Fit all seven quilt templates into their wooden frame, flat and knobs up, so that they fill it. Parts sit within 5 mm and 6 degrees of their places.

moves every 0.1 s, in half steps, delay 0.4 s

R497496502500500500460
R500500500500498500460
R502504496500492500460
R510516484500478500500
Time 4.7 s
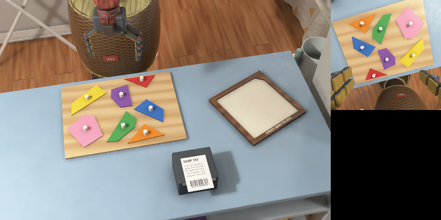C552 R457755509500600500400500504132e445625595

R519532467500458500500
R529550449500440500460
R537562435499424498460
R542568428499416498460
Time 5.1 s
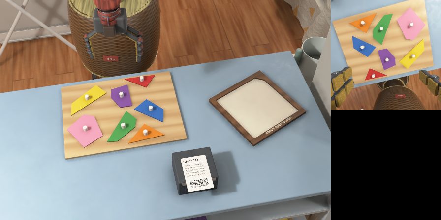C552 R458756508500600500400500500130e445625593

R542572428499412498460
R541572429499412498460
R541570429498412497460
R539568433496422498460
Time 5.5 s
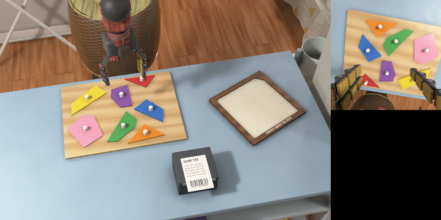C552 R465767496500600501412500453097e449631578

R532570444496434498463
R521564463498452497500
R511552481499474498500
R502532493497490500500
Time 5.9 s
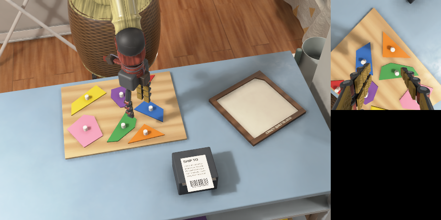C552 R475784480500600501458501409061e455643558

R500516500
R498504501
R498500504499500498500
hold
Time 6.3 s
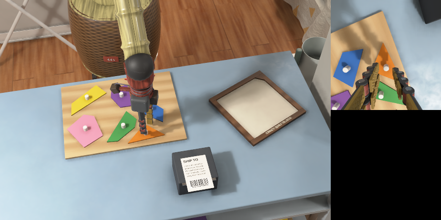C552 R479797473499600502486502401028e460654546

hold
hold
hold
hold
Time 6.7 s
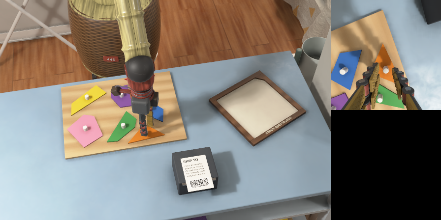C552 R479799473500600500487500401028e460655545

R497492502
R495492504
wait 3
R498502501
R500510503
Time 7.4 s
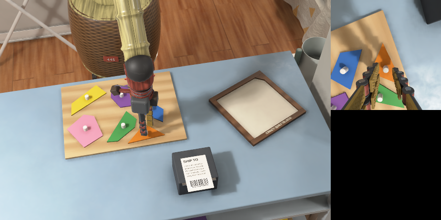C552 R479798473500600500487500401028e460655545

R500516503
R498516501
R498512501
R498506501
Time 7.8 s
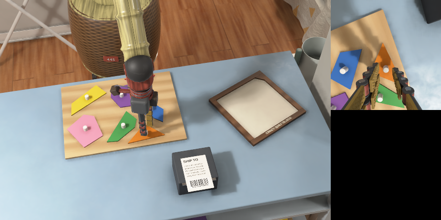C552 R479799473500600500487500401028e460655545

hold
R498498504
R498496504500500500481
hold
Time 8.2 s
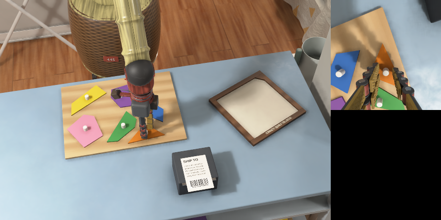C552 R479803473500600500487500401028e461657543

R498496501
hold
hold
hold
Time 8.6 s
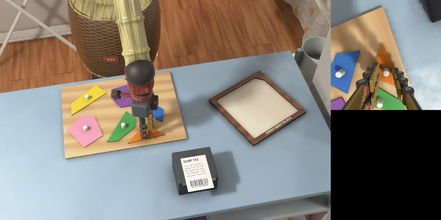C552 R479803473500600500487500401028e461657543

hold
hold
hold
hold
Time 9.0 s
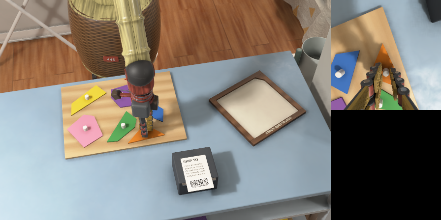C552 R479803473500600500487500401013e461657543

R500488503
R502476503500502500500
R518454506500510500500
R540442512500520500500
R574448515498534501500
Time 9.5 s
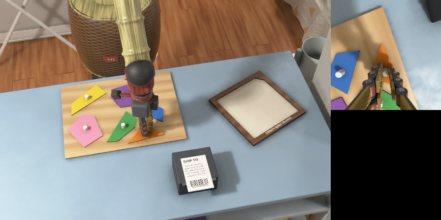C552 R479803473500600501487500401011e461657543

R601468522500546500500
R620486525500556500500
R626494527500560500500
R628498529500562500500
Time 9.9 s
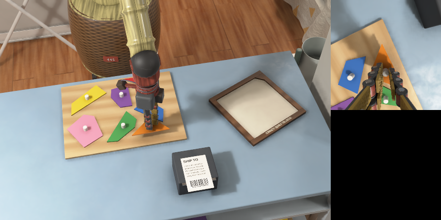C552 R485794474500600500476500403011e462653547

R626496530500562497500
R626496530500562497500
R628496529499562498500
R629498528499560498500
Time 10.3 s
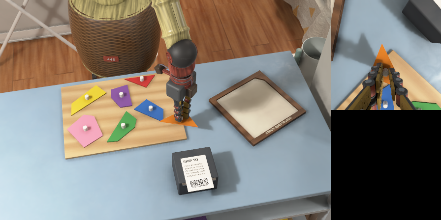C552 R512791480499600500439499421011e474653551

R628498529500560497500
R628498529500562497500
R626496527499562498500
R629496528499562498500
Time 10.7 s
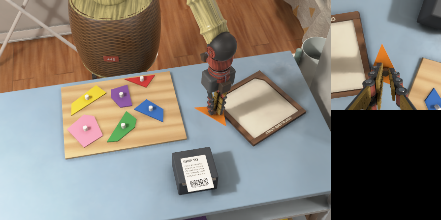C552 R539791486499600500410499456011e488658554

R628498529500562497500
R621502527500558497500
R608506524499554498500
R582516519499542498500
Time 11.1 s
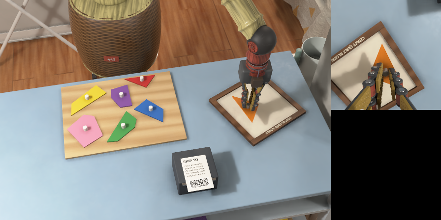C552 R567791492499600500400499500011e502666556

R554524513498528497500
R525520508
R505510503500504497500
hold
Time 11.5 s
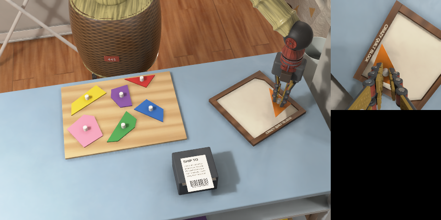C552 R593793497499600501409498541011e516678557

hold
R498496501499500498500
hold
hold
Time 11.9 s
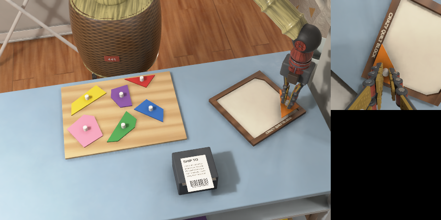C552 R598797498499600500413499549011e521685557

R498504507500502500500
R497512510500504500500
R499514508
R499512506
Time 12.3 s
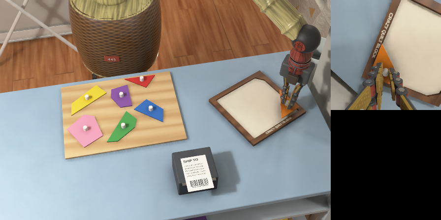C552 R598797498500600500413500549011e521685557

R498510504
R497508502
R500504500
R503502500
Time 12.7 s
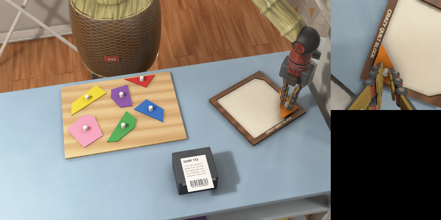C552 R598800499500600500414500550011e521686557

R504500502
R504498502
hold
hold
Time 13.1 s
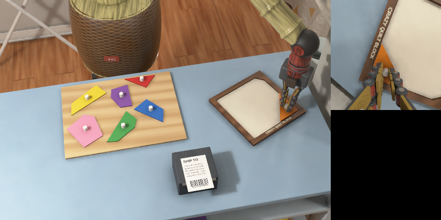C552 R599803499500600500414500550011e522687557

hold
R501496502500500500516
hold
hold
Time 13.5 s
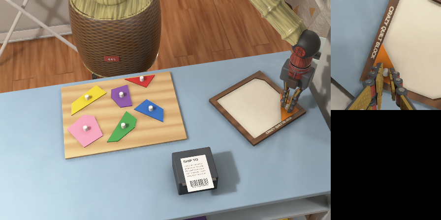C552 R599803499500600500414500550011e523689557

R498498504499500498500
hold
hold
R497494502
hold
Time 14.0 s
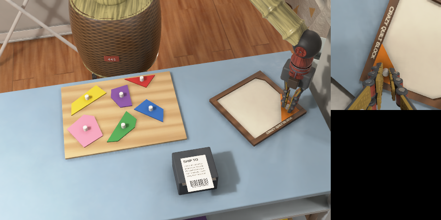C552 R600803499499600500414499550014e523689557

hold
hold
R497486502
R493474501
R479454499
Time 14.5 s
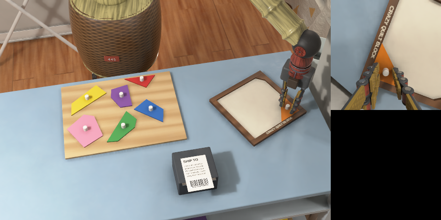C552 R600803499500600500414500550028e523689557

R458440498
R427446495
R400466490
R383486488
R378492485501502502500
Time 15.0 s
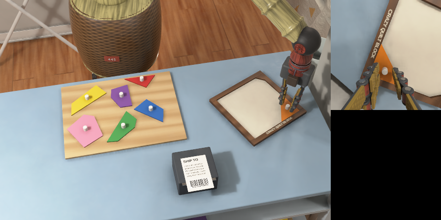C552 R598799499500600500414500550028e521685558

R376496486
R375496487
R375496487
R375496487500502500500
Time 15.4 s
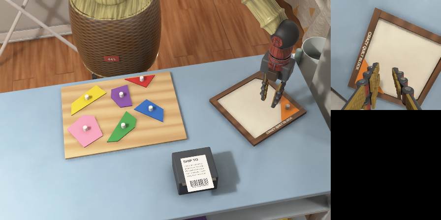C552 R579792496501600500414501550028e509670558

R375496487
R375496487
R376496486
R376496486500502503500
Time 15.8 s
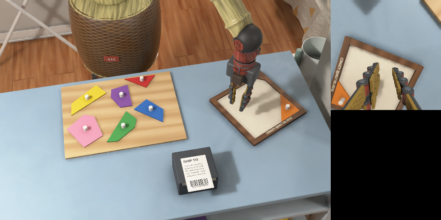C552 R552792493501600500414500551028e495660557

R375496487
R375496487
R375496487
R375496484
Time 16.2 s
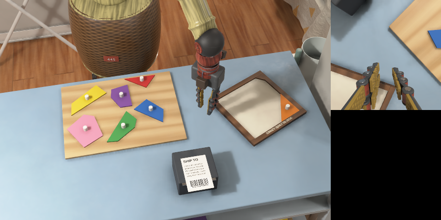C552 R526792489501600500415501552028e481653556

R375496484
R376498486500502503500
R382500487
R392508489
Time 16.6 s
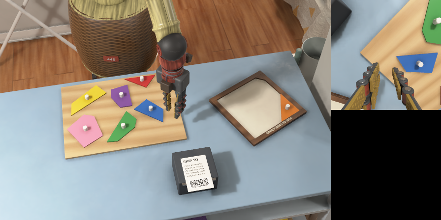C552 R499792486501600500415501553028e468649556

R417520492
R444528494
R472524497
R492514499
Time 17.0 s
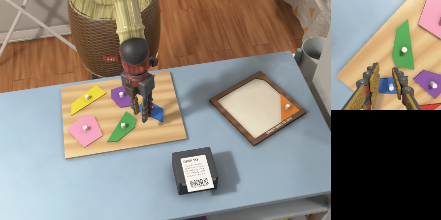C552 R473792482501600500416501554028e456648554

R498504501
hold
R497496502
hold
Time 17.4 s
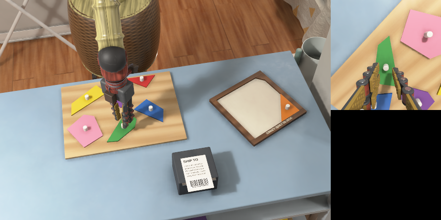C552 R460797480500600500415500553028e450650551

hold
R498504501
R498510501
R497516502
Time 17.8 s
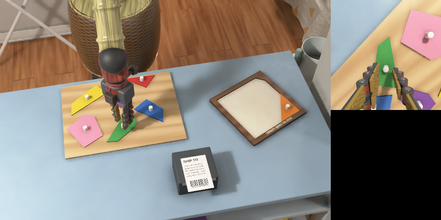C552 R460798480500600500415500553028e451651550

R496516501
R498512501
R498504501
R498500501
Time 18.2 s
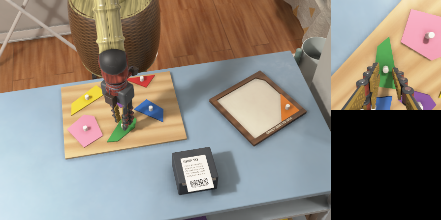C552 R460800480500600500416500553028e451651549

hold
R498498501500500500482
hold
hold
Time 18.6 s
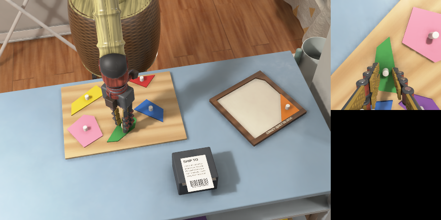C552 R460803480500600500416500553028e451653548

R498496504
hold
hold
R498496501
hold
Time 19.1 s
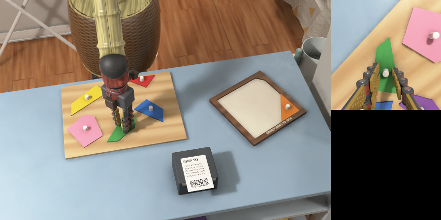C552 R460803480500600500416500553025e451654548

R498496501500500500497
hold
hold
hold
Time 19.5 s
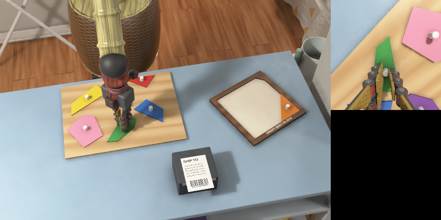C552 R460803480500600500416500553012e451653548

hold
hold
R500488503
R502476503
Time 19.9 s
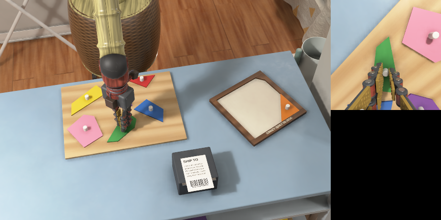C552 R460803480500600500416500553011e451653548

R516456508499494498500
R537442514500488500500
R567450526500478500500
R593468533502470499500
R610486538502464499500
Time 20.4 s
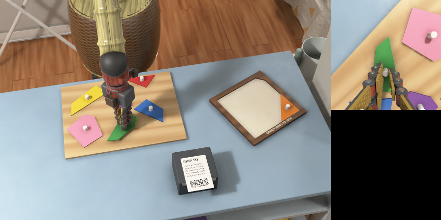C552 R461800480500600500415500553011e451652549

R615494539502462499500
R618498542502460499500
R618498542502460499500
R619498543500462497500
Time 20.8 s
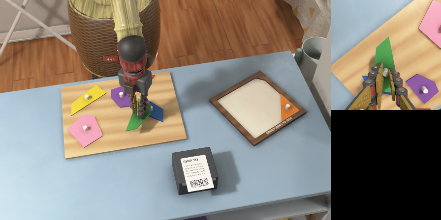C552 R477791486500600500407500537011e457647556

R619498543500462497500
R618496542500460497500
R619498541500460497500
R619498541500462497500
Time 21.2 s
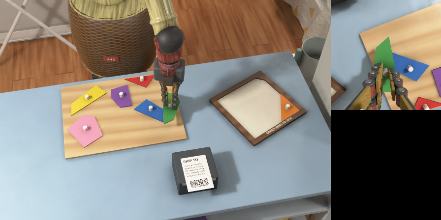C552 R502792494499600500400499509011e469647560

R619496541502462499500
R619496541502460499500
R619498541500460497500
R618498542500460497500
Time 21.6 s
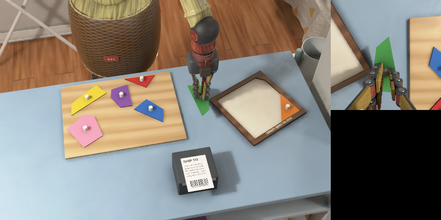C552 R528792503499600500402499480011e481649564

R616498540500462497500
R612502538500464497500
R604506535500466497500
R579518529500474497500
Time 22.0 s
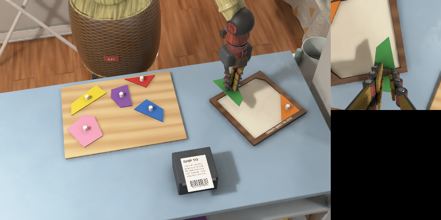C552 R554792512499600500412499453011e494653567

R551524519500482497500
R523520510
R507510505
hold
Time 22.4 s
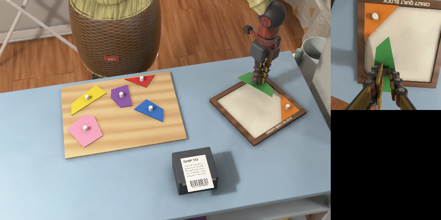C552 R577793520499600500427499432011e507660570

hold
R498496501
hold
hold
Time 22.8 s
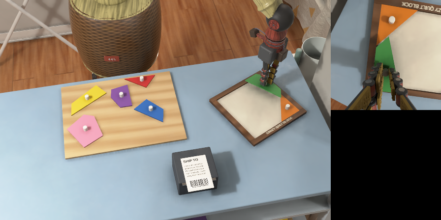C552 R582797522500600500431500428011e512665570

hold
R497504500
R497512500500502500500
R497516500
R498514501
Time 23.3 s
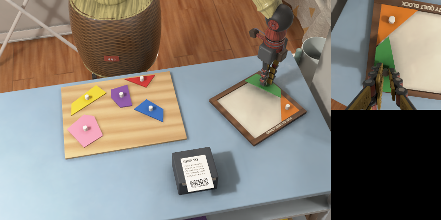C552 R582797522500600500431500428011e512665570

R497510502
R497506502
R499504506
R502504506
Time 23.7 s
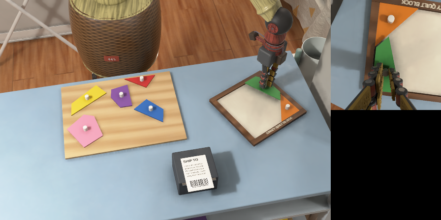C552 R582801521500600501430500429011e513667569

R503502508
R502498506
R499498506
Re512502496
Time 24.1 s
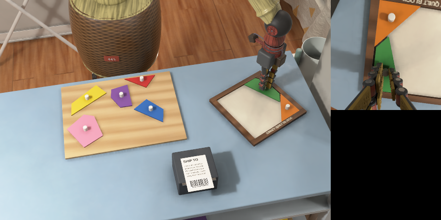C552 R582803522500600501430500429011e513668569

hold
hold
R498498504500500500516
hold
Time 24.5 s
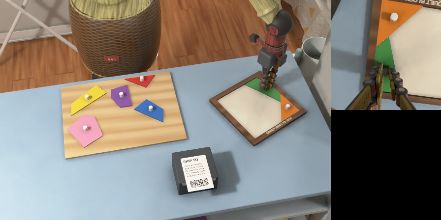C552 R583803522500600500430500429011e514669569

hold
hold
R498496501
hold
hold
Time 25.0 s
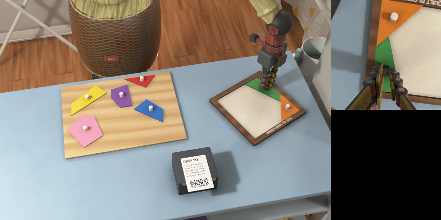C552 R583803522500600500430500429012e514668569

hold
R497486502
R494474502500502500500
R477454500499506498500
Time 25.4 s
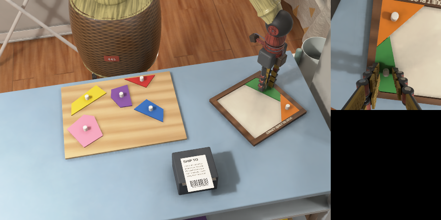C552 R583804522500600500430500429027e515668569

R456440499500510500500
R426446497500518500500
R399466496500524500500
R381486495501530502500
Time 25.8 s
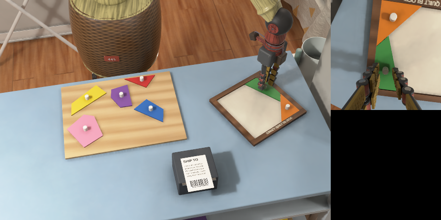C552 R582801522500600500429500429028e514667569

R375492494501532502500
R371498495500532503500
R371496495500530503500
R371496495500530503500
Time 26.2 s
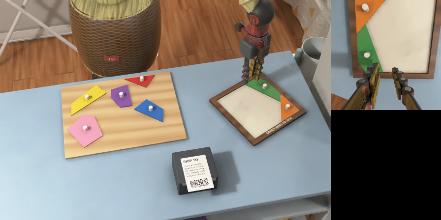C552 R565792521501600500420501440028e503656571

R373496494498532501500
R373498494500532503500
R371496495501532502500
R371496492501532502500
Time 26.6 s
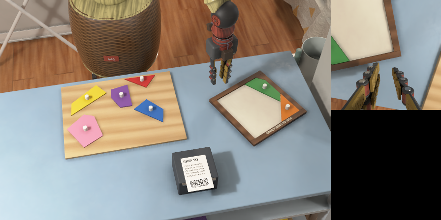C552 R538792519501600500408501461028e488647572

R371496492500532503500
R373498494500532503500
R371498495500530503500
R371498495500530503500
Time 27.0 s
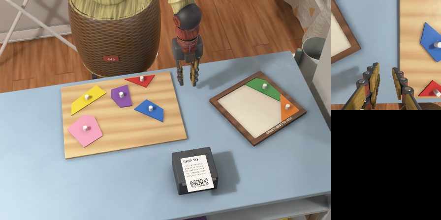C552 R511791517501600500401501484028e474642573

R373496494500532503500
R371496492500532503500
R371498492500532503500
R371498492500532503500
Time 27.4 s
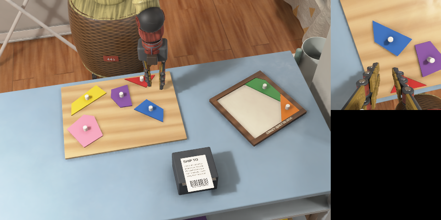C552 R484792515501600500400501507028e461638573

R373498494500532503500
R377502493501530504500
R388508494501526504500
R414518494500520503500
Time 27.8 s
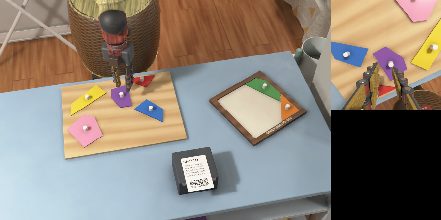C552 R456792514502600500405502530028e449637574

R441528496498514504500
R470524498
R490514500500502503500
hold
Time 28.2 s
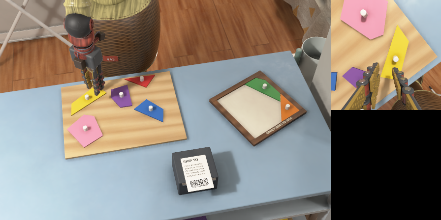C552 R432793512502600501413501550027e438638572

hold
hold
hold
R500498500
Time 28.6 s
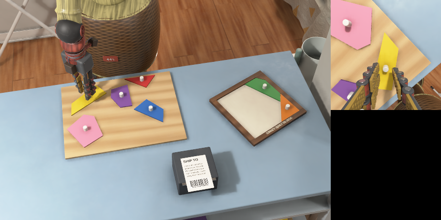C552 R426798512501600500416500554027e434640568

R500500500
hold
hold
hold
R498504501
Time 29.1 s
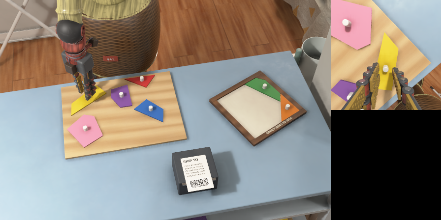C552 R426798511500600500416500554028e434641568

R498512501
R498516501
R497516500
R498514501
R500508503
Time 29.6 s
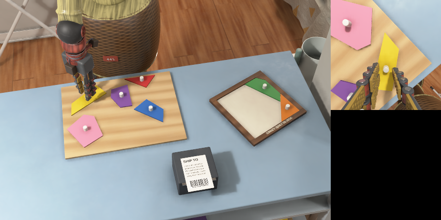C552 R426799511500600500416500554028e434641567

R500502503
hold
hold
R498496501500500500482
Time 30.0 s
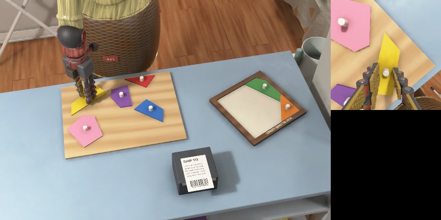C552 R426803511500600500416500554028e433643564

hold
hold
R500498503
hold
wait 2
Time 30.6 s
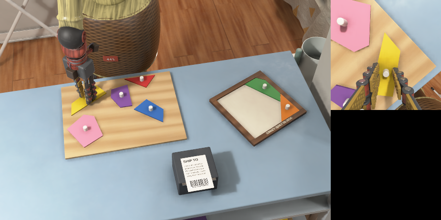C552 R426803511500600500416500554027e433644564

hold
R498498501500500500497
Re497496487
hold
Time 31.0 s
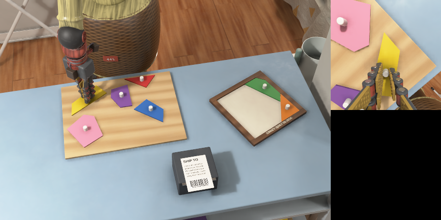C552 R426803511500600500416500554012e433644564

hold
hold
hold
R500488503
R504476502500498500500
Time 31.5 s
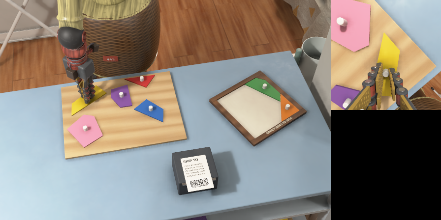C552 R426803511500600500416500554012e433643563

R519456498500490500500
R539442494500478500500
R570450488500462500500
R594468484500446500500
R612486480502436499500
R619494477500434497500
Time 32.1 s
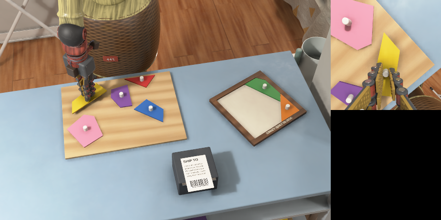C552 R428799511500600500414500551012e435641566

R622498477500432497500
R621496478500430497500
R621498478500430497500
R621498478500432497500
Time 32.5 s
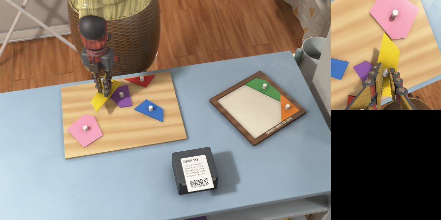C552 R446792507499600500401499517012e444638569

R621498478499432496500
R622498477499430496500
R622498477500430497500
R622498480500432497500
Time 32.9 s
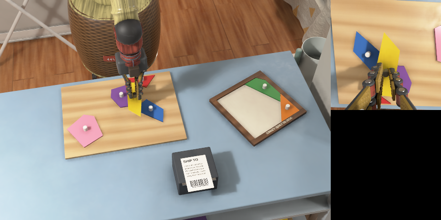C552 R473792502499600501406499467012e456641566

R622496477500432497500
R622496477500430497500
R621498478500430497500
R621498478499432496500
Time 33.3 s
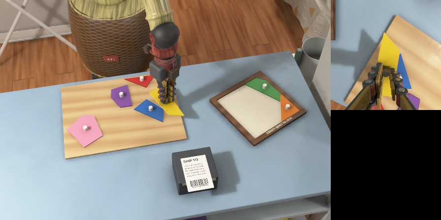C552 R499792498499600500433499425012e469645562

R621498478499432496500
R622496477500432497500
R622498477499432498500
R621498478498432497500
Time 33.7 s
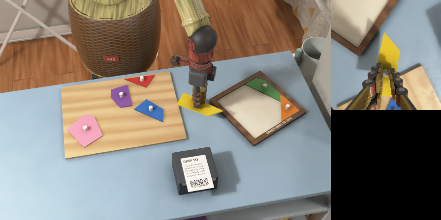C552 R526792493499600501478500402012e482652558

R612502480499436496500
R603506482500442497500
R578516486499454498500
R552522492498470497500
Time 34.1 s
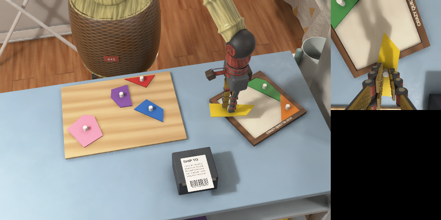C552 R552792488499600501528501404012e496663554

R523518497499484496500
R504510499
R496502501499500498500
hold
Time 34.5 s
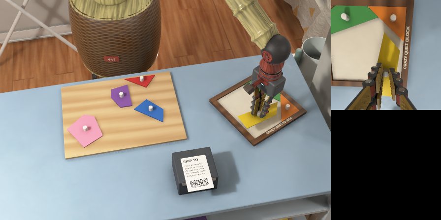C552 R574794484499600501565501424012e508677551

hold
hold
hold
hold
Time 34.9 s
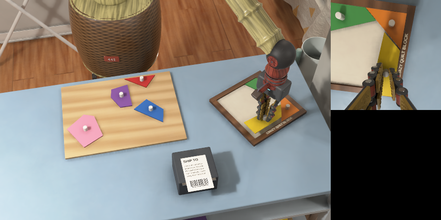C552 R578798483500600500571500429012e510680550

hold
R495494504
hold
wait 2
R501504502
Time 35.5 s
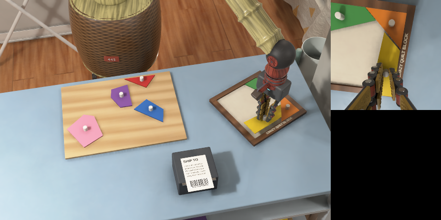C552 R578798483500600500571500429012e510680550

R502512503
R501516504
R500514503
R498510501
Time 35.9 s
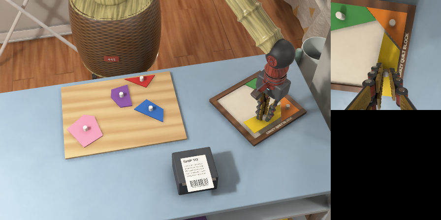C552 R577797483500600500571500429012e510680550

R497506500
R498502497
R498502494
R498502494
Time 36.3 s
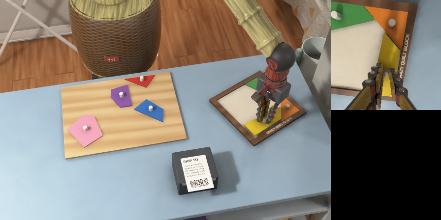C552 R578801483500600500571500429012e511682549

R498500494
hold
hold
hold
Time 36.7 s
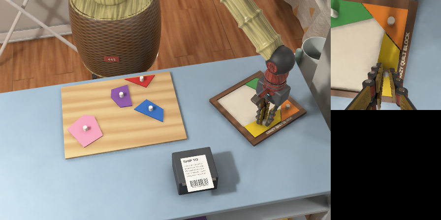C552 R578803482500600500571500429012e512684548

R498496501500500500516
hold
hold
hold
R497496502
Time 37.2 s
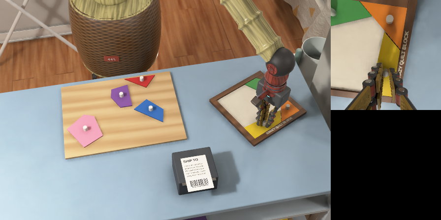C552 R578804482500600500571500429012e512685548

hold
hold
hold
R497488502
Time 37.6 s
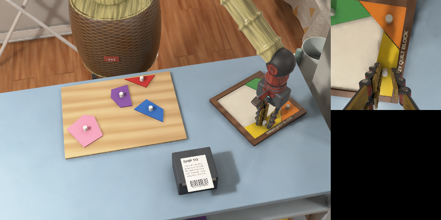C552 R578804481500600501571501429024e512685548

R494476505
R480454511
R461438521
R433444535
R408464548500502500500
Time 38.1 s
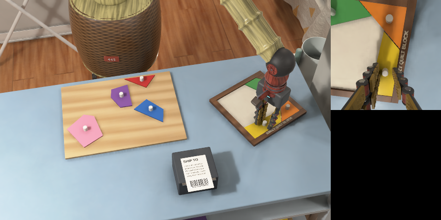C552 R578803481500600501571501429028e512685548

R391484556
R387492557
R385498558
R385498558501502502500
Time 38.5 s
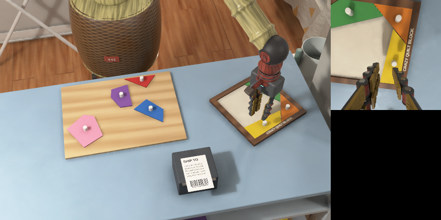C552 R570793485500600500571500429028e505672552

R384496559
R382496558
R384496559
R384496559501502502500
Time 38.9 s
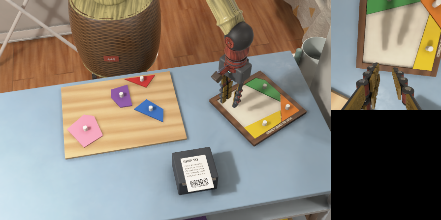C552 R547792497501600500570499429028e492657560

R384496559
R385496558
R384496557
R384498557501502504500
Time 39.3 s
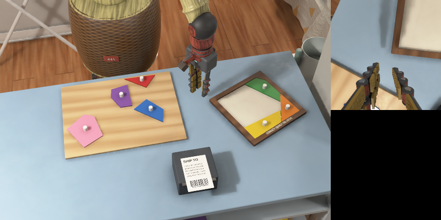C552 R522792509501600500569499428028e478646568

R388502556
R400508551
R423520538501500502500
R449528525
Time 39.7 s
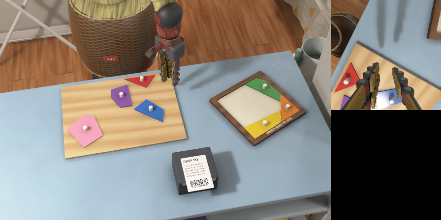C552 R497792521501600500569499427028e465639576

R474526513
R491514505
R497504502
hold
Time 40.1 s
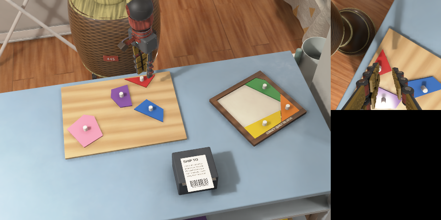C552 R477794531501600500568499427028e456636582

hold
R498504504
R500510503
R501516502
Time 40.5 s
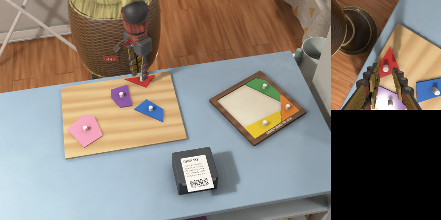C552 R473798532500600500568500427028e456637579

R501516502
R498512504
R497506502
R498502501
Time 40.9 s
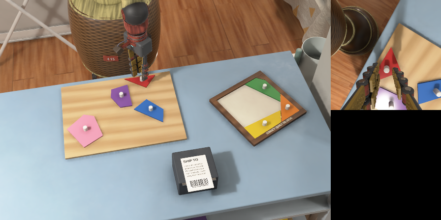C552 R473800533500600500568500427028e456638578

hold
hold
R497496502500500500481
hold
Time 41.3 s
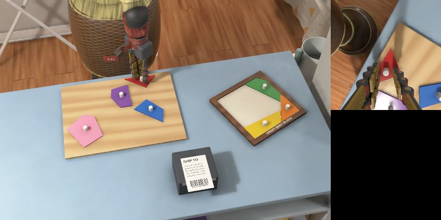C552 R474803533500600500568500427028e457640576

hold
hold
hold
hold
R500498503
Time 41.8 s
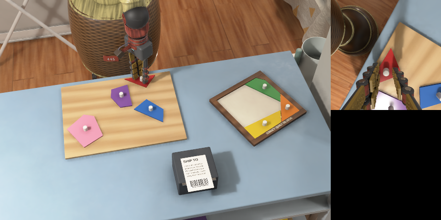C552 R473803533500600500568501427027e457640576

hold
hold
hold
hold
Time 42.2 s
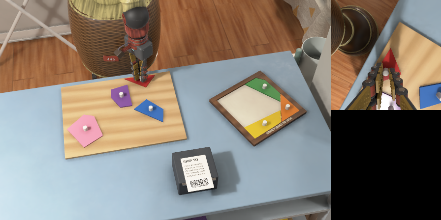C552 R474803533500600500568501427012e457640576

hold
R498498501
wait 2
R501490502
R503478500499504498500
R515458496499514498500
R532444492500528500500
R562450481500548500500
R586468473500566500500
R601486466500576500500
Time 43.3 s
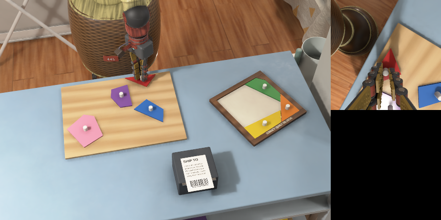C552 R474801532500600500567500426012e457639577

R607494464500582500500
R608498465502586499500
R606496467500586497500
R606496467499586498500
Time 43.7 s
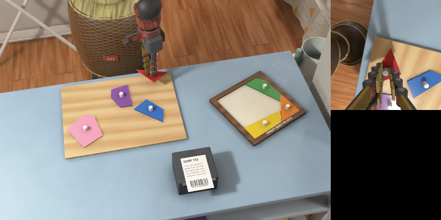C552 R486792529500600499539500408012e460636581

R608496465499586498500
R608498465499586498500
R608500465498584497500
R602504467498580497500
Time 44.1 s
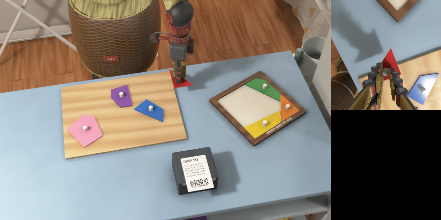C552 R510792521499600500478500402012e472641575

R593506469499574498500
R571516477500558497500
R547524485499538496500
R521522494499520498500
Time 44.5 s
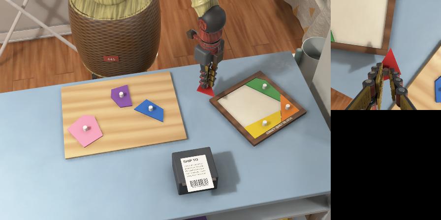C552 R533792514499600500425499434012e485648569

R506510501
R500502503
R497498502
hold
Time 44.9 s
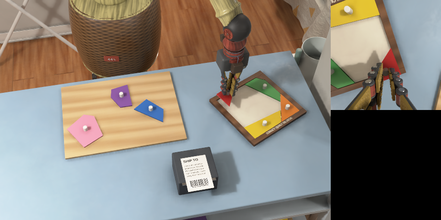C552 R550796508499600501404499472012e494656564

R498498501499500498500
hold
hold
hold
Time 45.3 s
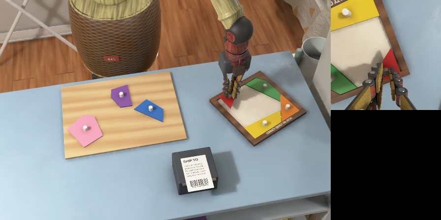C552 R551797508499600500403499475012e496657564

hold
R497494502
hold
R498494501
hold
R498496501
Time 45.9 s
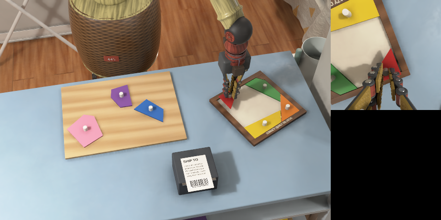C552 R551798508500600500403500475012e496657564

hold
R497500502
R495508504500498500500
R495514504
R497514502
R497510502
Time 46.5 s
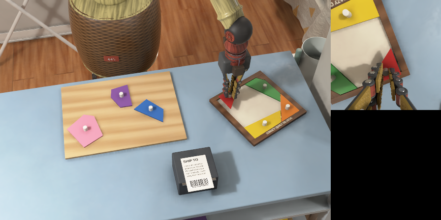C552 R551797508500600500403500475012e495657564

R497508502
R497506502
R494504502
R492502503
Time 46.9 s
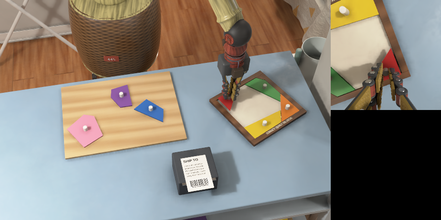C552 R550800508500600500403500474012e496659563

R491500505
R492498503
hold
hold
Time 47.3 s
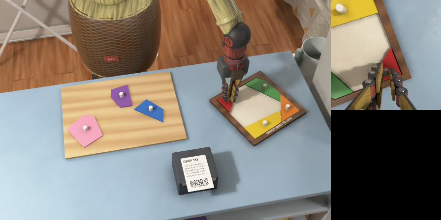C552 R550803508500600500404500474012e497660562

R495498504500500500516
hold
hold
Re513504484
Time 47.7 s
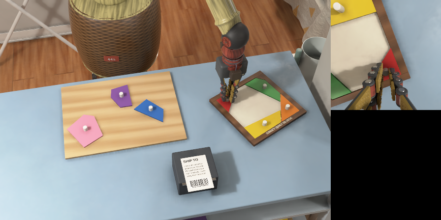C552 R549803508500600500404500474012e496660562

hold
hold
hold
hold
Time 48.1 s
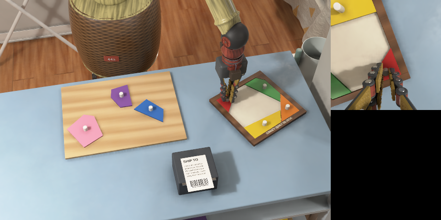C552 R549803508500600500404500474013e496659562

hold
hold
R498486501
R494474502
R482454499500506500500
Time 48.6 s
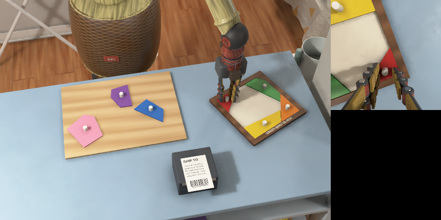C552 R549803509500600500404500474028e496659562

R462442497500510500500
R433450492500518500500
R409468488500526500500
R395486487501530502500
R391494485501532502500
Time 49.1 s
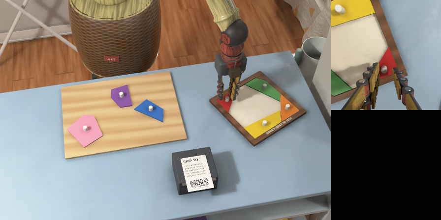C552 R547799508500600500403500475028e494656563

R388498487501532502500
R386496486500532500500
R386496486498532501500
R386496486500532503500
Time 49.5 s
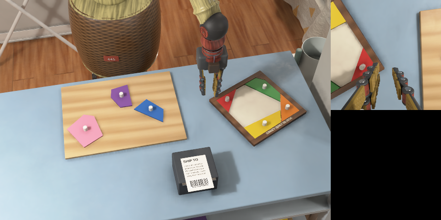C552 R530791506500600500400500492028e483649565

R393502488500530503500
R402510489500528503500
R426520490500520503500
R449528494500514503500
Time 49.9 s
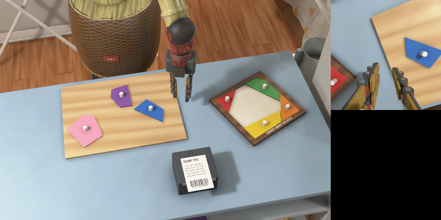C552 R506792502501600500401501516028e471645564

R474524500
R490514500498502501500
hold
R498498504500500500500
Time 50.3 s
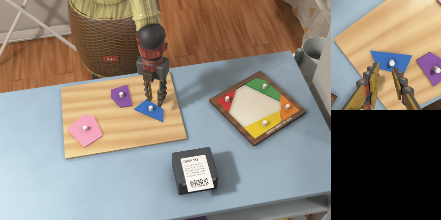C552 R486794499501600500406501535028e462644562

hold
hold
R498504501
R498512501
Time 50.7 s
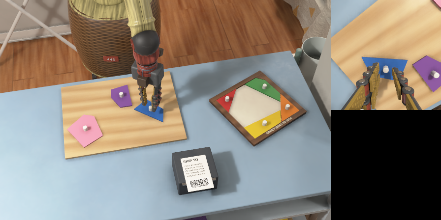C552 R483798498500600500408500538028e461646560

R497516502
R498516501
R500512503
R500506503
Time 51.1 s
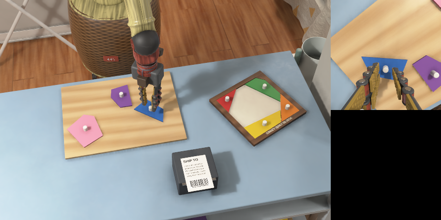C552 R483799498500600500408500538028e461646559

hold
R497498502
R497498502500500500481
hold
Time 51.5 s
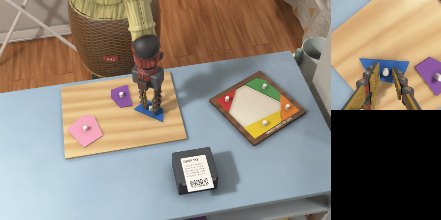C552 R483803498500600500408500538028e462649557

hold
hold
hold
hold
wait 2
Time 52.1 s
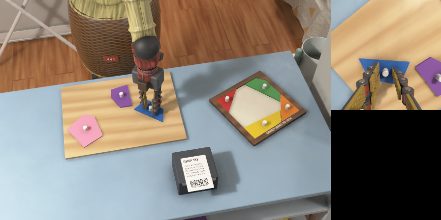C552 R483803498500600500408500538028e462649557

hold
hold
R500488503
R501476502500496500500
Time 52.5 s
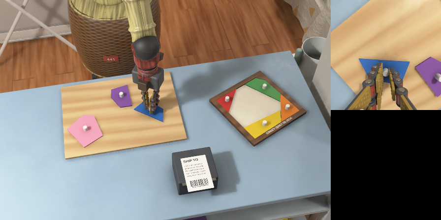C552 R483803498500600500408500538012e462649557

R513456500500484500500
R530442499499468498500
R554448498499444498500
R573468496500422500500
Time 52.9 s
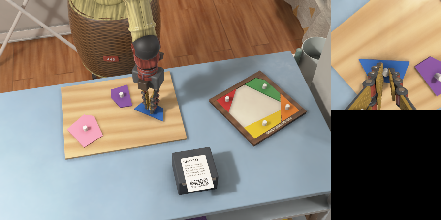C552 R483802498500600500407500538011e462649557

R589486493501406502500
R593494492502400499500
R595498494502400499500
R593496495500400497500
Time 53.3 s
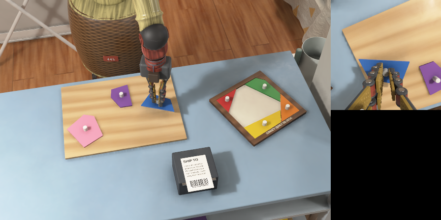C552 R491792498500600500400500507011e464644562

R593496495500398497500
R593496495500398497500
R595496494500398497500
R595496494500398497500
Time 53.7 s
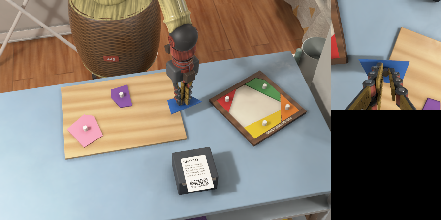C552 R512792496499600500421500439011e474648561

R593496495499398498500
R593498495499400498500
R589500493500404497500
R580506495500412497500
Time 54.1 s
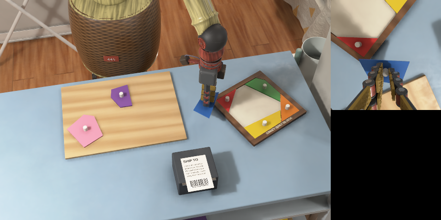C552 R533792495499600501485501401011e484653559

R562516497500432497500
R540524499500454497500
R517520502499478498500
R503508500498492497500
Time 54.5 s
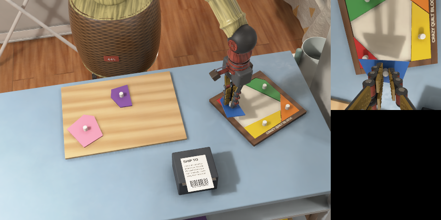C552 R553792493499600501555501416011e495660557

R497500502
hold
hold
hold
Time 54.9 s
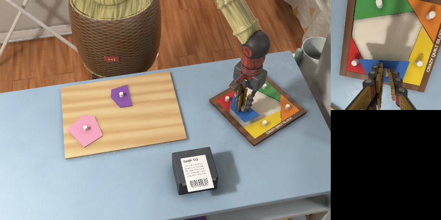C552 R561797493499600500577501436011e501667555

hold
R500504503500504500500
R501512502500506500500
R501516502
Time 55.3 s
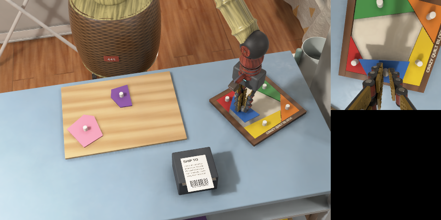C552 R561797493500600500577500436011e501666555

R498512501
R497510502
R497508502
R496504498
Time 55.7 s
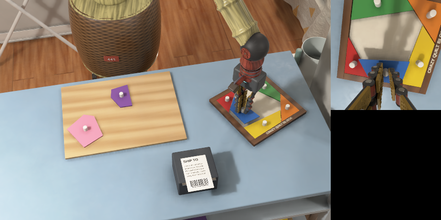C552 R561800493500600500575500434011e502668555

R496502495
R495500494
R495500497
R496498498
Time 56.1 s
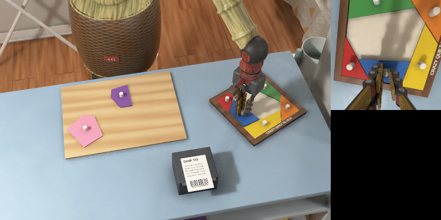C552 R561803493500600500575500434011e502669554

hold
hold
R498496501
hold
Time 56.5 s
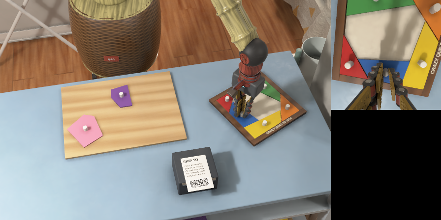C552 R560803491500600500575500434011e502670553

hold
hold
R498496501500500500516
hold
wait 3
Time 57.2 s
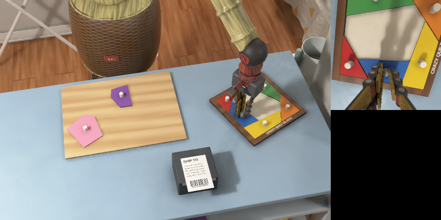C552 R560803491500600500575500434011e502670553

hold
hold
hold
hold
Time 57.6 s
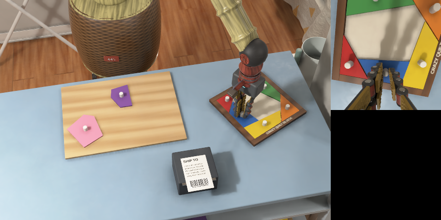C552 R560803491500600500575500434015e502671553

hold
R496488501
R493476501
R477454503
R456442512500502500500
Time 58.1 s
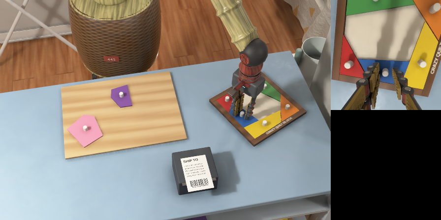C552 R560803491500600500575500434027e502670553

R424448520
R396466527500502500500
R380482529500504500500
R374492531501504502500
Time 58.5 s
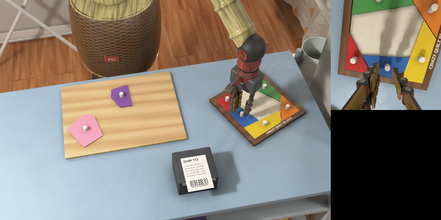C552 R557797491500600500575500434027e500667554

R370498532501504502500
R370498532501504502500
R370496532500504503500
R370496532500504503500
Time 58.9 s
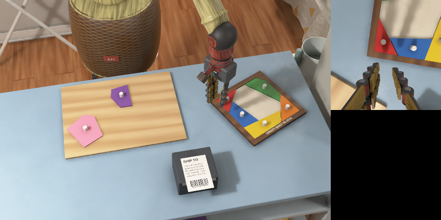C552 R535791496501600500573499432027e488654560

R370498532501504502500
R370498532501504502500
R370496532
R370498532501504504500
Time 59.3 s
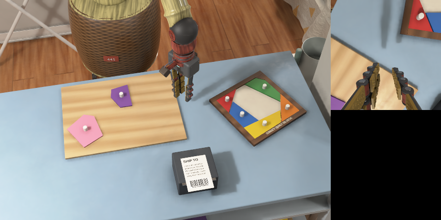C552 R508792503501600499571499430027e473646565

R376502530501504504500
R387508526500504503500
R415520522
R443528515
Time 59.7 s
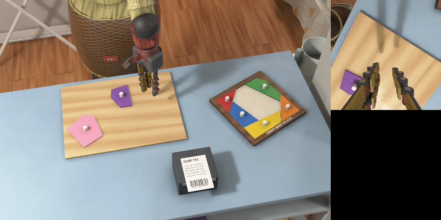C552 R480792509501600500570499428027e459640570

R471524508
R487514503
hold
hold
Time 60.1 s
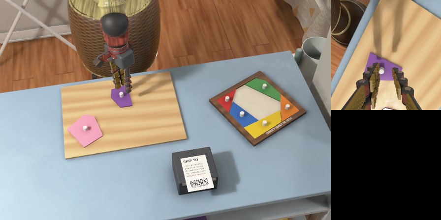C552 R459795514501600500568499426027e449639572

R498498501500502500500
R498498501
R498498501
R498504501
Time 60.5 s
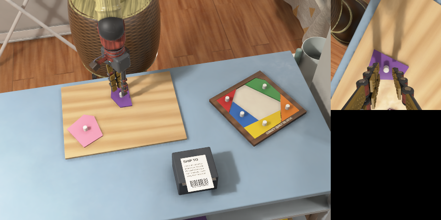C552 R456798514500600500568500427027e448640570

R498510501
R498516501
R498516501
R497512502
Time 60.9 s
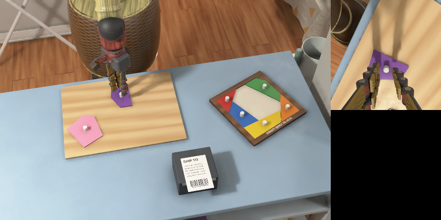C552 R456798514500600500567500426027e448640570

R497506502
R498502501
hold
hold
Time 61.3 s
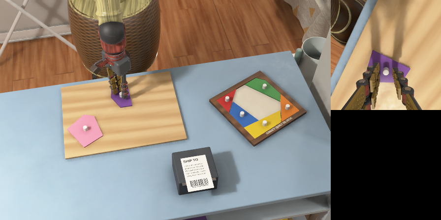C552 R456802514500600500567500426027e449642567

R500496503500500500482
hold
hold
R497498502
hold
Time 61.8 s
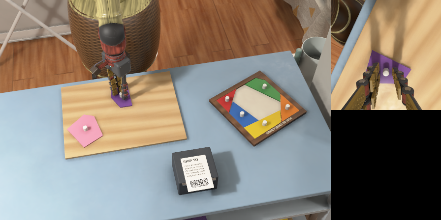C552 R456803514500600500567500426027e449643566

hold
hold
hold
R498496501
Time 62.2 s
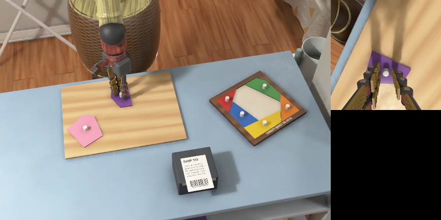C552 R456803514500600500567500426022e449643566

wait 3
R500488503
R502476503
R517458502500504500500
R537444501500510500500
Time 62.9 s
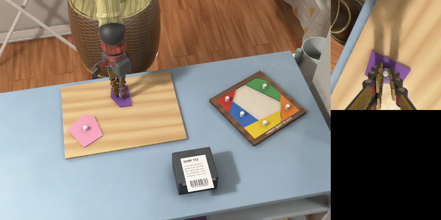C552 R456803514500600500567500426012e449643566

R567450498500518500500
R592468501500524500500
R610486500502528499500
R616494497502530499500
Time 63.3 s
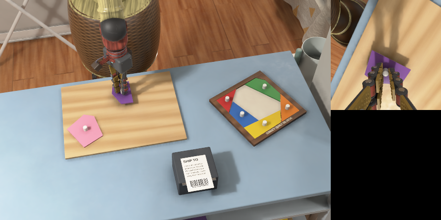C552 R459797514500600500566500425012e449641569

R617498499500532497500
R620498499499532498500
R618498501500532497500
R620498499500532497500
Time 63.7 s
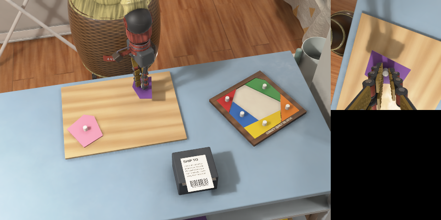C552 R480791514499600500551501414012e457638574

R618498498500532497500
R620498499500530497500
R620496499500530497500
R620498499499532498500
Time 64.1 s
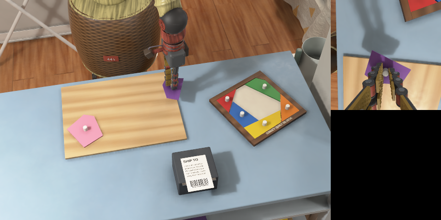C552 R505792513499600500529501404012e469642572

R620498499499532498500
R617498499500532497500
R611502498500530497500
R604508499498528497500
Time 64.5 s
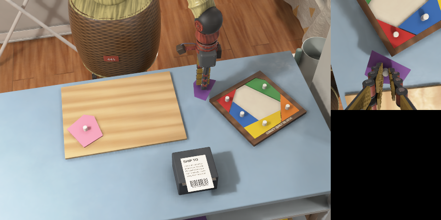C552 R531791513499600501507501400012e482647570

R580518501498522497500
R550522501500514497500
R521520501500506497500
R506512501
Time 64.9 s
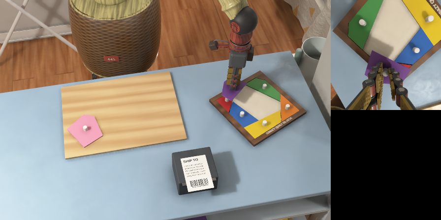C552 R556792513499600501484500401012e495654568

hold
hold
R500498503
hold
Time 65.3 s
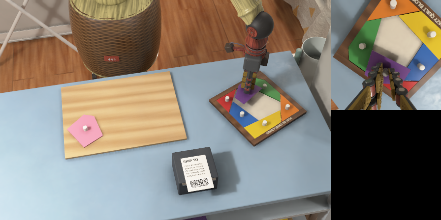C552 R566797513499600500476500403012e503661566

hold
hold
R497504502500502500500
R495512504
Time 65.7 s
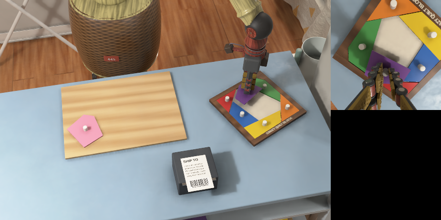C552 R566798513500600500476500403012e503661566

R495516504
R498514501
R498510501
R497506502
R494502505
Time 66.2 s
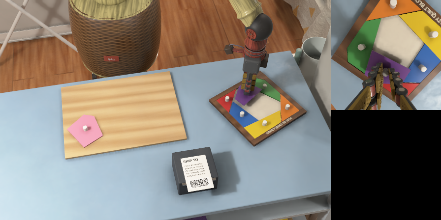C552 R566799513500600500475500403012e504662565

R491502507
R489500509
R491500507
hold
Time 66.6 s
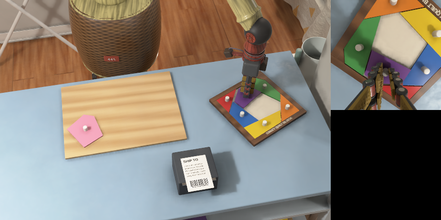C552 R566803513500600500475500403012e505664565

R495498504
hold
hold
R495500504500500500516
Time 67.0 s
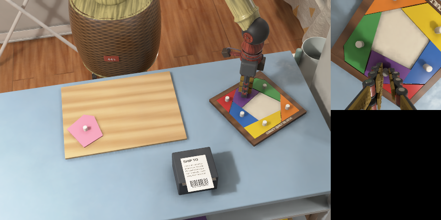C552 R564803514500600500475500403012e504663565

hold
hold
R497498502
hold
hold
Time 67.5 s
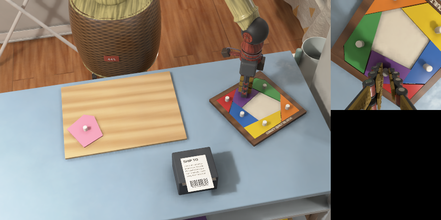C552 R564803514500600500475500403012e504663565

hold
hold
R497488502
R493476501
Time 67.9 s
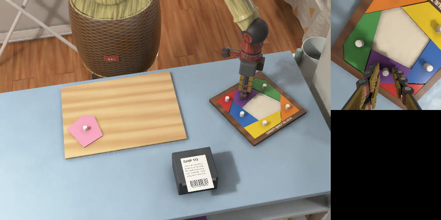C552 R564804514500600500475500403028e504663565

R479454496
R460440491
R431444484
R403464478500502500500
R386484473
R380494471
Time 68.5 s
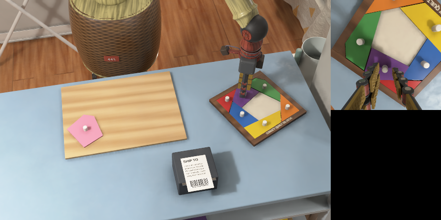C552 R562799514500600500475500403028e502660566

R380498471
R380498471500502503500
R380496471
R378496472
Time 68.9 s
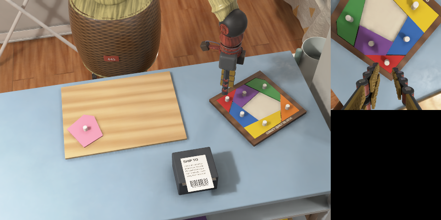C552 R544792509501600500474500403028e490652566

R377496470498502501500
R377498470
R378496469500502503500
R380498471
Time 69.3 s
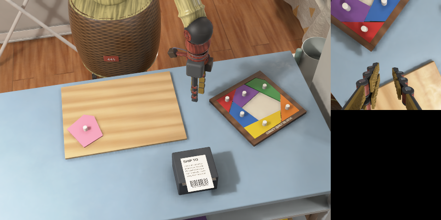C552 R518792502501600500473500404028e477648564

R378496469
R378496469498502501500
R378496469
R377498470
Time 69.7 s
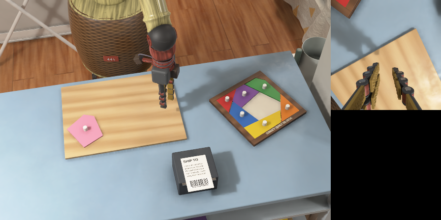C552 R492792495501600500472500404028e464646562

R377498468500502503500
R380498468
R384502470
R392508473
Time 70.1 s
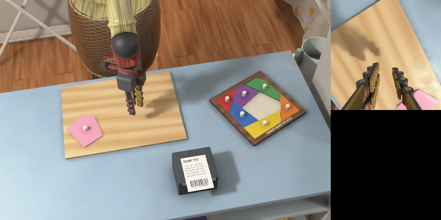C552 R467792488501600500471500404028e452645559

R418518481
R446528487
R472524494
R489514499
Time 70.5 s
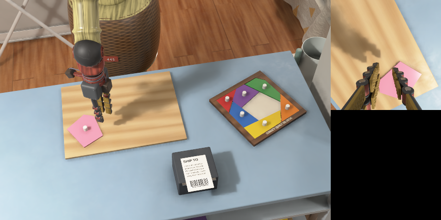C552 R441792481501600500470501405028e441648555

hold
R500498503
hold
hold
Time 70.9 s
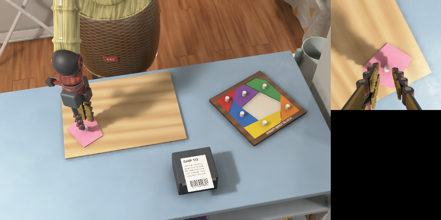C552 R429797478501600501470501405028e435652550

hold
hold
hold
R501498502
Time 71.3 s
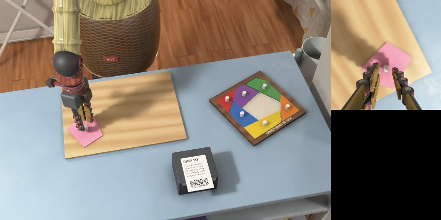C552 R428798478500600500470500405028e435652550

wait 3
R498504501
R498510501
R498516501
R498518501
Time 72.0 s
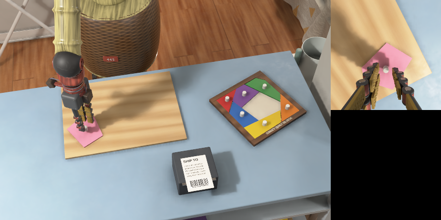C552 R429798477500600500470500405028e435652549

R500514503
R500508503
hold
hold
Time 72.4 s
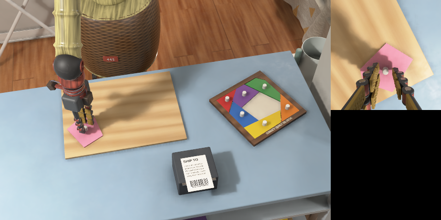C552 R429801477500600500470500405028e435654548

R498496501500502500481
hold
hold
hold
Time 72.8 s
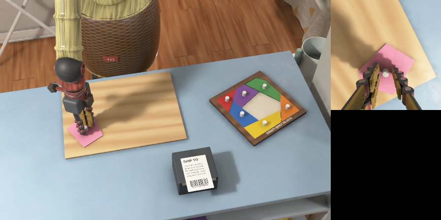C552 R429803477500600500470500405028e435655547

hold
hold
hold
hold
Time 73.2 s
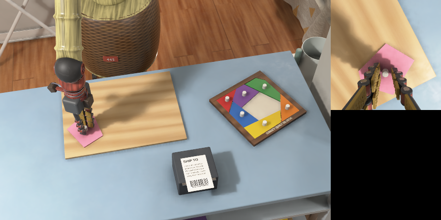C552 R429803477500600500469500405021e435655547

R500488503
R502476503499500498507
R518456506499504498500
R537442509500512497500
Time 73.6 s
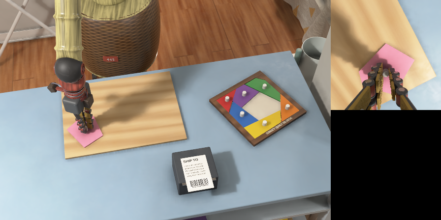C552 R429803477500600500469500405012e435655547

R568448512500520497500
R595466516502526499500
R612486518502532499500
R619494518500534497500
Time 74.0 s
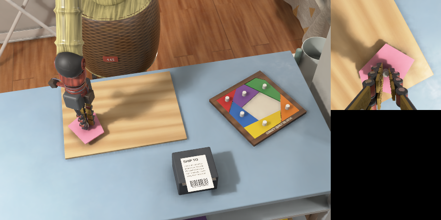C552 R431797478501600500467500406012e436652549

R620498519500534497500
R619496521500534497500
R619496521501534494500
R620496522501536494500
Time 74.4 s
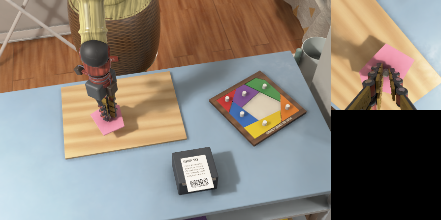C552 R452792481501600500448500414012e444647555

R620498522502536496500
R620498519500534497500
R620498519500534497500
R620496519502536496500
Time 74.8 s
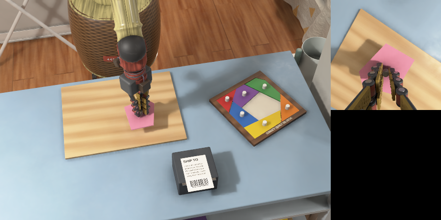C552 R478792485502600499428501430012e456647557

R620496519501536494500
R620496519501534494500
R621496521502534496500
R621496521502536496500
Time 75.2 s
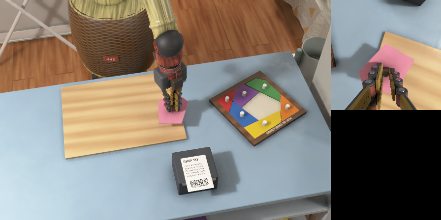C552 R504792490502600500413502451012e468649558

R620498519500536497500
R620498519500534497500
R620496519502534496500
R619496521501534494500
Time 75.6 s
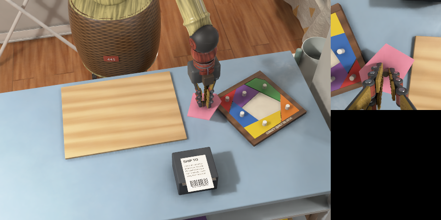C552 R531792494504600500403504475012e481652559

R612500518501534494500
R603506517502530496500
R580514513500522497500
R552522510500516497500
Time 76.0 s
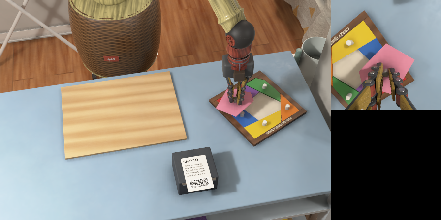C552 R557792498505600500400505501012e494658560

R522516505499508496500
R506506501
R498500501
hold
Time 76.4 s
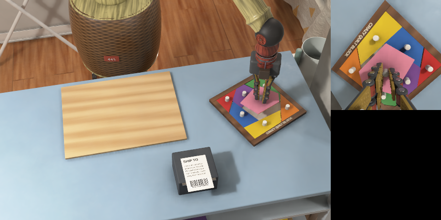C552 R577795502506600499402506520012e506666561

hold
R498496501
R497496502500502500500
R496500501500504500500
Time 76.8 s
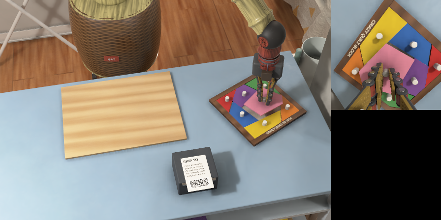C552 R579797502507600499403507522012e508668561

R496506501499504498500
R497512502499504498500
R497514502
R498512501
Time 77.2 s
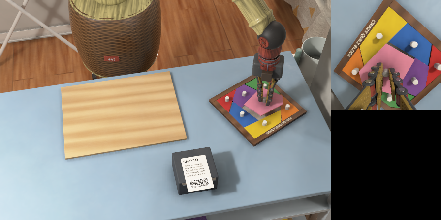C552 R579797502507600499403507523012e508669560

R498508501
R495504504
R491500505
R490496503500500500500
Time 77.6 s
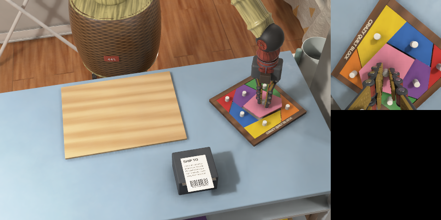C552 R579800502508600498404508525012e508670560

R493496501501500502500
R497500500502500506500
R498504501502500509500
R498506501500500510500
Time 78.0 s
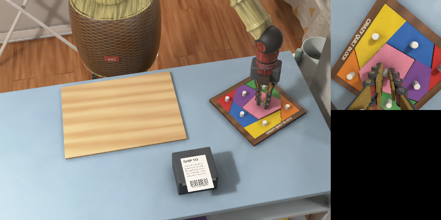C552 R578802502508600498404508525012e508671560

R498502501499500508500
hold
hold
R497498502500500500516
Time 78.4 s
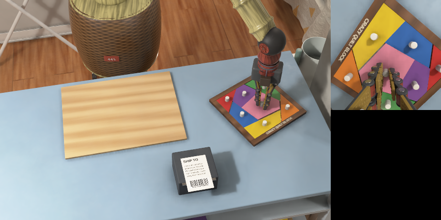C552 R578803502503600500403503525012e510672559

hold
hold
hold
hold
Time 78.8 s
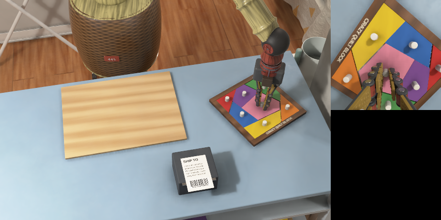C552 R578803502500600500403500526012e511674559

hold
hold
hold
hold
hold
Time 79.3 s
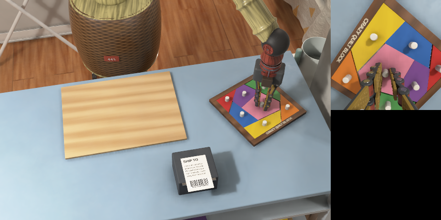C552 R578804502500600500403500526020e511674559

hold
hold
hold
R497494502
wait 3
R500490503
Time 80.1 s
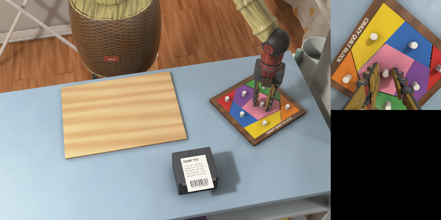C552 R578804502500600500403500526028e511674559

R497482502500500500540
R488462502500500500540
R473442501500500500540
R439426500500500500540
R399422501500500500540
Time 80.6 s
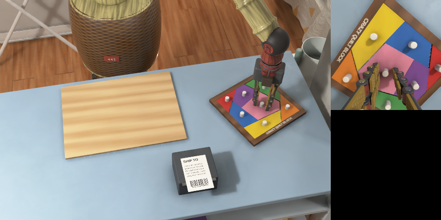C552 R578803502500600500403500526028e511674559

R361420498500500500540
R341420499
R351426499
R379436499502500503500
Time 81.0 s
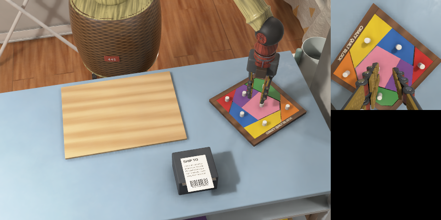C552 R569791501500600499403501526032e505665561

R423458500
R462476500
R486490501
hold
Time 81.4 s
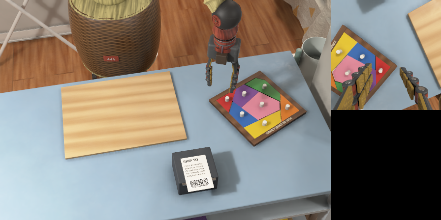C552 R538775501502600499403502525065e484647568

hold
hold
hold
R497496502
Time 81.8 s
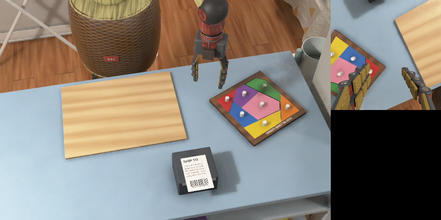C552 R531771500500600500403500525069e478643570

R497496502
hold
hold
hold
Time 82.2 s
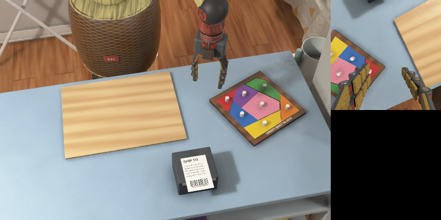C552 R530771500500600500403500525069e478643570

hold
hold
hold
hold
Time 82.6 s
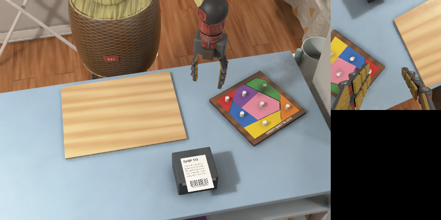C552 R530771500500600500403500525069e478642570

hold
hold
hold
hold
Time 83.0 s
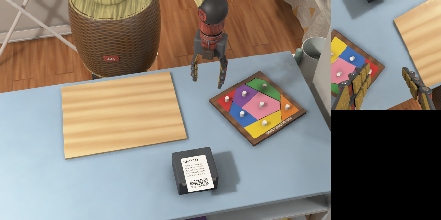C552 R530771500500600500403500525069e478642570

done
